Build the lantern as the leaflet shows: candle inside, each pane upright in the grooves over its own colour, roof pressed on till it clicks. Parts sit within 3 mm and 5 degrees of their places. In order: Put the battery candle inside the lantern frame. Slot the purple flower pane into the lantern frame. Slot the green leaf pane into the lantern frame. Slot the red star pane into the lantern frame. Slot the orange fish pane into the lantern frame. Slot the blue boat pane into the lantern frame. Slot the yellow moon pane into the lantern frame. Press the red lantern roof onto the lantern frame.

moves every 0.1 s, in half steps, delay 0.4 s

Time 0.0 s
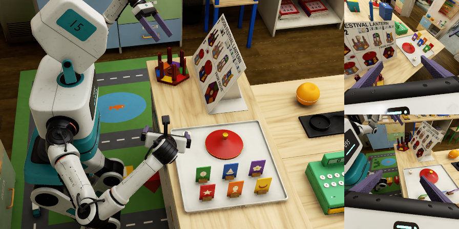C546 R495795507499558581599513491128e440799426 L492795645560557444463458417128e409819688

hold
R500496500 L500496500
R500486500e500486500 L500486500e500486500
R500472500e498472499 L500472500e500474500
R500462500e500462500 L500460500e500462500
R500452500e504458501 L500452500e499450502
R500448500e504454501 L500448500e499448504
R500458500e502460501 L500458500e499458502
R500466500e500466500 L500466500e500466500
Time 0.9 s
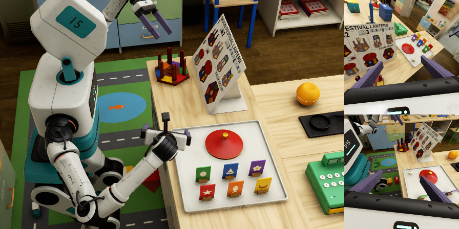C546 R495791507499558581599513491128e440796426 L492791645560557444463458417128e409816688

R500468500e500466500 L500468500e501468498
R500460500e500462500 L500462500e500462500
R500462500e500462500 L500462500e500462500
R500464500e500462500 L500462500e500462500
R500464500e498462499 L500464500e501464498
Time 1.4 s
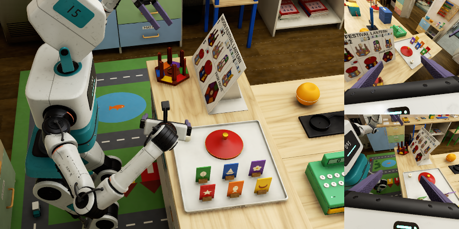C546 R495779507499558581599513491128e440785426 L492779645560557444463458417128e409803689

R500460500e498458499 L500460500e501462498
R500456500e500456500 L500456500e500456500
R500458500e498458499 L500458500e500458500
R500468500e494462498 L500470500e501470496
R500484500e495474496 L500484500e501484496
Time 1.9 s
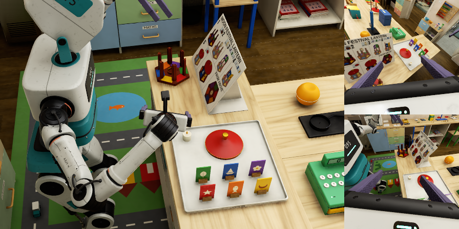C546 R495768507499558581599513491128e440774426 L492768645560557444463458417128e409793688

hold
hold
hold
hold
R500498500
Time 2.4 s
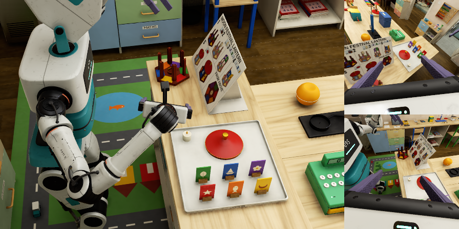C546 R495761507499558581599513491128e440764426 L491760645560557444463458417128e409784688

B500500498
B500500491
B500500481
B500500470
R499500498 L501500498 B500500459
B500500450
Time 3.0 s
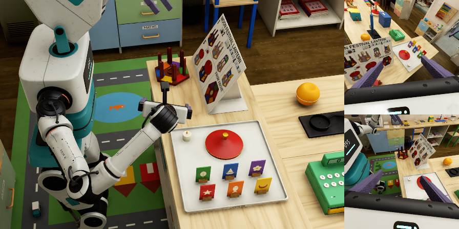C546 R495760507500558581599513491128e439764426 L492760644560557444462458418128e409784688

L500498498 B500500442
L500498498 B500500435
R500500498 B500500429
L500500498 B500500425
B500500423
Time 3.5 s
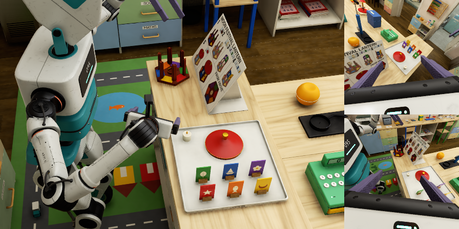C546 R487760491512558580596513476128e423764420 L504760628551557435451458424128e426784684

B500500422
B500500422
R498500500 B500500424
B500500427
B500500432
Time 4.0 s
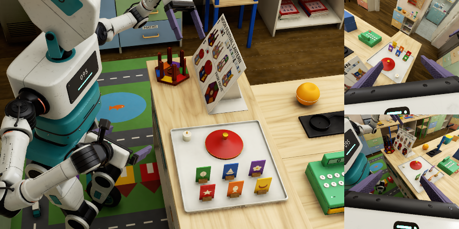C546 R465760466534558574586513451128e385764416 L520760593531557424431458441128e460784669

B500500439
B500500447
R503500501 L501500502 B500500455
B500500464
L501500502 B500500475
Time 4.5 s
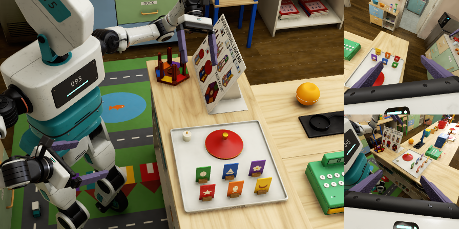C546 R438760448553558562569513429128e346764422 L526760555509557418418458462128e489784644

B500500486
R503498501 L502500503 B502500494
B511500493
B525500486
R502504496 B540499477
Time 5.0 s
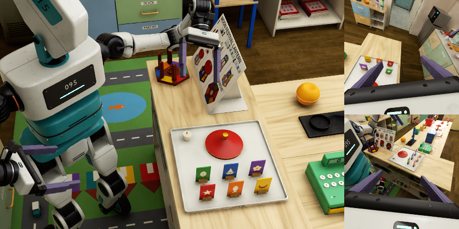C546 R423761442561558554559513420128e326764430 L525760536498557418413458474128e502784627

L502502492 B551498470
B557498467
R499500498 B558499466
B555499467
B548499471
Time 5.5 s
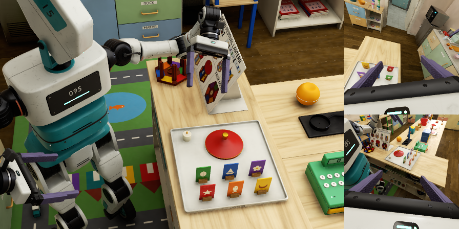C546 R425760431564559550554513417128e327764426 L532760519493556418412458478128e512784614

B537499478
L498498504 B524499486
R500498506
B501500505
B498500516
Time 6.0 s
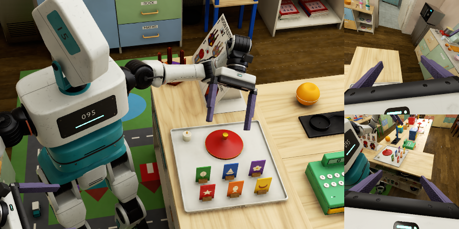C546 R429761404569558543544513411128e331764411 L545760479483557419410458489128e538784575

L501500502 B499500528
L503502500 B500500539
R503500500 B501500548
B501500556
L501500502 B501500564
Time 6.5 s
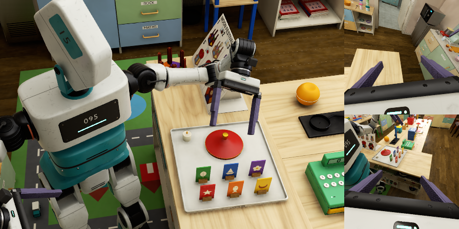C546 R433760402569558544545513412128e334764406 L548760478485557419410458488128e541784569

B500500570
B500500575
B500500577
B500500578
B500500577
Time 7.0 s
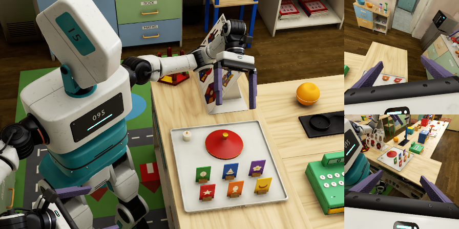C546 R457761408558558557562513423128e357764393 L553760506502557418415458469128e529784592

L498500501 B500500574
B500500570
R500500500 B500500564
B500500556
B500500548
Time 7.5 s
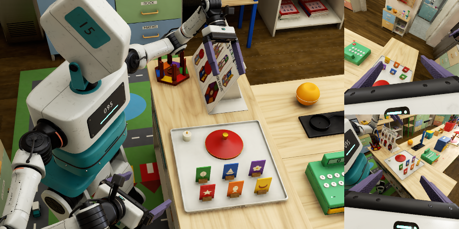C546 R487760425539558571582513445128e395764381 L551760547526556421427458446128e502784622

L500500498 B500500538
B500500527
R500500498 L502500498 B500500516
R498500496 L502500496
hold
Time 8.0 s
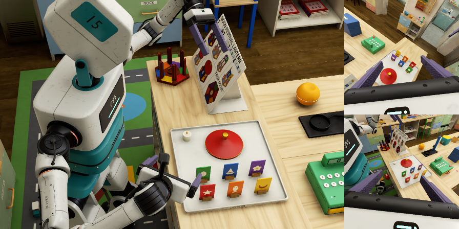C546 R505760442522558578592513464128e427764380 L541760576542556429441458431128e476785639

hold
hold
hold
E504500
E524497
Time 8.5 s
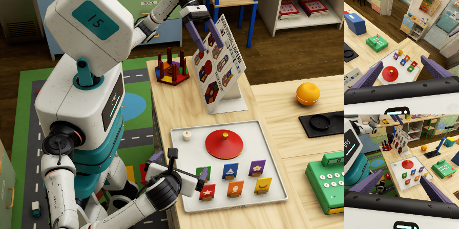C546 R508760445519558579594513467128e435764381 L539760580545557431443458429128e469784642

E553494
E579491
E588491
E575492
E547495
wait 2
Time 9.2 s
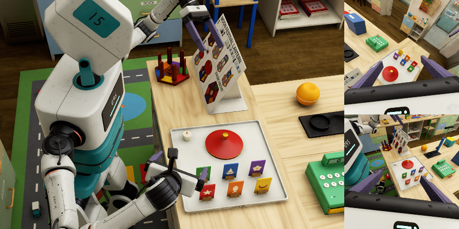C546 R508760446519558579594513467128e435764381 L539760580545557431443458429128e469784642

hold
hold
hold
hold
hold
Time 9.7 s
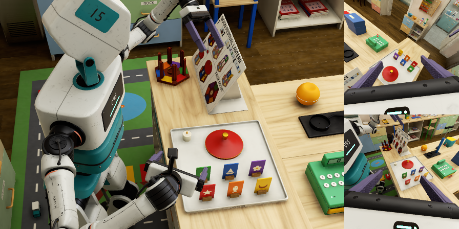C546 R508760446519558579594513467128e435764381 L539760580545557431443458429128e469784642

L501504498
L502510497500498504500
L504518493501496510500e505500498
L506528490502494513500e510504494
L506536485503494515500e510502494
L508546482504492518500e507504495
L507552479504490521500e510504494
L505558475507486525500e514506492
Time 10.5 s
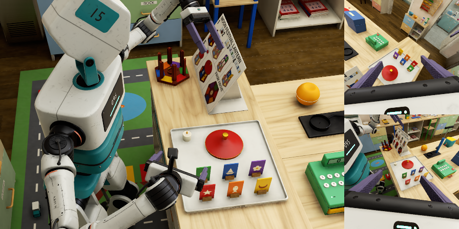C546 R508760446519558579594513467128e435764381 L539763579544558432446456428128e469784642

L503566474508486527500e518506489
L501572473509484528500e518508489
L498576471512482527500e521508487
L494576469513482526500e521506487
L492578470513480526500e519506488
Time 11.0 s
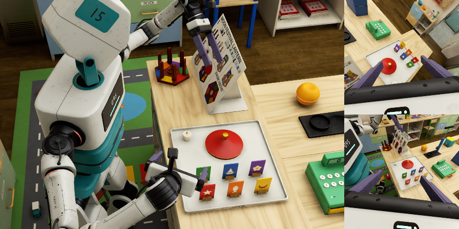C546 R508760446519558579594513467128e435764381 L541776574538569438462451422128e472785640

L489580471516478525500e522504485
L484580472518478524500e525504484
L481580473520478521500e525502484
L479578477521476516500e523502483
L475572479520476514500e524498482
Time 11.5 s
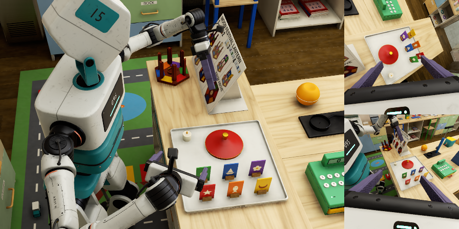C546 R508760446519558579594513467128e435764381 L540796566527584452489453412128e478787637

L473568482522476510500e523498483
L473566487521478507500e523496483
L473562491521478503500e523496483
L472556496521478500500e522498481
L473548499520480497500e522496482
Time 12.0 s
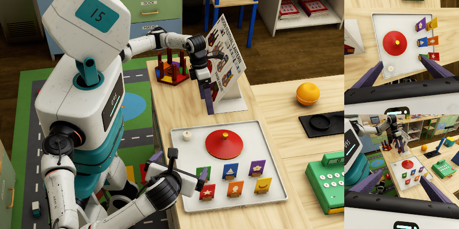C546 R508760446519558579594513467128e435764381 L535818559519595475516472406128e485788632

L474544501518480496500e522490485
L477540503517482494500e522488485
L480536507517484491500e520490486
L481530510513486489500e517488487
L482526511510486490500e515488490
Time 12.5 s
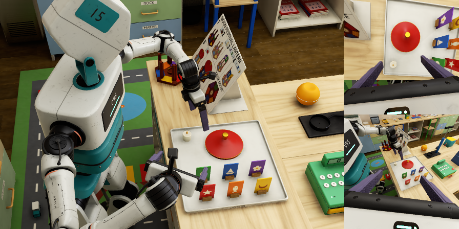C546 R508760446519558579594513467128e435764381 L527834557520598499537492407128e491787627

L484522512510488490500e513494489
L486518513509490489500e511494488
L487514511508490491500e514488492
L490512510507492492500e512490491
L492510509504494493500e507494492
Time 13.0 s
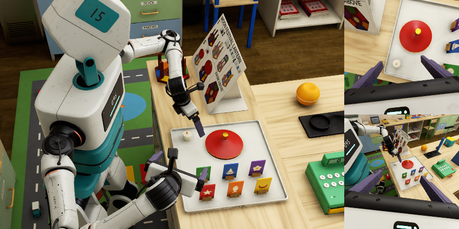C546 R508761446519558579594513467128e435764381 L522844559527595516551500414128e496784623

L493506508504496493500e506498494
L494504506503496495500e506498494
L498504503e504496498
L499502502e502494501
L499500502500500500500
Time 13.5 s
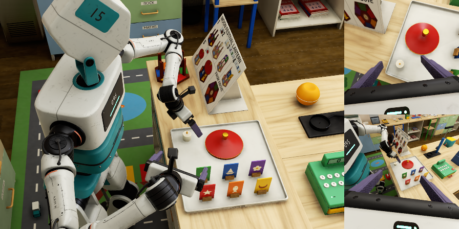C546 R508760446519558579594513467128e435764381 L519848562534591525558501418128e499782621

hold
hold
L501516498500500500460
L501532498500500500460
L500536500500500500460
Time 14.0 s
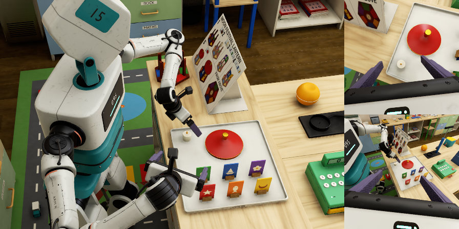C546 R508760446519558579594513467128e435764381 L518848563536590526559500419128e500781620

L500530500
L498518499500500500460
L500506500501500498467
hold
hold
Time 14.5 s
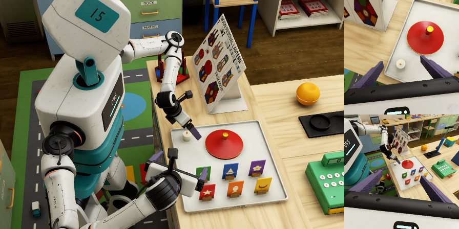C546 R508760446519558579594513467128e435764381 L518854563536590527559500419114e499784619

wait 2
L495514504499500502484
L491526508
L493534508
L498532503
L500530500
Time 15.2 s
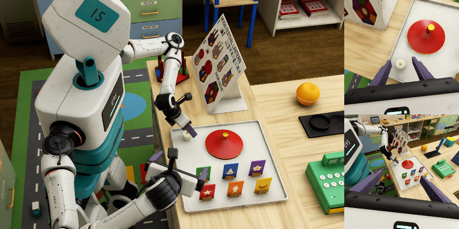C546 R508760446519558579594513467128e435764381 L518856563536589527559500419070e499785619

L500524500
L497514501
hold
L501500498
L501500498500500500460
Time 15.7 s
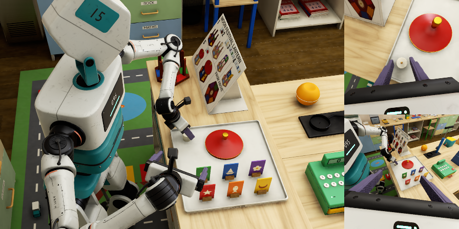C546 R508760446519558579594513467128e435764381 L517864564536590527559500420054e497788620

L500500500500500500460
L500500500500500500460
hold
L500500500500500500460
L500500500500500500490
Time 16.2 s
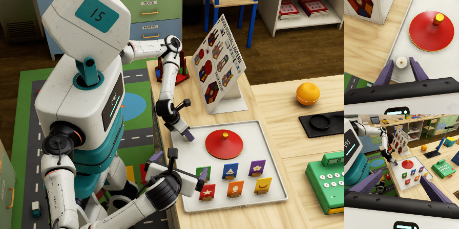C546 R508760446519558579594513467128e435764381 L516866564536590527559500420054e497789619

L500500500500500500490
L500500500500500500490
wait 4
L500474500
L502444501
L502416508500498500500e506458515
L505402516500496500500e504450518
L509402533500490500500e492446530
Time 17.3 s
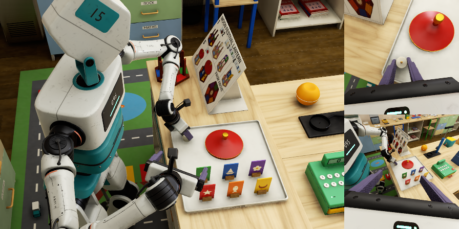C546 R508760446519558579594513467128e435764381 L516865564535590527559500420036e497789619

L513412551502486501500
L520428571502480501500
L522444586500476500500
L525462597500474500500
L527476603501474498500
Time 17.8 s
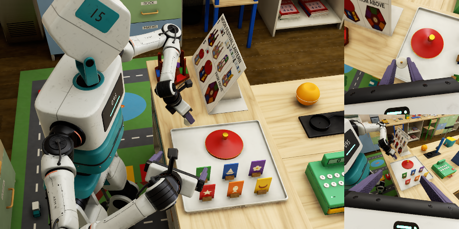C546 R508760445519558579594513467128e435764381 L518842569535590527563499422036e497778625

L525486606503472499500
L520492608502470501500
L511494607500470500500
L502496607501470498500
L492496608501470498500
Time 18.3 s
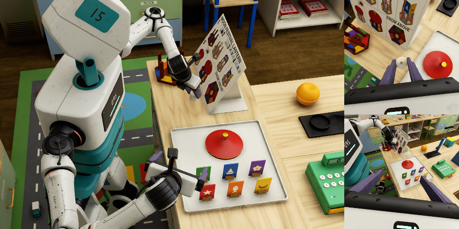C546 R508760446519558579594513467128e435764381 L525830594527590535579500439036e481767640

L483498607501470498500
L472498606500470500500
L462500603502470501500
L456500599503470499500e438486508
L449502595501470498500e435490505
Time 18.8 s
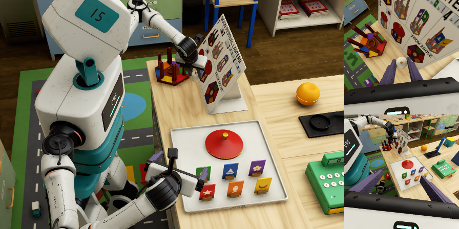C546 R508760446519558579594513467128e435764381 L526829624516590541593500464036e463762648

L443502592500472500500
L440504590500472500500
L440506590500472500500
L442508587502474501500
L454514568502480501500
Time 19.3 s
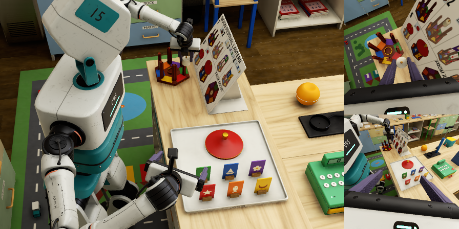C546 R508760446519558579594513467128e435764381 L514829652504590544600499492036e445757651

L469518547502486501500
L484512523500492500500
hold
hold
hold
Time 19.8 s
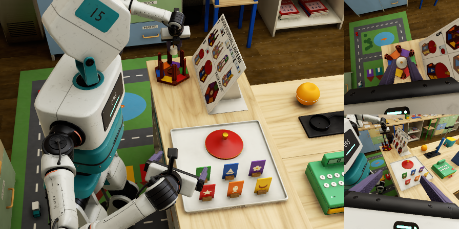C546 R508760446519558579594513467128e434764381 L500832673494590544599500514036e432753650

hold
hold
L501500498
hold
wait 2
L499522497502500501500
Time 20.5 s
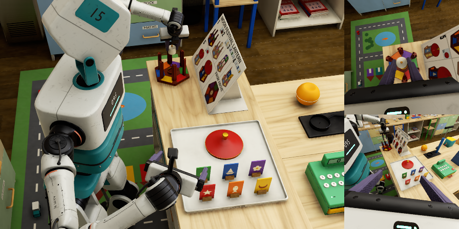C546 R508760446519558579594513467128e434764381 L499833675493590543599500517036e431753650

L497548494
L498570496e521510503
L501582498e528516504
L500584500
L500576500501500498500
L500556500
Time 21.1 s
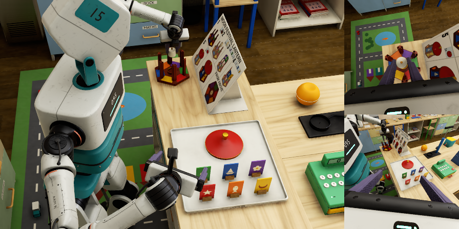C546 R508760446519558579594513467128e434764381 L498838674492589544599500517036e433753650

L501536498
L501526498
L498522499500500500510
L498514499500500500509
L500504500
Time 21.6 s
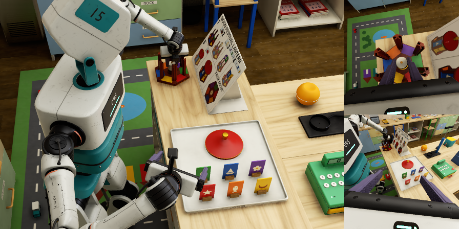C546 R508760446519558579594513467128e434764381 L498858674492589545599500517036e442756651

hold
hold
hold
hold
hold
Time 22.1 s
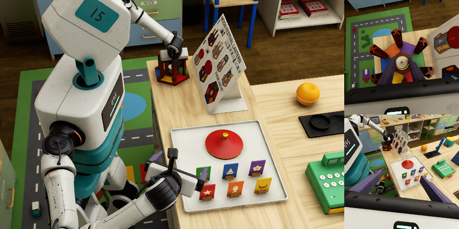C546 R508760445519558579594513467128e434764381 L498863674492589545599500517046e444757651

hold
L500472500
L500442500
L500416500
L502404497e458492497
L513410477499506502500e471498498
L526426455500514500495e489498499
L541452431502520501500e512504502
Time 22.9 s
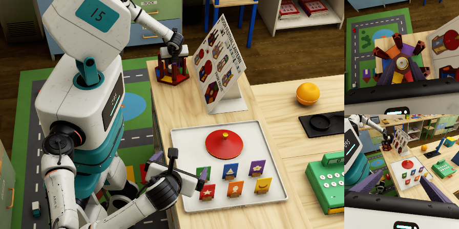C546 R508760446519558579594513467128e435764381 L498857674493589545599500517045e441755651

L550476416502526501500
L558490406502528501500
L557496404502528501500
L555498403502528501500
L556498405500528500500
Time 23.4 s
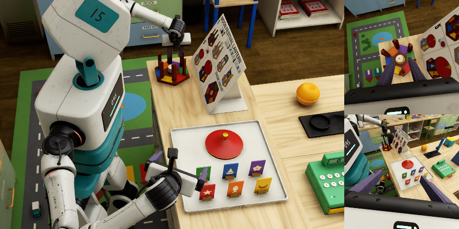C546 R508760446519558579594513467128e435764381 L503836665497589545600499508045e435754650

L556498405500528500500
L557500404501528498500
L557500404503530499500
L554500404503530499500
L556502405501528498500e580516467
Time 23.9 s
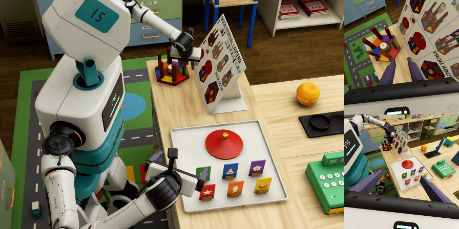C546 R508760446519558579594513467128e435764381 L519834639509588546598500481040e452759650

L557502404500528500500
L557502404500528500500
L555504403501528498500
L555502403501528498500
L555502403501530498500
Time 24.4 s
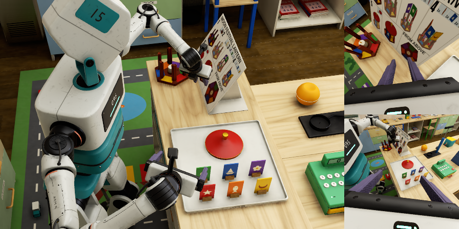C546 R508760446519558579594513467128e435764381 L534834613522587544589500455040e475766643

L555504403499530497500
L553506402499528497500e553504443
L553504402499528497500
L555504403501530498500
L555506403501530498500
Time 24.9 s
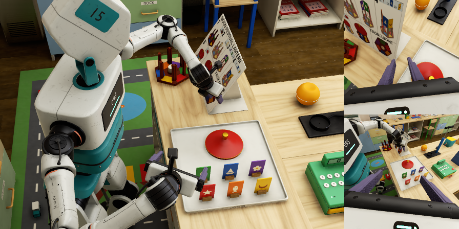C546 R508760446519558579594513467128e434764381 L549834586533587538574501433040e495771628

L553504402499528497500
L554504400499528497500
L554506400499530497500
L553506402499530497500
L553506402499530497500
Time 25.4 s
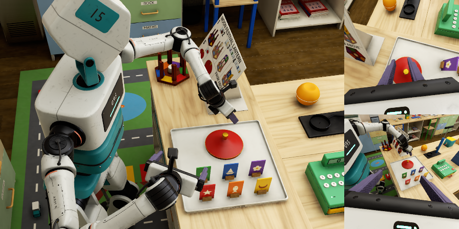C546 R508760446519558579594513467128e435764381 L564836559543586528554501416040e509773610

L553508402499530497500
L550512407499528497500
L541518427498522496500
L529522450498516496500
L514514476
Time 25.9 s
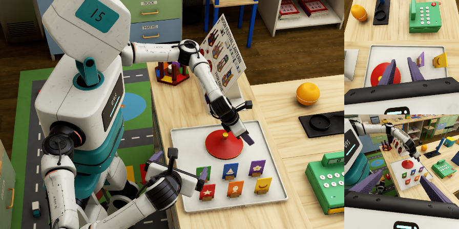C546 R508760446519559579594513467128e435764381 L578837531550585516529501404040e516774590

L504504493
hold
hold
L502502501500500500500
hold
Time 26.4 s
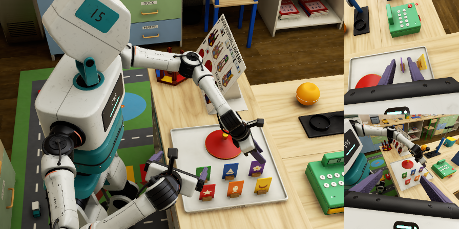C546 R508760446519558579594513467128e435764381 L587841514553585507512500401040e517776576

L499508502500500500478
L496522507
L495532509
L496534507
L498530503501500503500
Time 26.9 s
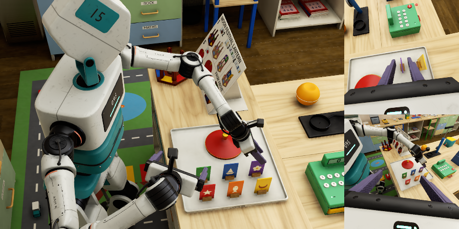C546 R508760446519558579594513467128e435764381 L587842514553584506512500401040e517776576

L501526503
L500520500500500500500
hold
hold
hold
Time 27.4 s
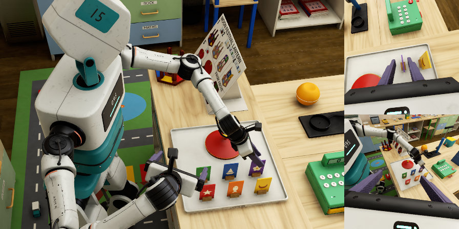C546 R508760446519558579594513467128e435764381 L587849515553585506512500401040e516780577

L500500500500500500482
hold
hold
hold
hold
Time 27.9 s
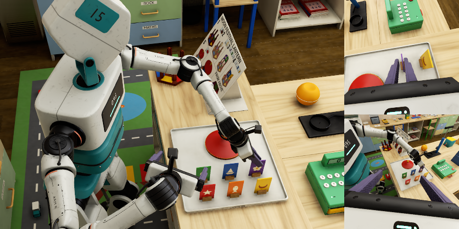C546 R508760446519558579594513467128e435764381 L587852515553585507512500401018e516781576

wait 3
L499500502
hold
hold
L499474502
L498444503e507468508
L496416511e507450525
L490406522500502500500e505452535
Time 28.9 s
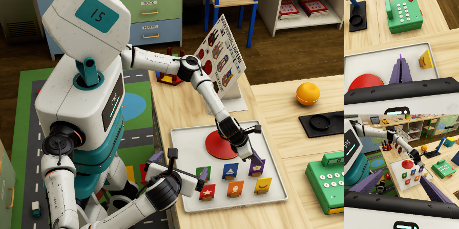C546 R508760446519558579594513467128e435764381 L586852515553585506512500401003e516781576

L480408539500504500500
L472418558502504501500
L465436574501506503500
L460450583499506502500
L457462588500506500500
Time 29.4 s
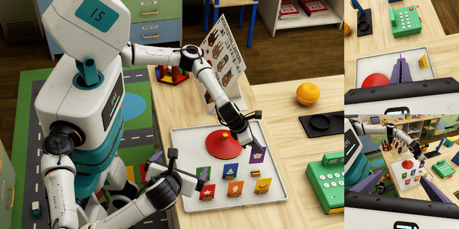C546 R508760446519558579594513467128e434764381 L585833519553584506511500401003e517772582

L455472592502508501500
L455482596501508503500
L455488596501506503500
L455494596501506503500
L453496595499508502500
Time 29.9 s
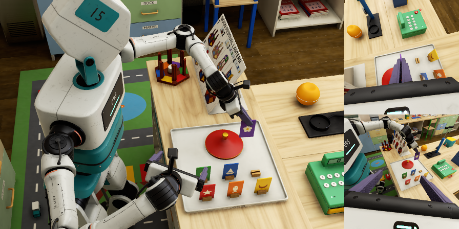C546 R508760446519558579594513467128e434764381 L575818540554584503505500400003e512765606

L452498597500508500500
L452498597500508500500
L455498596502508501500
L456498594502506501500
L453498595499506502500
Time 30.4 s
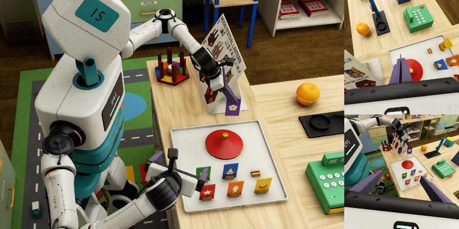C546 R508760446519558579594513467128e434764381 L562815567553585499498500400003e493764631

L453498595499508502500
L455498596500508500500e386494523
L455500596500506500500e390498511
L455500596500506500500e395500503
L453500595502508501500
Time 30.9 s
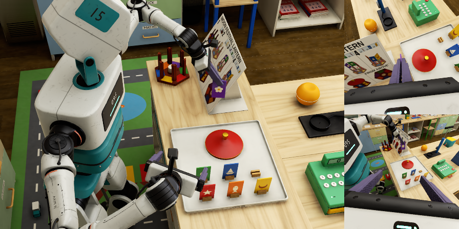C546 R508760446519558579594513467128e434764381 L550814593553585495491500400003e463761648

L453500595502508501500
L455500596502508501500
L455502596502508501500
L455502596502508501500e448512487
L453502595500508500500
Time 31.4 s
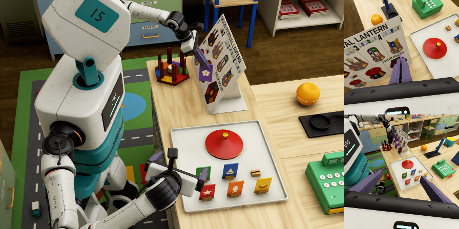C546 R508760446519558579594513467128e435764381 L537814620553585491483500401003e433759651

L453502595500508500500
L454502598502506501500
L455502596502506501500e485514494
L453504595502508501500e498518499
L455504596502508501500
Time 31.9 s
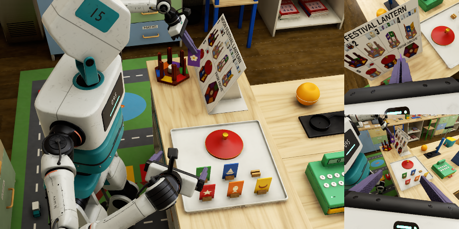C546 R508760446519558579594513467128e434764381 L525814646552584487476500403003e416761647

L455506596502508501500
L456508590502506501500
L464514572502504501500
L477518549502504501500
L490512526
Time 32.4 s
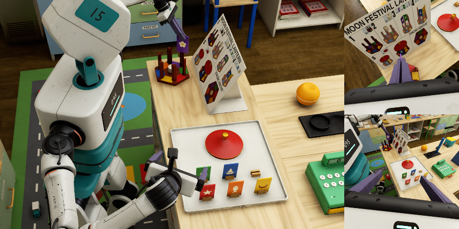C546 R508760446519558579594513467128e434764381 L512815673551585484469500405003e413764646

hold
hold
hold
L500516500498500499500
L500530500
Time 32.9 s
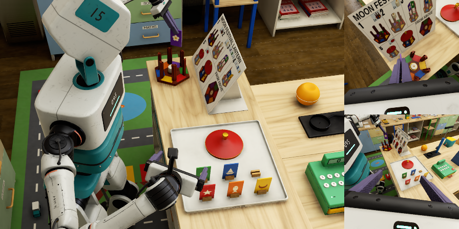C546 R508760446519558579594513467128e434764381 L505818687550585482466500406003e417765647

L500530500
L499528502e498516496
L500538500
L500550500
L500564500
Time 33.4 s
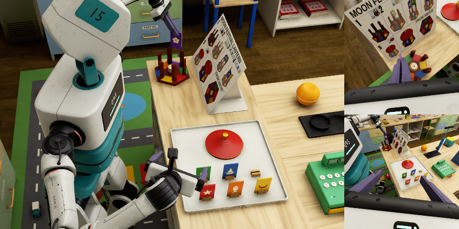C546 R508760446519558579594513467128e434764381 L505822687550585481466500406003e417765647

L500574500
L500570500
L500558500e507524499
L500540500e504522498
L499524502500500500511e502514497
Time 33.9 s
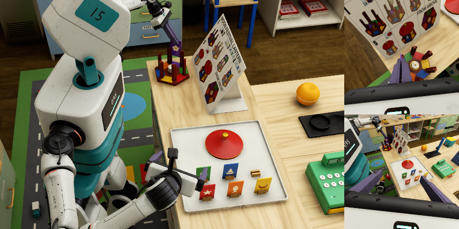C546 R508760446519558579594513467128e434764381 L505836687550585481466500406003e418770647

L497510501e501504498
L498504499e500500500
hold
hold
hold
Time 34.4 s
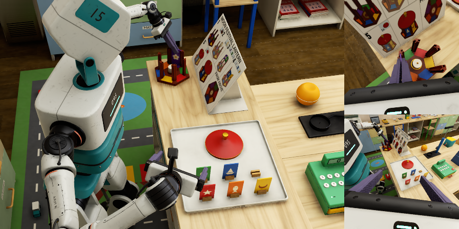C546 R508760446519558579594513467128e435764381 L505848687550584481465500406003e420775647

hold
hold
hold
L500472500
L503444495
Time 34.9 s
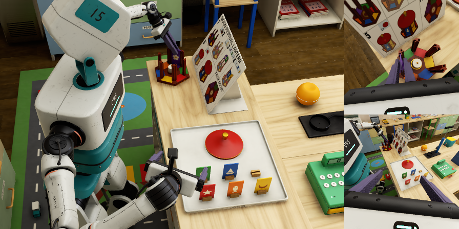C546 R508760446519558579594513467128e435764381 L505848687550585481465500406014e420775647

L516440463500496500500
L532452431500494500526
L541470411500494500500e473484491
L545484404500494500500e481488494
L546490402500492500500e489480499
L545494399499492502500e501476503
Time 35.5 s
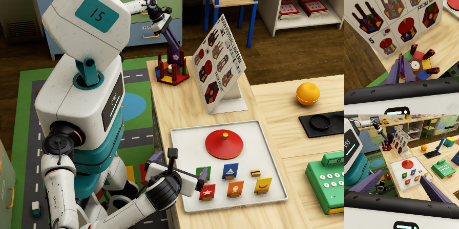C546 R508760446519558579594513467128e435764381 L507839684550585482467500406014e417771646

L546496398497492501500e517480507
L545496399498492499500e525480509
L543500400500492500500e531488511
L544498398500492500500
L540500396497492501500
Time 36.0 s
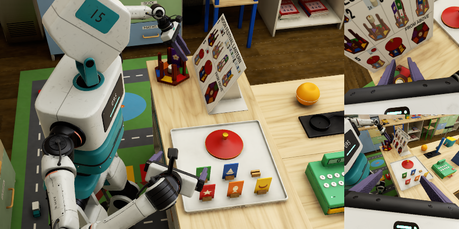C546 R508761446519558579594513467128e435764381 L518834658550585487474501404040e413765646

L536500396497492501500
L530500395500492500500e568502513
L526500393500492500500e576508511
Re503502502 L524502392499492502500e586510507
L522502393499492502500
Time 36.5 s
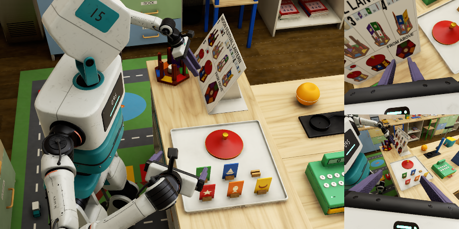C546 R508760446519558579594513467128e435764381 L530834630551585490481500402040e423761649

L517502393500490500500
L511506391499490502500
L506504391497492501500
L505504390497492501500
L500504390499492502500e629500442
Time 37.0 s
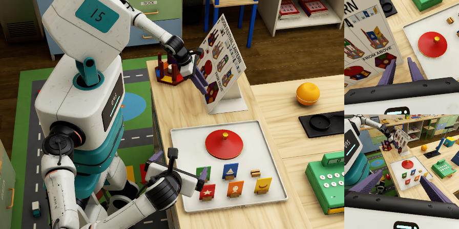C546 R508760446519558579594513467128e435765381 L537834600551586494488501401040e446762651

L498504391500492500500e627500425
L493504390500492500500e619506411
L490506391499492502500e608510403
L489506390499492502500e598510388
L489506390500492500500e585514383
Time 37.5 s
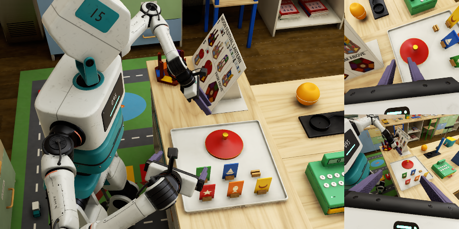C546 R508760446519559579594513467128e435764381 L539835570550586498496500400040e479763641

L487506389499492502500e570512376
L487508389499494502500
L487508389499494502500
L486512395498494499500
L488516415498494499500
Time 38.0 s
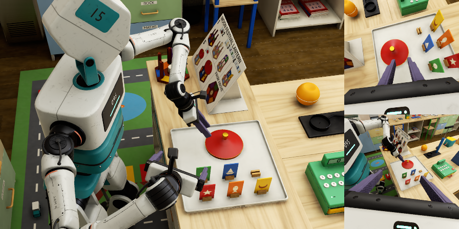C546 R508760446519558579594513467128e435764381 L536837540550587503505501400040e508765612

L494520441
L498514471
hold
hold
L500500500500500500500
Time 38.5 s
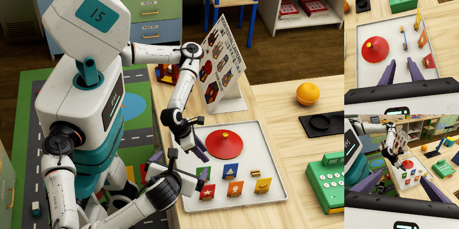C546 R508760445519558579594513467128e435764381 L532840512549587506511500401040e518771581

L500500500
L500502500500500500478
L499514497499498502500
L501528494
L502532492
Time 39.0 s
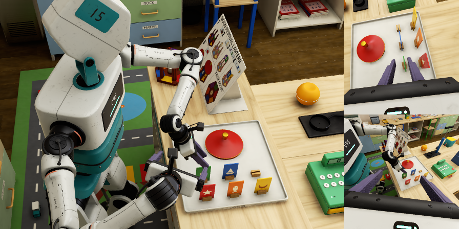C546 R508760446519558579594513467128e435765381 L532842509549587506512500401040e518772577

L501530494e499508490
L499528497
L500524500500500500500
L500514500
hold
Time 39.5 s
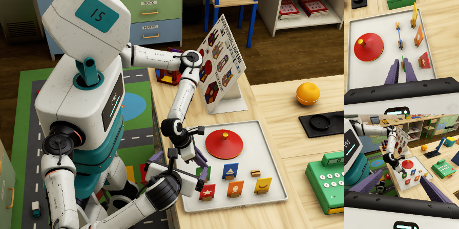C546 R508760446519558579594513467128e435765381 L532846508548587506513500401018e517775575

hold
L500500500500500500482
L500500500
hold
hold
hold
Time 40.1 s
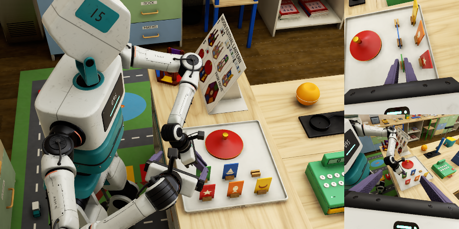C546 R508760446519558579594513467128e435765381 L532851507548587506513500401018e517776574

hold
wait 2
L500472500
L501442503
L501416510500496500500
L502404524500492500500
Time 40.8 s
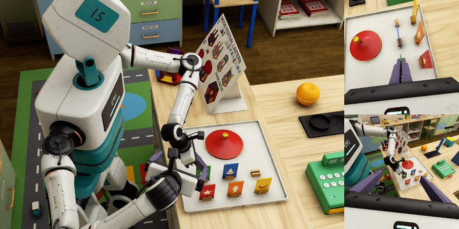C546 R508760446519558579594513467128e435765381 L532851507548587506513500401003e517776574

L504406546500488500500
L505418567502482501500e499438550
L507434585502478501500e492430560
L507448598502474501500e483428571
L504464606502472501500e476450578
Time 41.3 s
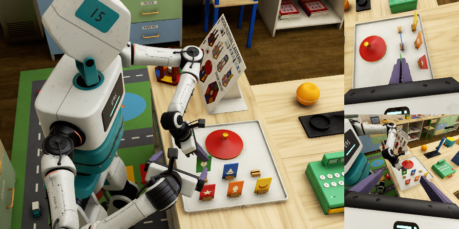C546 R508760446519558579594513467128e435765381 L532835510548587507515500401003e518768578

L507474610502470501500e471474580
L509482611502468501500
L506488611500470500500
L505494613500470500500
L503496612503470499500
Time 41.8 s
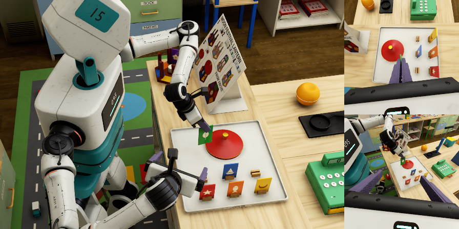C546 R508761446519558579594513467128e435764381 L534818533545588517535500406003e515752596

L500496610503470499500
L497496611502470501500
L493496613500468500500e433504566
L492498612500468500500
L488498610502470501500
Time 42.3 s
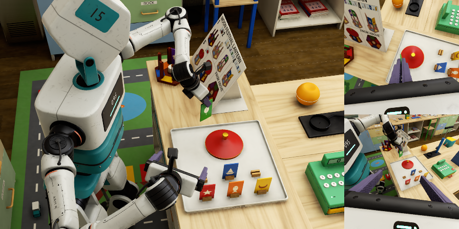C546 R508760446519558579594513467128e435764381 L536815564539588529560500420003e503753619

L486498609503470499500
L484500610503470499500
L479500610502470501500
L477500609500470500500
L476500608501470498500
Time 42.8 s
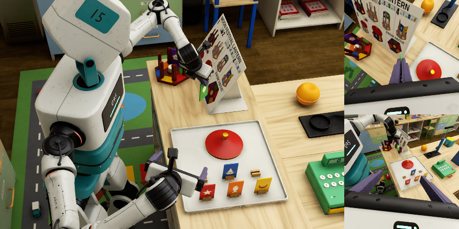C546 R508760446519558579594513467128e435765381 L534814594528588538581500441003e485756637

L472500606503470499500
L470500605502470501500
L468502606500470500500
L468502606502470501500
L468502606503470499500
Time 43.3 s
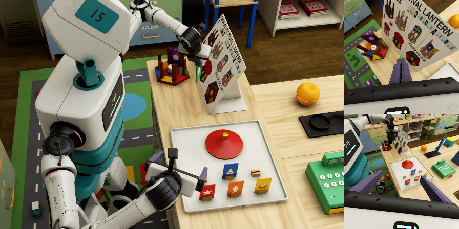C546 R508760446519558579594513467128e435765381 L529814625516588545594500466003e465761647

L467502603503470499500
L467504603500472500500
L469508600500472500500
L476514578503478499500
L484518553503486499500
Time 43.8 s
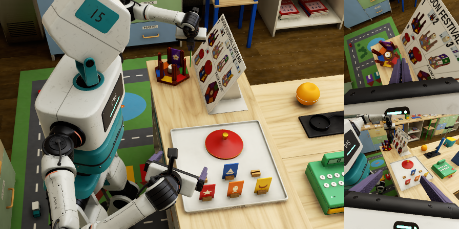C546 R508760446519558579594513467128e435765381 L520815654503588548600500494003e450763651

L491512527503492499500
hold
L501500498500500500500
hold
L501502498
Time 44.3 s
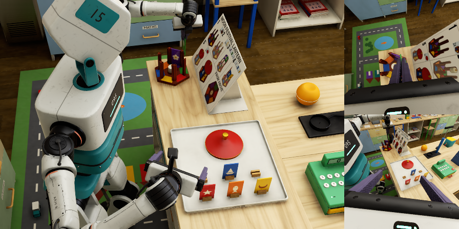C546 R508760446519558579594513467128e435765381 L513818677492588547599500517003e444764651

L502514497500502500500
L505528496
Re499500502 L504530498500502500500e500506500
L501530498
L500536500
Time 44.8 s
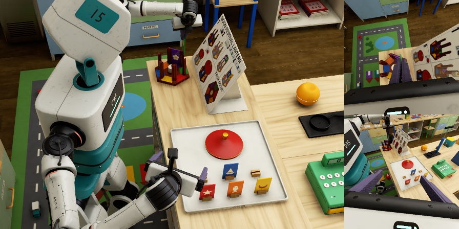C546 R508760446519558579594513467128e435765381 L513818678491587548598500518003e444764651

L498550499
L501564498
L501574498
L500570500
L500560500
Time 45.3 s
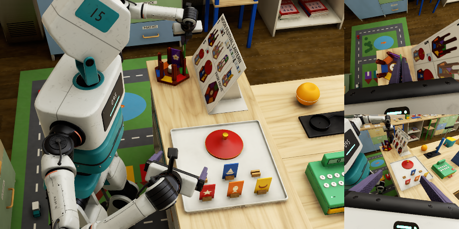C546 R508760446519558579594513467128e435765381 L513827677492587548599500517003e444764651

L500542500
L501524498498500499511
L501510498
hold
hold
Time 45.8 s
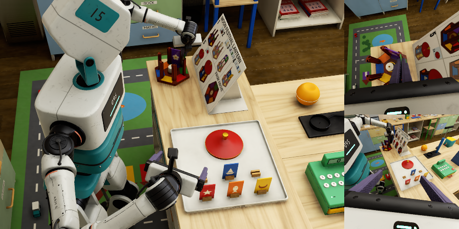C546 R508760446519558579594513467128e435765381 L513845677491587548599500517003e447763651

hold
hold
L500474500e487508499
L500448496500502500500
L506444464500510500500
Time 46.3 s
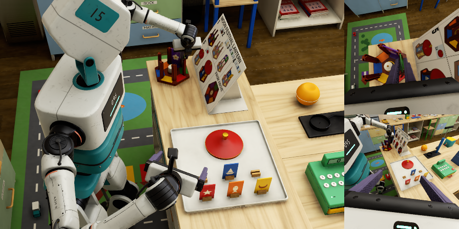C546 R508760446519558579594513467128e435765381 L513848677492588547599500517014e448763651

L513452432502516501526
L521466411502522501500
L521482402500524500500
L521492397500526500500
L522494395499526502500
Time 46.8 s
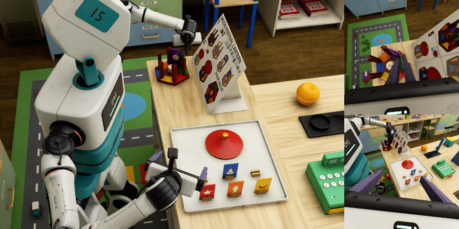C546 R508760446519558579594513467128e435765381 L514840674494588547599500513014e445764651

L523496394499526502500
L523500394499526502500
L522500395500526500500
L522500395498526499500
L521500394497526501500
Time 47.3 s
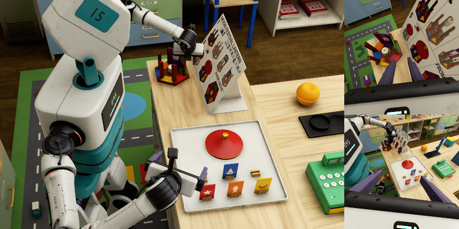C546 R508760446519558579594513467128e435765381 L519834647505587549600500490040e451763650

Re501500498 L521500394499526502500e580492469
L519500393500526500500e584488460
L519500393500526500500
L514504393499526502500
L515502392497526501500
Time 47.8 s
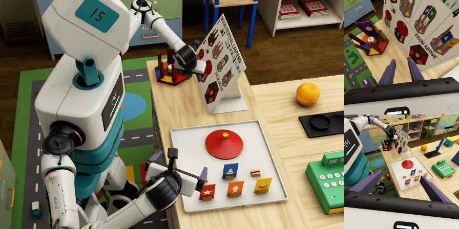C546 R508760446519558579594513467128e435765381 L525834618517587546594500466040e468762646

L515502392497526501500
L513504392500526500500e573498429
Re497494498 L513504392498526499500e568494421
L513502392498526499500
L511502391497526501500
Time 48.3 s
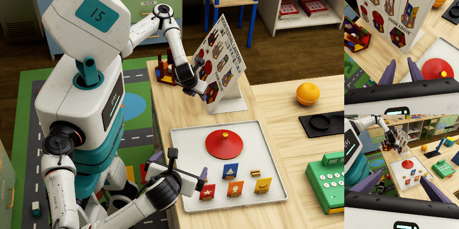C546 R508760446519558579594513467128e435765381 L530834589527587541583500444040e491760632

L509504390499526502500
L506506391500526500500
L507506391498526499500e532500415
L506504391498528499500
L505504390498528499500
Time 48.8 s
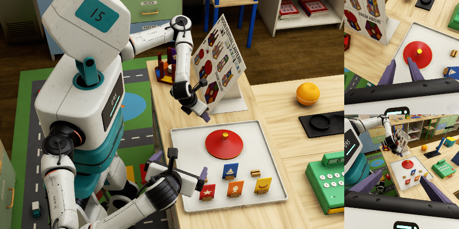C546 R508760446519558579594513467128e435764381 L533835559536587533567500426040e509760611

L505506390498526499500
L505506390497526501500
L502506391499526502500
L502506391498528499500e499502421
L504508392498528499500e494498421
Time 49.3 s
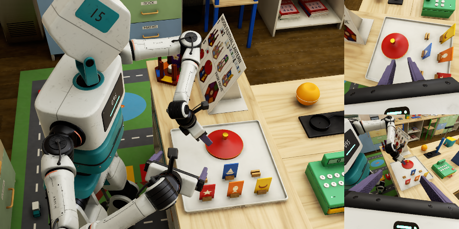C546 R508760446519558579594513467128e435764381 L534836529543587523546501411040e518761586

L504510396498526499500
L502516419498520499500
L502518444498514499500
L502512471
hold
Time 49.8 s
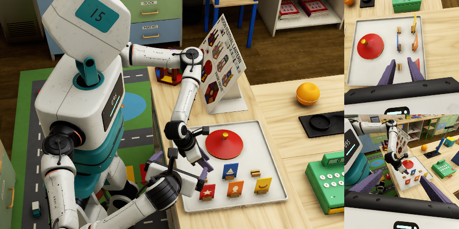C546 R508761446519559579594513467128e435764381 L535838499547588512523501403040e518763563

hold
hold
L501516503498500499478
L502532505
L502536505
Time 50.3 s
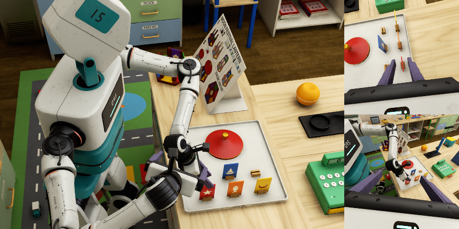C546 R508760446519558579594513467128e435764381 L535841485548587507512501401040e516765553

L501532503
L500528500
L500522500
L499514502
hold
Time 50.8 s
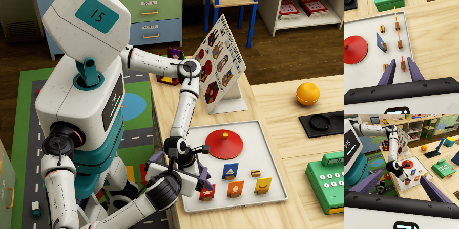C546 R508760446519558579594513467128e435764381 L535847486549587506513500401040e516768554

L500500500
L501500498500500500482
hold
hold
hold
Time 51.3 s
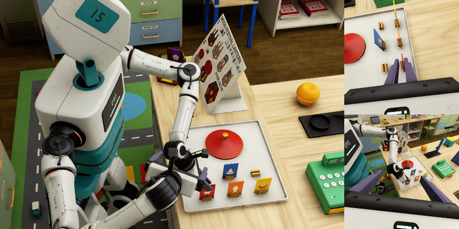C546 R508760446519558579594513467128e435764381 L535852487549587506512500401018e516771553

hold
hold
hold
hold
L499472502
L501440503
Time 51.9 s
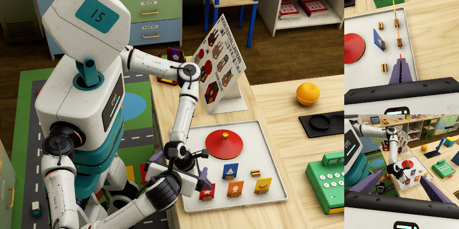C546 R508760446519558579594513467128e435764381 L535852486549587506512500401003e515771553

L502416513500498500500
L506404526
L512406548502496501500
L516418569502492501500
L519436584500492500500
L522450595500492500500e499466587
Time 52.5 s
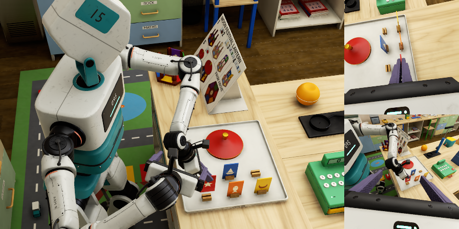C546 R508760446519558579594513467128e435764381 L535838488549587505513499401003e517765556

L524464603502490501500e493472593
L525474606502490501500e487482596
L524484608502490501500
L524488608502490501500
L522492607502490501500
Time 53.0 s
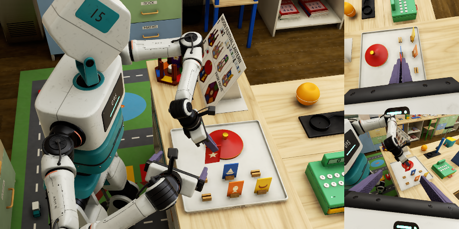C546 R508760446519558579594513467128e435764381 L541819510548587508519499402003e518753576

L520496608500490500500
L516498610501490498500
L510496612503488499500e448498583
L503496612502488501500
L499496612502490501500
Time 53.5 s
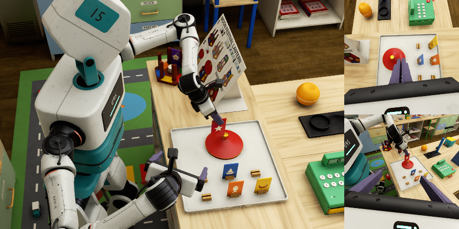C546 R508760446519558579594513467128e434764381 L547815539547588513528499404003e512751603

L493498611500490500500
L488498610500490500500
L482498609502490501500
L476500608502488501500
L469500607501488498500
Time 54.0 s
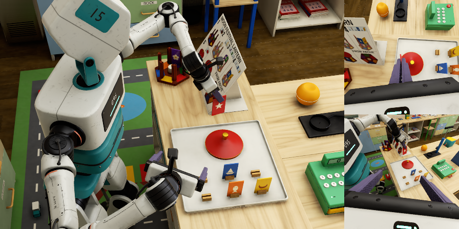C546 R508760446519558579594513467128e434764381 L549814570546587517537499407003e497753627

L465500607500490500500
L460502604502490501500
L456502602502490501500
L453502600502490501500e394528516
L448502599502490501500e394532509
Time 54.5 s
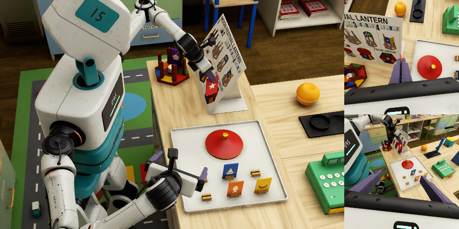C546 R508760446519558579594513467128e434764381 L543814599544587521546499411003e472759645

L445502597500490500500e398532497
L443502596500490500500
L444502595502490501500
L443504596502490501500
L446504596500490500500e428518477
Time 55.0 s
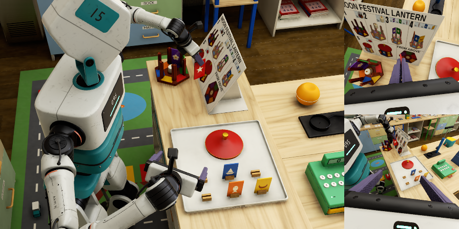C546 R508760446519558579594513467128e434764381 L530815627542587525553499415003e443766651

L448508592500490500500e435518477
L458514575503492499500e452512480
L469518551502494501500e467508486
L483512525
hold
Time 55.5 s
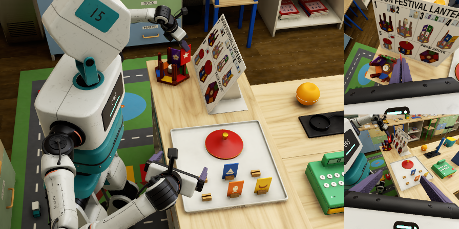C546 R508761446519558579594513467128e434764381 L515816654539588529561499421003e418772647

hold
hold
hold
hold
L503500499
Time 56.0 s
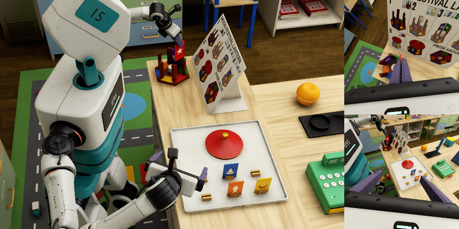C546 R508760446519558579594513467128e434764381 L509818663538587531563500423003e410774643

hold
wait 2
L498514499
L498528499501498498500
L498530499
L500528500
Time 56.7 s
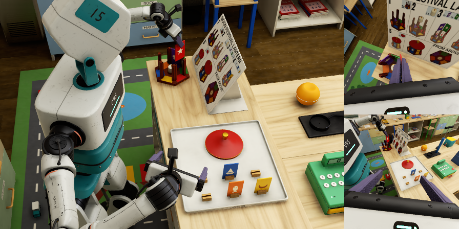C546 R508760446519558579594513467128e435764381 L510818663538587531563500423003e411774644

L500538500
L500550500e498510496
L500564500e498512496
L500574500e499512497
L498570499e501510498
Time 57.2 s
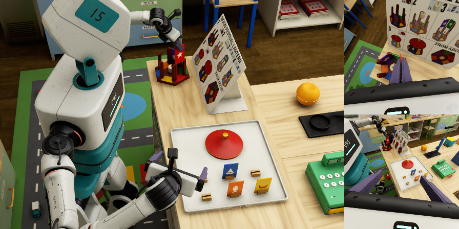C546 R508760446519558579594513467128e434764381 L510825663538587531564500423003e409774643

L498558499e501510498
L500540500
L500524500500500500511
L500510500
hold
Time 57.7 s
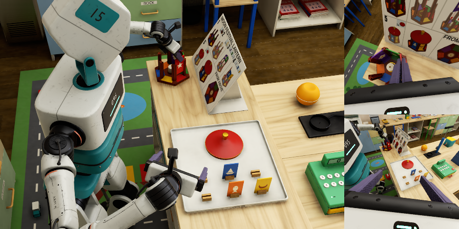C546 R508760446519558579594513467128e434764381 L509842663538587531564500423003e409777642

hold
hold
hold
L500474500
L504446493
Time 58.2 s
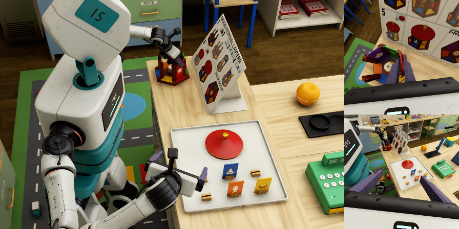C546 R508760446519558579594513467128e434764381 L510848663538587531564500423014e410778642

L519442467500504500500e514490508
L540452438500508500526e540500515
L555468419502508501500
L560482410502508501500
L561492408500510500500
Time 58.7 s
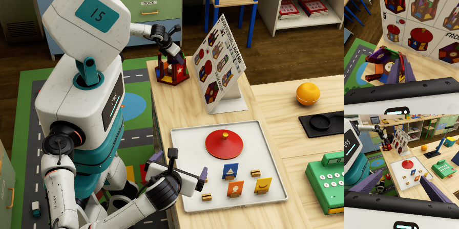C546 R508760446519558579594513467128e435764381 L510842662538587531564500423014e409776643

L561494408498510499500
L559496407498510499500
L559498407500510500500
L559498404500510500500
L557500404500510500500
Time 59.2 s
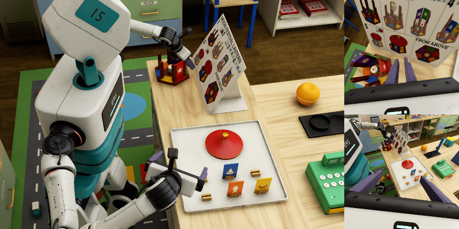C546 R508760446519558579594513467128e434764381 L524834641540587529558500418029e426773649

L554500404498510499500
L551500402498510499500
L545500399500510500500e607460457
L544502398500510500500e607462445
L542500397499510497500e597468438
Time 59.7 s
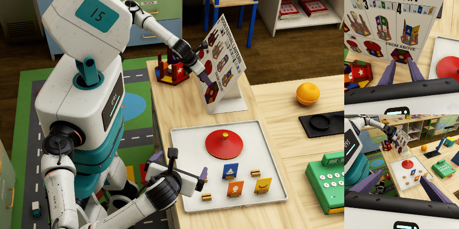C546 R508760446519558579594513467128e434764381 L540834615543587526550501414040e457764649

L534504395498512499500e585476435
L531502393498512499500
L529500392500510500500
L524502392500510500500
L520504392498510499500e560494414
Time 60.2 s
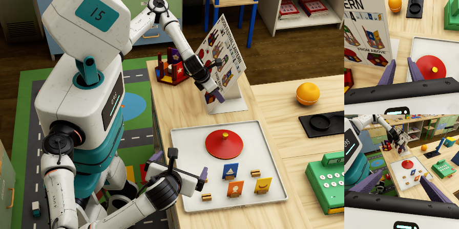C546 R508760446519558579594513467128e434763381 L552834587546586522543500410040e487754636

L516504390498510499500e552494417
L514504391498510499500e546498411
L511506391499512497500
L507506389499512497500
L505506390500510500500
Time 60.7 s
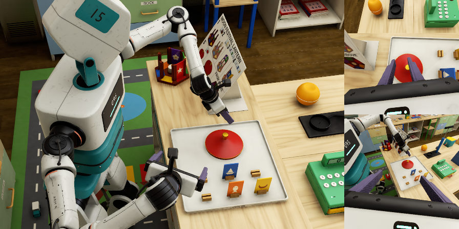C546 R508760446519558579594513467128e435764381 L559835558548586518534501406040e507751614

L503504389500510500500
L505504390498510499500e513510408
L503506389498510499500e507512407
L505508390499510497500e500516406
L504512396499510497500e495520412
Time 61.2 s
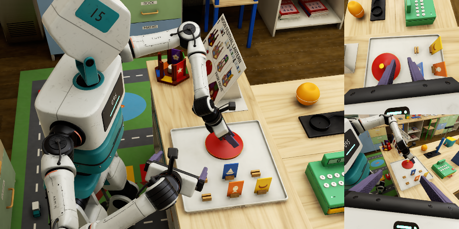C546 R508760446519558579594513467128e435764381 L561837527549586513525501403040e517753588

L502516416498508499500e492522429
L501518441498506499500e492518454
L502514471
hold
hold
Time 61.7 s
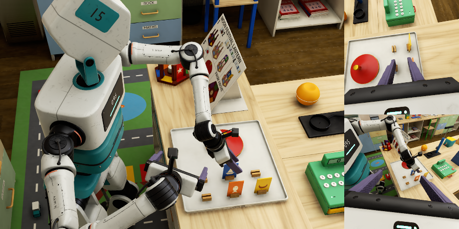C546 R508760446519558579594513467128e435764381 L562839498551586509516501401040e518757562

hold
hold
hold
L502514501500500500478
L501530503
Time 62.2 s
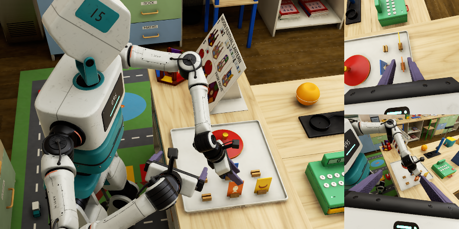C546 R508760446519558579594513467128e435764381 L562841490551585507514500401040e517760555

L499536502499502502500
L500530500
L502528501
L500524500
hold
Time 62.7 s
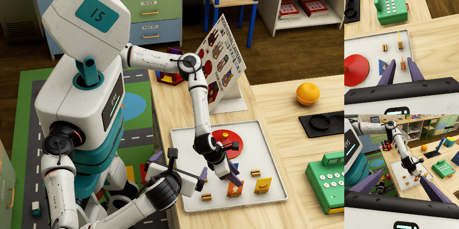C546 R508760446519558579594513467128e435764381 L562846490551586507514500401038e517761555

L498504499
hold
L500500500500500500482
hold
hold
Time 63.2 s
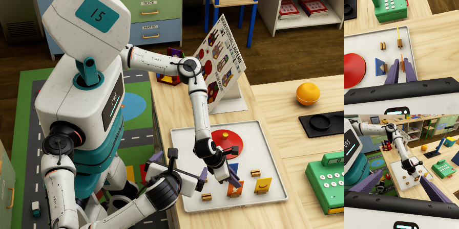C546 R508760446519558579594513467128e435764381 L562851490551586506513500401018e516765555

L500500500
hold
hold
hold
hold
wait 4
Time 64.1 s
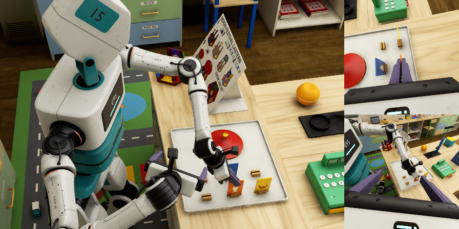C546 R508760446519558579594513467128e435764381 L562851490551586506513500401003e516765555

L498472499
L499442502
L499414513
L497404530502498501500
L494408552502494501500
L492420571500494500500e501442567
L489436588500492500500
L488452599502492501500
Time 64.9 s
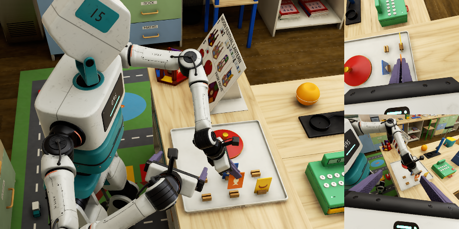C546 R508760445519558579594513467128e434764381 L562837492551586506513499401003e517759558

L488466606502492501500
L488474610502490501500
L487482612502490501500
L485490611501490503500e468490597
L486494614501490503500e461496597
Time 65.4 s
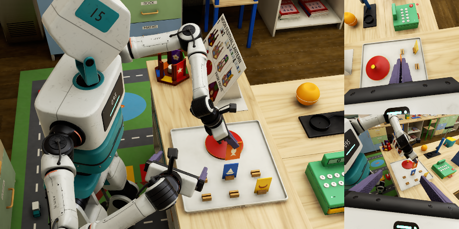C546 R508760446519558579594513467128e434764381 L559819514551585509518500402003e517745578

L484496613502490501500e456502594
L483496612502490501500e449506591
L479496610502490501500
L475498610500490500500
L475498610500492500500
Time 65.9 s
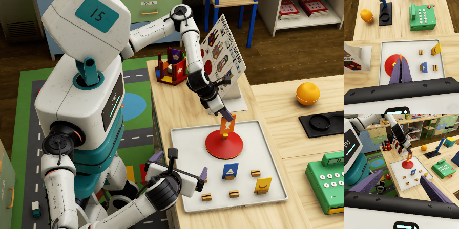C546 R508760446519558579594513467128e434764381 L556815544549586513527500404003e509743605

L471498608502492501500
L469498607502490501500
L465498607502490501500
L462500607502490501500
L460500604503490499500
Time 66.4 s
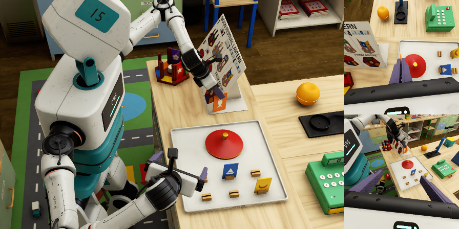C546 R508760446519558579594513467128e434764381 L550814574548586517534499406003e492748630

L458500603501490498500
L455500601500492500500e389556522
L452500601502492501500e393560511
L450500600502490501500e396560501
L447500598502490501500e402554490
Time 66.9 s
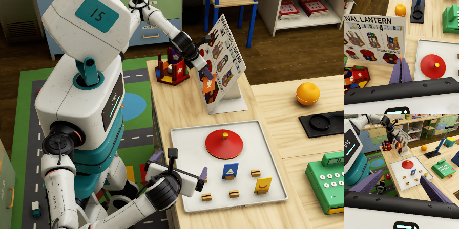C546 R508760446519558579594513467128e434764381 L540814603547586521542500409003e465760647

L443502596502490501500e407548482
L441502596500490500500e413538476
L442502594500490500500e416534473
L439502592502492501500e427530470
L438502594502492501500e435524468
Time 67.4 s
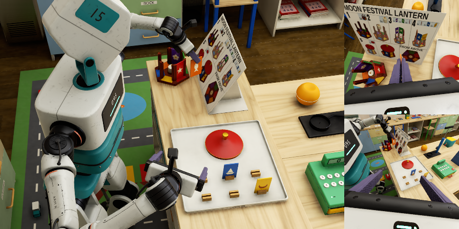C546 R508760446519558579594513467128e435764381 L526814631545586525549500413003e435776649

L438502594502490501500e442518469
L438502594500490500500e451514472
L436502593500490500500e457512474
L437504591502492501500e464508478
L442508587502492501500e471504482
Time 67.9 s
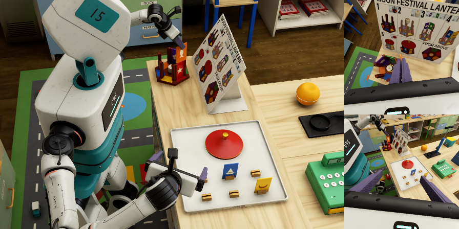C546 R508760446519558579594513467128e435764381 L510814657543586528556500417003e413785642

L452514572502492501500e483508486
L465518549e486506488
L483512525
L494504506500498500500
L500500500
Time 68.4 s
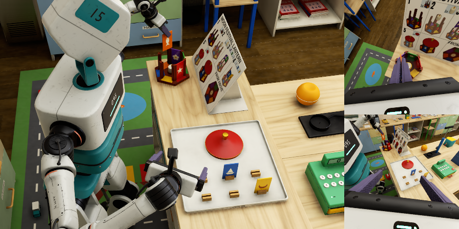C546 R508760446519558579594513467128e435764381 L493816681540586531562500422003e402788635

hold
L500502500
L503514499500498500500
L503528499503498499500
L501530498503498499500
L501528498
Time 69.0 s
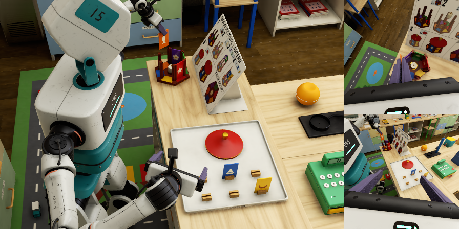C546 R508760446519558579594513467128e434764381 L490818686540586532563500423003e401789634

L500538500
L500550500
L500564500e481480496
L500574500e478464502
L500570500e487476502
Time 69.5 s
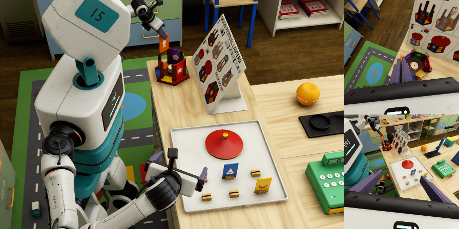C546 R508760446519558579594513467128e434764381 L490824686539585534565501424003e399790632

L500558500e495486502
L500540500e497482505
L500524500500500500511e499482506
L500512500e501482507
Le501482507
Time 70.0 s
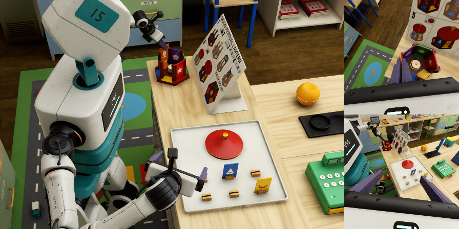C546 R508760446519558579594513467128e435764381 L490842686539585534565501424003e396787631

hold
hold
hold
hold
hold
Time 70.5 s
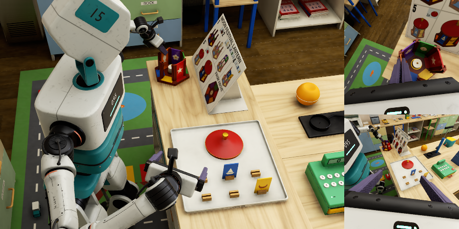C546 R508761445519558579594513467128e434764381 L490848686539585534565501424003e396782633

hold
L500474500e498466508
L503446495e494428515
L521442471500504500500e505430519
L544452442499506502526e517464519
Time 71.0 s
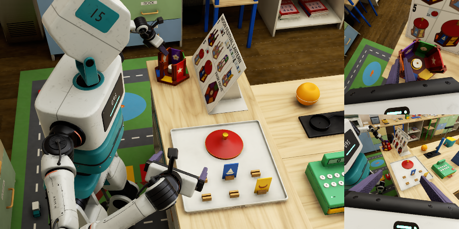C546 R508760446519558579594513467128e435764381 L490848686539585534565501424014e396782633

L558468427499508502500
L564482419500510500500
L564492415500510500500
L565494413498508499500e549508528
L567496414498508499500
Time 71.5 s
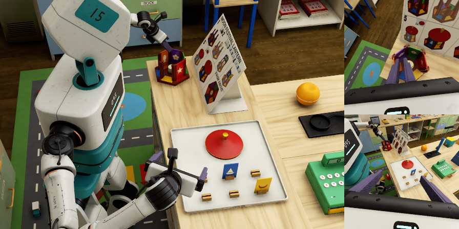C546 R508760446519558579594513467128e434764381 L497836677540586533562501422014e397770636

L566496416500510500500
L565498413499510502500
L564500412499510502500
L562500411500510500500e591496522
L557500411498510499500e593498514
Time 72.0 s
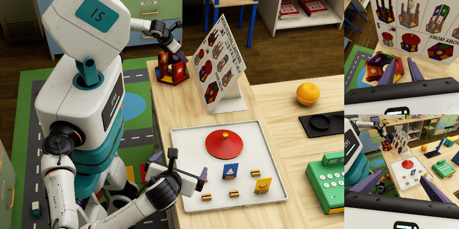C546 R508760446519558579594513467128e434764381 L514834654543586529556500417040e409770644

L555500407498510499500
L551500405500510500500
L550500404499510502500
L546502402497510501500
L543504400498510499500
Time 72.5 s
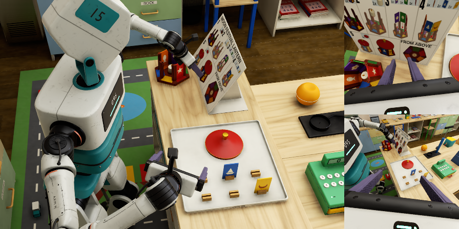C546 R508760446519558579594513467128e435764381 L531834629545586525548500412040e434768650

L539504398500510500500
L537502399500510500500
L533502397499510502500e599478450
L530502395497510501500e596476440
L527504396498510499500
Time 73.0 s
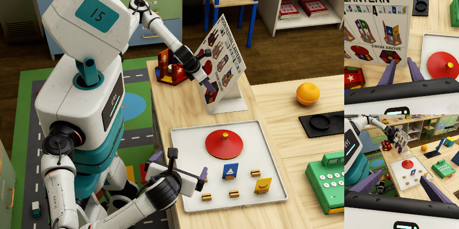C546 R508760446519558579594513467128e435764381 L543834602546586521540500408040e464762648

L524504396500510500500
L521504394500510500500
L517504393498510499500e567494423
L514506393497510501500e560492419
L514504393499510502500
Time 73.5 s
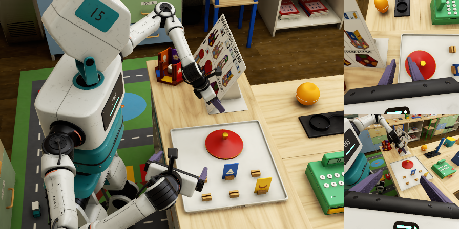C546 R508760446519558579594513467128e434764381 L552835574547587516531501405040e491757632

L514506393500510500500
L514506393498510499500
L512506394498510499500
L512506394498510499500e526508409
L513512399500508500500e520506408
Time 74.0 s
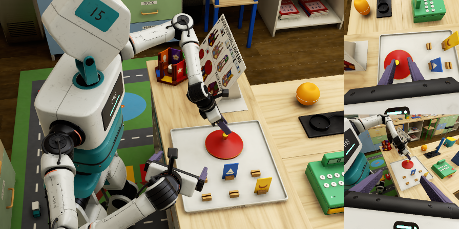C546 R508760446519558579594513467128e434763381 L556837544548587512523501403040e510756610

L511516419500508500500
L506518444
L504512472
L502504492498502499500
L500500500
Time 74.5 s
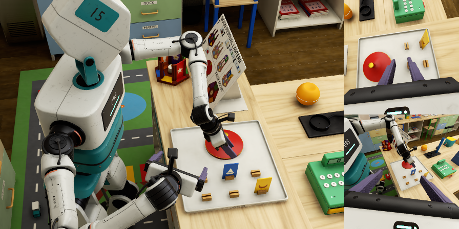C546 R508761445519558579594513467128e434764381 L559839516548587509515501401040e518758584

hold
L499502502500500500478
L499514502499500502500
L499528502
L499534502
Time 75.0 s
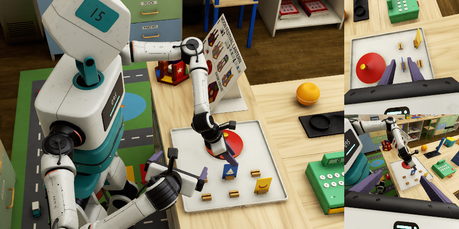C546 R508760446519558579594513467128e434764381 L560841511549587507513501401040e519760577

L497532501498500499500
L499528502
L499524502
L500514500
hold
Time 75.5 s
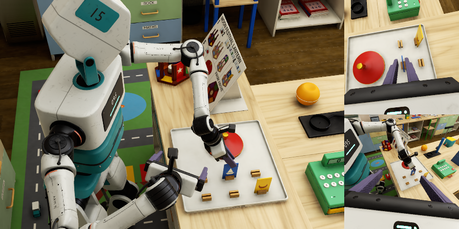C546 R508760446519558579594513467128e434764381 L559847511548587507513500401018e519763577

hold
L500500500500500500482
hold
hold
hold
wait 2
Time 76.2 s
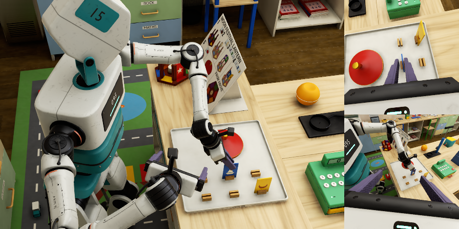C546 R508760446519558579594513467128e434764381 L559851511549587506513500401018e518766577

L500470500
L499440502
L498414512500496500500
L492402526500492500500e496442528
L487404548502486501500e492440539
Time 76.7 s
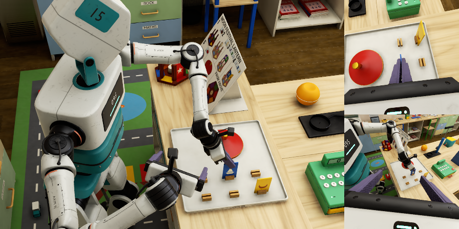C546 R508760446519558579594513467128e434764381 L559851511549587506513499401003e518766577

L481416570501482503500
L479434587499476502500
L473450600502474501500
L472466606502472501500
L470476610502470501500
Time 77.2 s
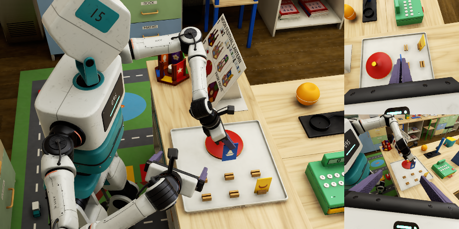C546 R508760445519558579594513467128e435764381 L557827519548587509520499402003e518754584

L471484612502468501500e464488572
L468490613502468501500
L465494614502470501500
L464496613502470501500
L462498612502468501500
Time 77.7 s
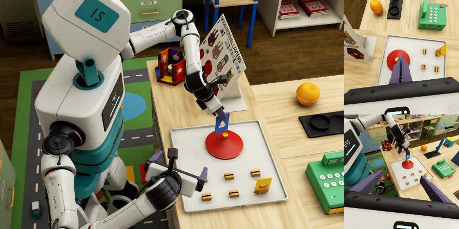C546 R508760446519558579594513467128e434764381 L550816547544587520544499410003e511748605

L460498611502468501500
L457498609502468501500
L453498607502470501500
L452498606502470501500
L450500605502470501500
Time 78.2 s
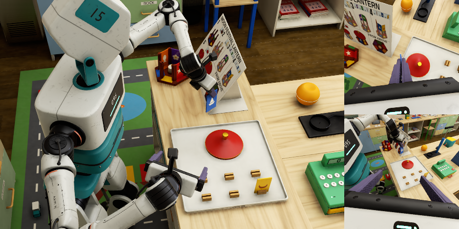C546 R508760446519558579594513467128e434764381 L541814577537587532567499426003e497749626

L447500601502468501500
L444500599502468501500
L441500600502470501500
L439500599502470501500
L439500596500470500500e405538513
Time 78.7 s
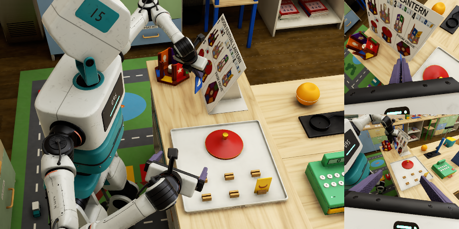C546 R508760446519558579594513467128e434764381 L528814606526588541585499448003e476756643

L435502594502470501500e409536506
L434504592502470501500e409520502
L432504592502470501500e407492498
L432502592502470501500e407478493
L434500592503472499500e415464488
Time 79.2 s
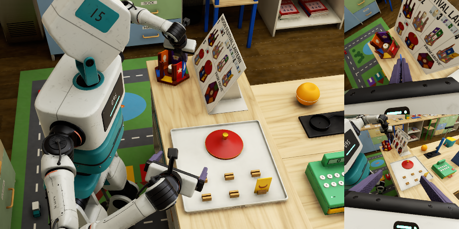C546 R508760446519558579594513467128e434764381 L512814633513588546597499474003e449765650

Re498500499 L435504590501472498500e424450484
L435508587500472500500e439460482
L449512570500478500500e458478485
L465518549502484501500
L482512524
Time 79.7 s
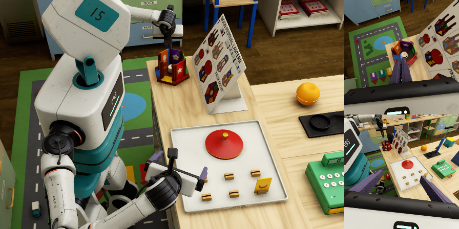C546 R508761446519558579594513467128e434764381 L493815659499587549600500502003e424763649

hold
hold
hold
hold
hold
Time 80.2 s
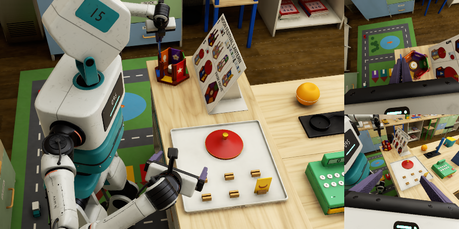C546 R508760446519558579594513467128e434764381 L483818673491587548598500517003e414758646

hold
L502500501
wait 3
L501516498
L501530498501500498500
L501532498
L499528497
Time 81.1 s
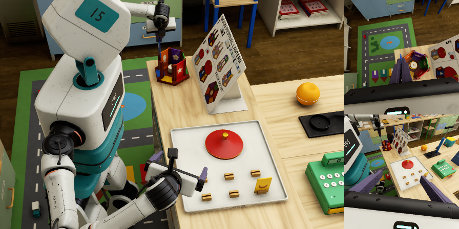C546 R508760446519558579594513467128e434764381 L483818673492587548598500517003e414758646

L500536500
L500550500
L500564500e511508504
L500574500e513514505
L500570500e515508506
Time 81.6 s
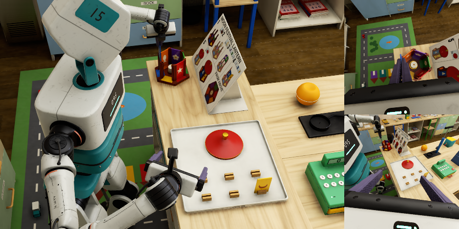C546 R508760446519558579594513467128e434764381 L483825672492587549598499517003e414757646

L500558500
L500540500
L501526498500500500511
L501512498
hold
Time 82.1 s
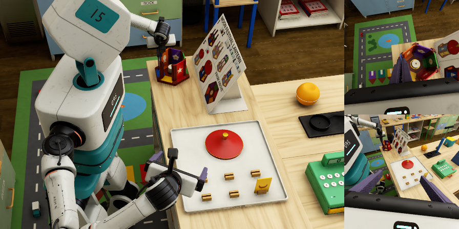C546 R508760446519558579594513467128e435764381 L483842672492587549598500517003e418759648

hold
hold
hold
hold
hold
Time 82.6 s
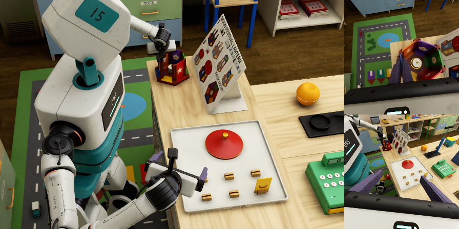C546 R508760446519558579594513467128e434764381 L484848672492587549598499517014e421759648

hold
L500472500
L503446495
L523442472500508500500
L547454446500516500526e524506507
L564470428500522500500e549510511
L569482419500524500500e564508513
L570490418500524500500e575510513
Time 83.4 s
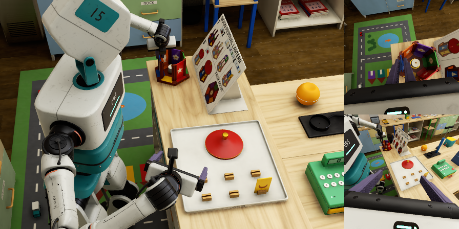C546 R508760446519558579594513467128e434764381 L484841671492587549599499517014e419758648

L572494417500524500500
L572496417500524500500
L571498416500524500500
L571500416500524500500
L571500416500524500500
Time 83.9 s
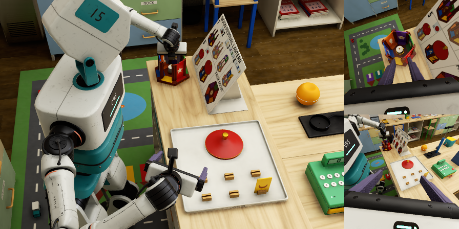C546 R508760446519558579594513467128e435764381 L502834650503587549600499495040e432760650

L570500413500524500500
L568500412500524500500
L566500411500526500500
L565500413500526500500
L565500410498524499500e583498455
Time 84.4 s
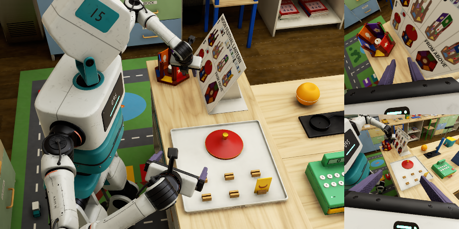C546 R508760446519558579594513467128e435764381 L521834627514587548596499473040e458762649

L561502408498524499500
L559500407501526498500
L558502406500526500500
L559502404498524499500
L557502404499524497500
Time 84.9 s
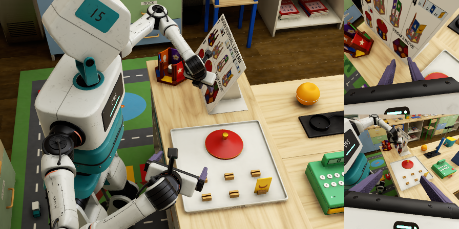C546 R508760446519559579594513467128e435764381 L539834602524587544587500452040e483763639

L554504404499526497500
L551504402498526499500
L550504400498526499500e543496432
L550504400501526498500
L547502400501524498500
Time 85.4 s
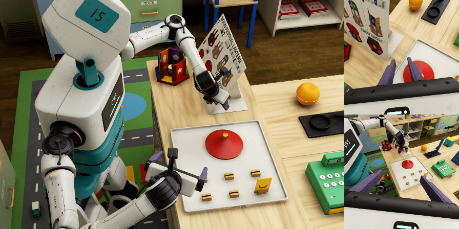C546 R508760446519558579594513467128e435764381 L555834576534586537574500433040e502765622

L545502399498524499500
L544504398498526499500
L545506397498526499500
L542506397499524497500
L542506397499524497500
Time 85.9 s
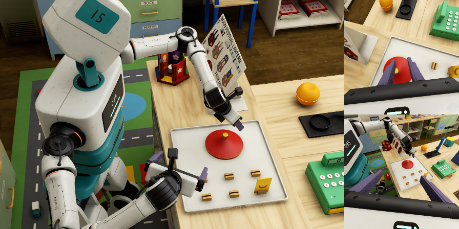C546 R508760446519558579594513467128e435765381 L568836549542586529556500417040e514765601

L542506397498526499500
L542506397498526499500
L541508399499524497500
L539510403499524497500
L533516422498520499500
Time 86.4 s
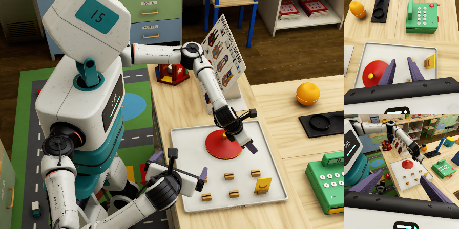C546 R508760446519559579594513467128e435765381 L579837520548586518536500407040e518767579

L523520447498514499500
L512512475
L504504493
hold
hold
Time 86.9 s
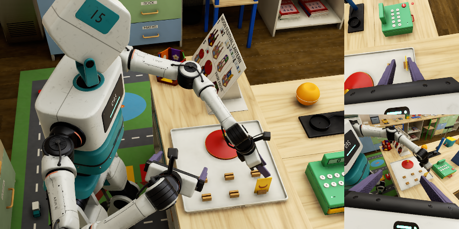C546 R508760445519558579594513467128e435765381 L589840496550586508516500401040e516770555

hold
hold
L500516500501500498478
L501530503
L499536502500502500500
L502530501
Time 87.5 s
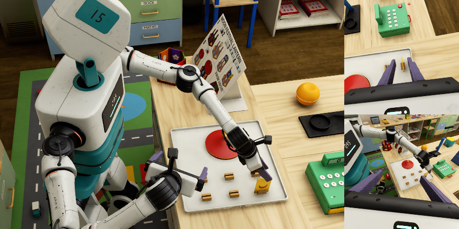C546 R508760446519558579594513467128e435765381 L590841494551586507514500401040e515772551

L502528501
L500524500
hold
L498504499
hold
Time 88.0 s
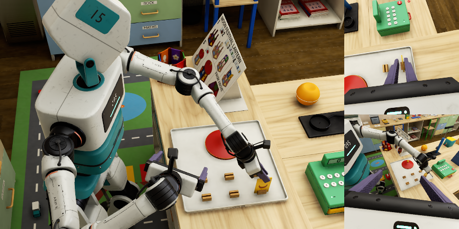C546 R508760446519558579594513467128e435765381 L590848494551586507513500401018e514775550

L500500500500500500482
hold
hold
hold
hold
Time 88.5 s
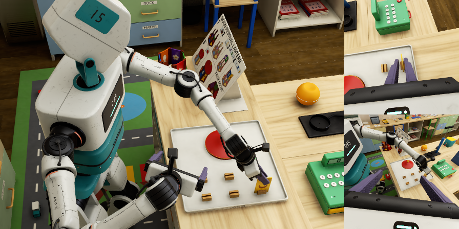C546 R508760446519558579594513467128e435765381 L590851494551586507513500401018e514777550

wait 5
L498500499
hold
hold
hold
L500472500
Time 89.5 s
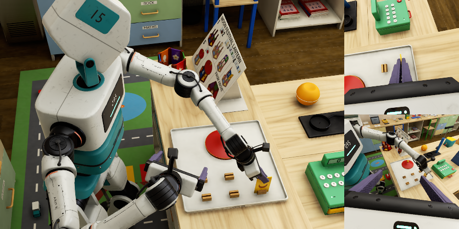C546 R508760446519558579594513467128e435765381 L590851494551586507513500401003e514777550

L499442502
L496418511
L491406525500502500500
L484408544500504500500
L475420564502504501500
L469436579501504503500
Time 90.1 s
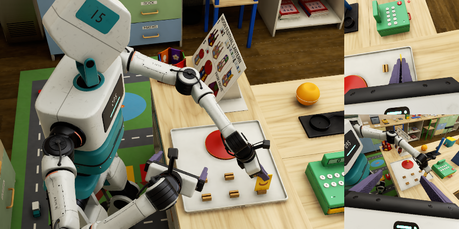C546 R508760446519558579594513467128e435765381 L589845494552585507513500401003e515774552

L467450587501506503500
L465464595501508503500
L463472598502508501500
L462482600502506501500
L460488599501506503500
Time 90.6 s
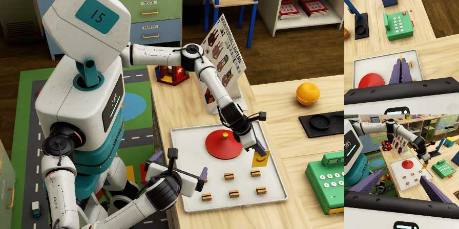C546 R508760446519558579594513467128e435765381 L584823507552585505510500400003e519761573

L459494601501508503500
L459496601499508502500e443498605
L459498601500508500500e434498600
L457498600502508501500e427500592
L454500598501508503500
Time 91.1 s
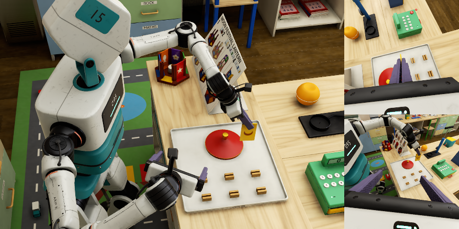C546 R508760446519558579594513467128e435765381 L574815534552585501503500400003e513758603

L452498597501506503500
L450498596502506501500
L447500594502508501500
L448500592500508500500
L446498591499508502500
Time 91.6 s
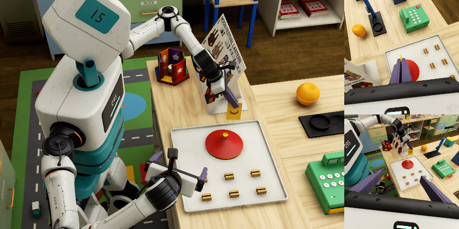C546 R508761446519558579594513467128e435765381 L563814561552585497495500400003e494759630

L444500590501508503500
L443500589502508501500
L441500588500508500500e377518511
L439500587500508500500
L437502586500506500500
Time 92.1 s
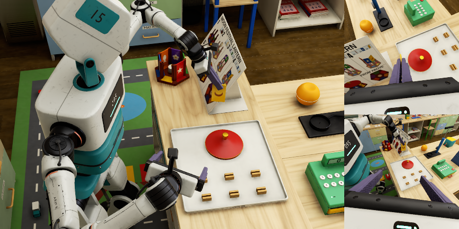C546 R508760446519558579594513467128e435765381 L549814587552585493487500401003e464762648

L435502587502506501500
L433502586501508503500e405518476
L434504584501508503500e415520472
L434504584500508500500e424516468
L432502583500508500500e429516467
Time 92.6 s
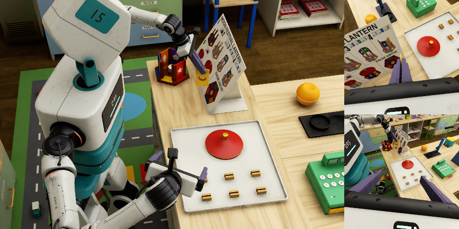C546 R508760446519558579594513467128e435765381 L533814611552585489480500402003e430766650

L430502582502508501500e446516469
L433504582502508501500e456514473
L433506582502508501500e467514477
L435508578502508501500
L448514563502506501500
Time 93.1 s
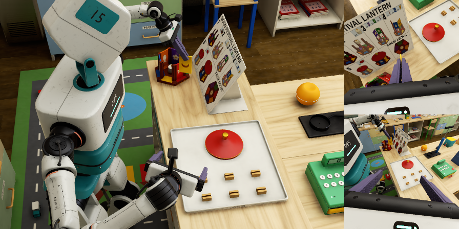C546 R508760446519558579594513467128e435765381 L514815635550585485473499404003e406771642

L465518545502504501500
L483514522
hold
L500500500
hold
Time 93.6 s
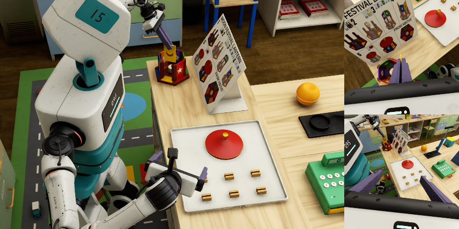C546 R508760446519558579594513467128e435765381 L497816655549585482466500406003e397774636

hold
hold
L502500501
hold
L502500501
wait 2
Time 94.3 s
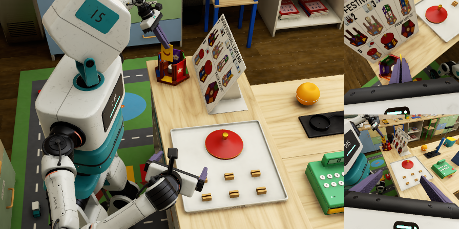C546 R508760446519558579594513467128e435765381 L495818658549586482466500406003e396774636

hold
L500514500
L500528500499500502500
L500532500
L500530500
L498538499e498520495
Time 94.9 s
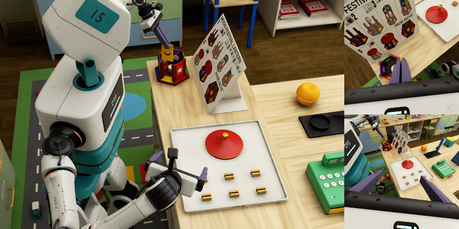C546 R508760446519558579594513467128e435765381 L495819659549585482466500406003e397774636

L498550499
L500564500
L499572502
L500570500
L498558499e502500501
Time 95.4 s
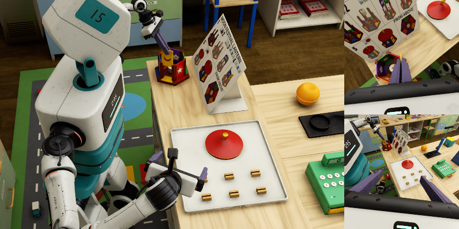C546 R508761446519558579594513467128e435765381 L495828658548586482466500406003e397777635

L498540499e500484504
L500524500500500500511e500484504
L500512500e502484505
Le500484504
hold
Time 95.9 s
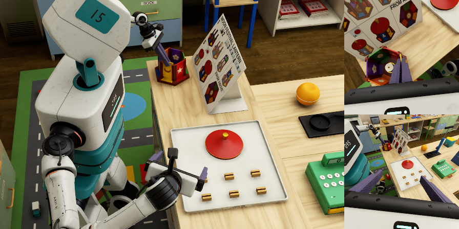C546 R508760446519558579594513467128e435765381 L495846658548586482466500406003e397781634

hold
hold
L500472500e499466506
L503444495500500500540e496448507
L522440469500498500540
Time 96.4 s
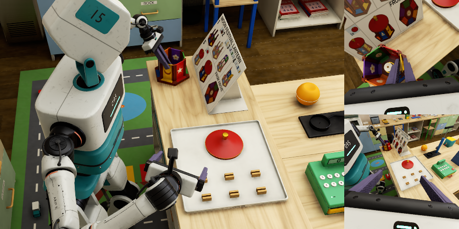C546 R508760446519558579594513467128e435765381 L495848658548586482466500406014e397777636

L546452443500496500540
L560472426499496502540
L567490418499496502540e536480525
L569498415500496500536e544488527
L567502414500496500500e557490530
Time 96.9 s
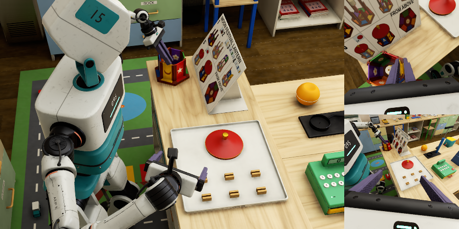C546 R508760446519558579594513467128e435765381 L498838654548586483467500406014e397769637

L567504414500494500500e568492529
L566504411500494500500e577498530
L563506409e585500528
L560508410500496500500e593502523
L558508409500494500500e601508516
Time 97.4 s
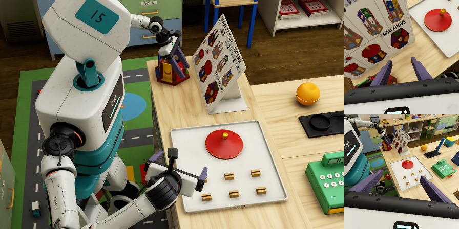C546 R508760446519558579594513467128e435765381 L516836631548587485470500404065e408764644

L557508408500494500500
L553510406499494502500
L551512405497494501500
L550514404498494499500
L548514403500494500500
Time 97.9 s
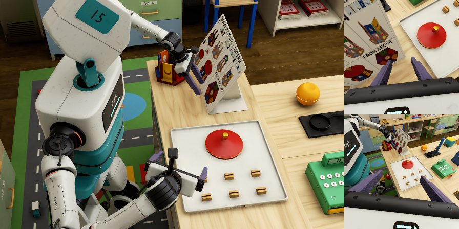C546 R508760446519558579594513467128e435765381 L533838606548587488475500403065e433764651

L546514402
L544514401500496500500
L544516403500494500500
L542520406e597506431
L533522425499498502500e573502440
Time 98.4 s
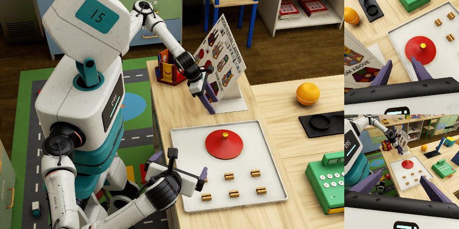C546 R508760446519559579594513467128e435765381 L547841580548587490480500402065e468764646

L521524450500498500500
L509516475
L502504492498500499500
hold
hold
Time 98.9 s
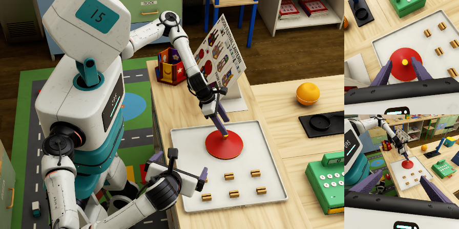C546 R508761445519558579594513467128e435765381 L557847556547588492483500401065e495765629

L500500500
hold
L502508501500500500478
L501522503
L499532502502500501500
L500532500
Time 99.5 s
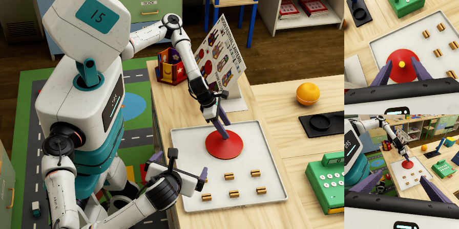C546 R508760446519558579594513467128e435765381 L558848554548587492484500401065e498766626

L500530500
L500526500
L499520502
hold
hold
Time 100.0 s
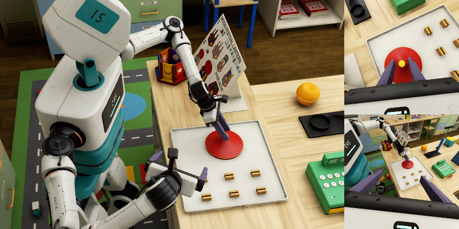C546 R508760446519558579594513467128e435765381 L558855554547588492484500401043e499769625

L500500500500500500460
L500500500500500500460
L500500500500500500460
hold
L500500500500500500472
hold
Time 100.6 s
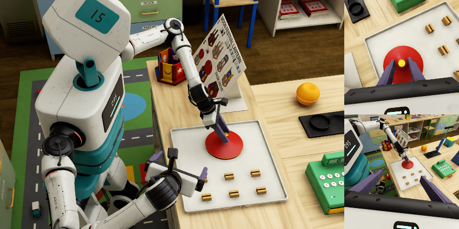C546 R508760446519558579594513467128e435765381 L558858554547588492484500401043e499771624

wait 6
L498500499
hold
hold
hold
L500472500
L500440500e494472510
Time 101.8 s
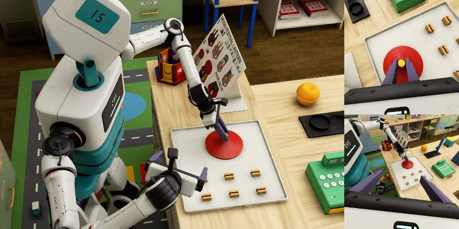C546 R508760446519558579594513467128e435765381 L558858554547588492484500401025e499771624

L501410503e488460516
L500396504500498500500e488458516
L499390511500496500500e484458516
L496390516500496500500e482464515
Re499500502 L494392527500492500500e476462518
L491402541500488500500
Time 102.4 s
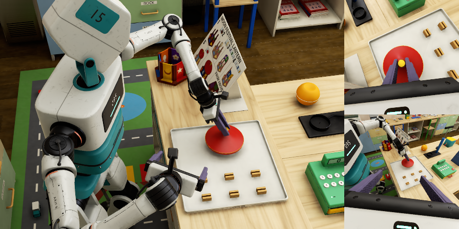C546 R508760446519558579594513467128e435764381 L558847555547588492484500401025e498766626

L486426566500482500500
L481450590500474500500
L477472606500470500500
L476484611502468501500
L474488611502468501500
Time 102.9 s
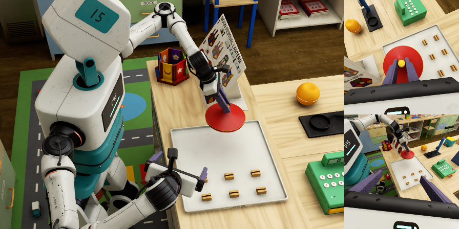C546 R508761445519558579594513467128e435765381 L556818561548588495490500400025e492756632

L471488612503468499500
L466490612501468498500
L461492609500468500500
L458492607502468501500
L454492605502468501500e431524512
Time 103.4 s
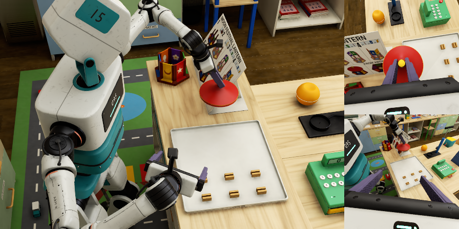C546 R508760446519558579594513467128e435765381 L550809588547588508517500401025e474758644

L451492603502468501500e433532508
L445494602500466500500
L442494598500466500500
L437496595502468501500
L433496593502468501500
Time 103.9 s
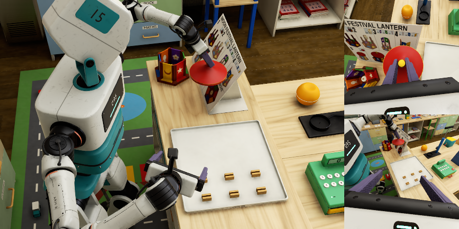C546 R508761446519558579594513467128e435765381 L539807618543588522545500411025e453764650

L432496592502468501500
L428498590502468501500e440524489
L426500589500468500500e446524486
L428508586500470500500e447520484
L431524581502472501500e448514482
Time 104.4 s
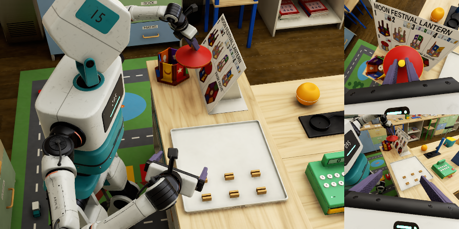C546 R508760446519558579594513467128e435765381 L523806645535588534570500429025e434771650

L448556560502478501500e451514481
L467582539500486500500e460516482
L485580519500492500500
L494562506
L497534501
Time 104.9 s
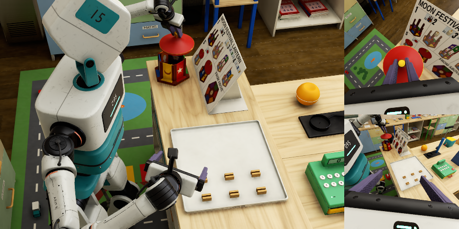C546 R508760446519558579594513467128e435765381 L504808670523588542588500452025e418776646

hold
hold
hold
hold
hold
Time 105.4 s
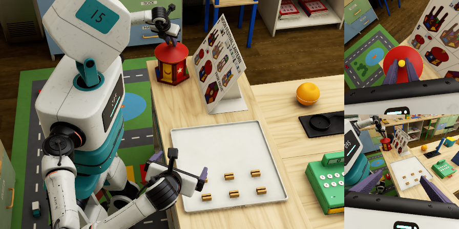C546 R508760446519558579594513467128e435765381 L499826675520588544591500458025e411779643

L503498499
hold
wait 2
L500510500
L498522499
L497522501
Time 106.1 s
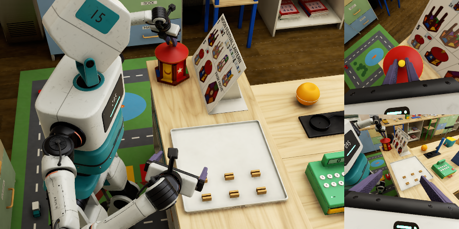C546 R508760446519558579594513467128e435765381 L499825675520588544591500458025e412779643

L500516500501500498500
L500514500e499508497
L500512500e499508497
hold
hold
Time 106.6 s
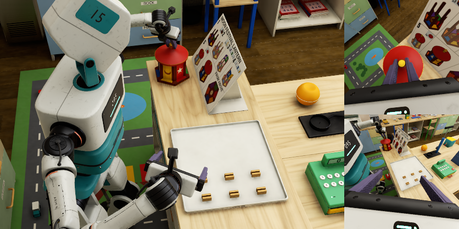C546 R508760446519558579594513467128e435765381 L499829675520588544591500458025e411779643

hold
L498508499
L498516499
L498522499
L498528499
hold
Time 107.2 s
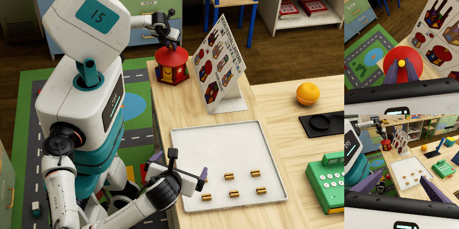C546 R508760446519558579594513467128e435765381 L499831675521587544591500458025e411780643

hold
hold
L497518501
L497510501
L498502499
L498494499
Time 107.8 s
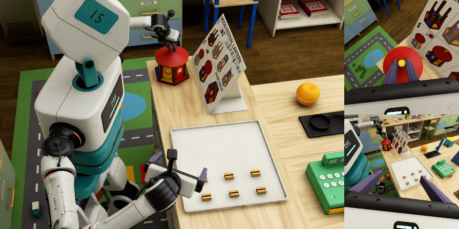C546 R508761445519558579594513467128e435765381 L499831675522586546591500458025e410780642

L498492499
hold
hold
hold
L498498499500500500500
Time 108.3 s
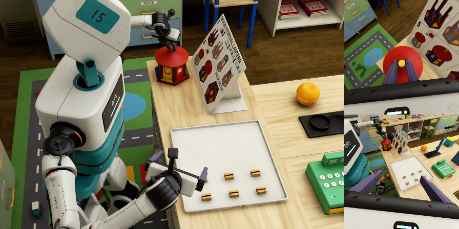C546 R508760446519558579594513467128e435765381 L499832675521587544591500458025e410779643

hold
hold
hold
hold
hold
hold
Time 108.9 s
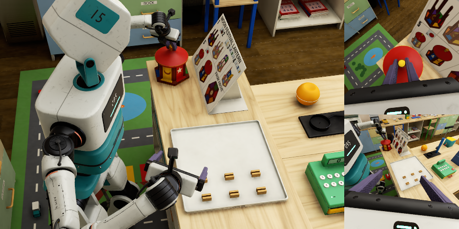C546 R508760446519558579594513467128e435765381 L499832675520588544591500458025e410779643

hold
hold
L500500500500500500519
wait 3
L497490494
L491464483
L476442477502498501500
L448436478e464502482
L423440486500500500500e442510465
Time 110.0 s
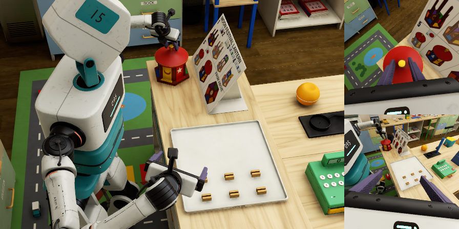C546 R508760446519558579594513467128e435765381 L499831675520588544591500458044e410779643

L408448496e428512452
L412460501e440520452
L441474503e478548467
L466486504e530596480
L476492502e561614486
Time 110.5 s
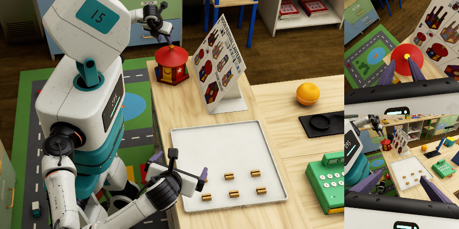C546 R508761446519558579594513467128e435765381 L489818670521587544591500458044e402779639

L478492502e559586490
L487494499e534540496
hold
hold
hold
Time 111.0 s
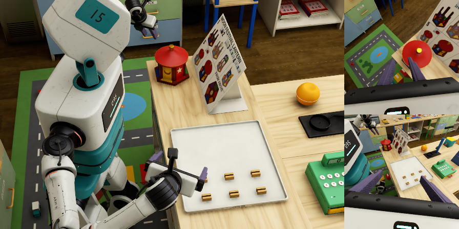C546 R508760446519558579594513467128e435765381 L474810671521587544591499458044e401797630

hold
hold
hold
hold
hold
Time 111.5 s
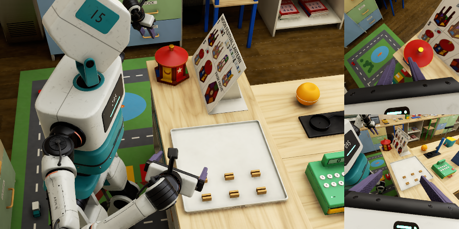C546 R508760446519558579594513467128e435765381 L472810671520587544591500458044e405802629

hold
hold
hold
hold
hold
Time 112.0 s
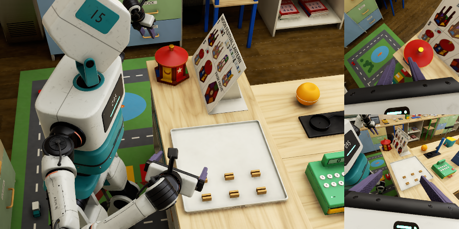C546 R508760446519558579594513467128e435765381 L472810671520587544591500458044e405802629

hold
hold
hold
hold
hold
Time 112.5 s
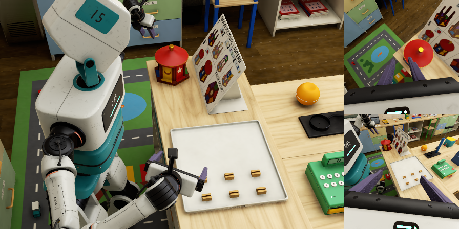C546 R508760446519558579594513467128e435765381 L472810671520587544591500458044e405802629

done
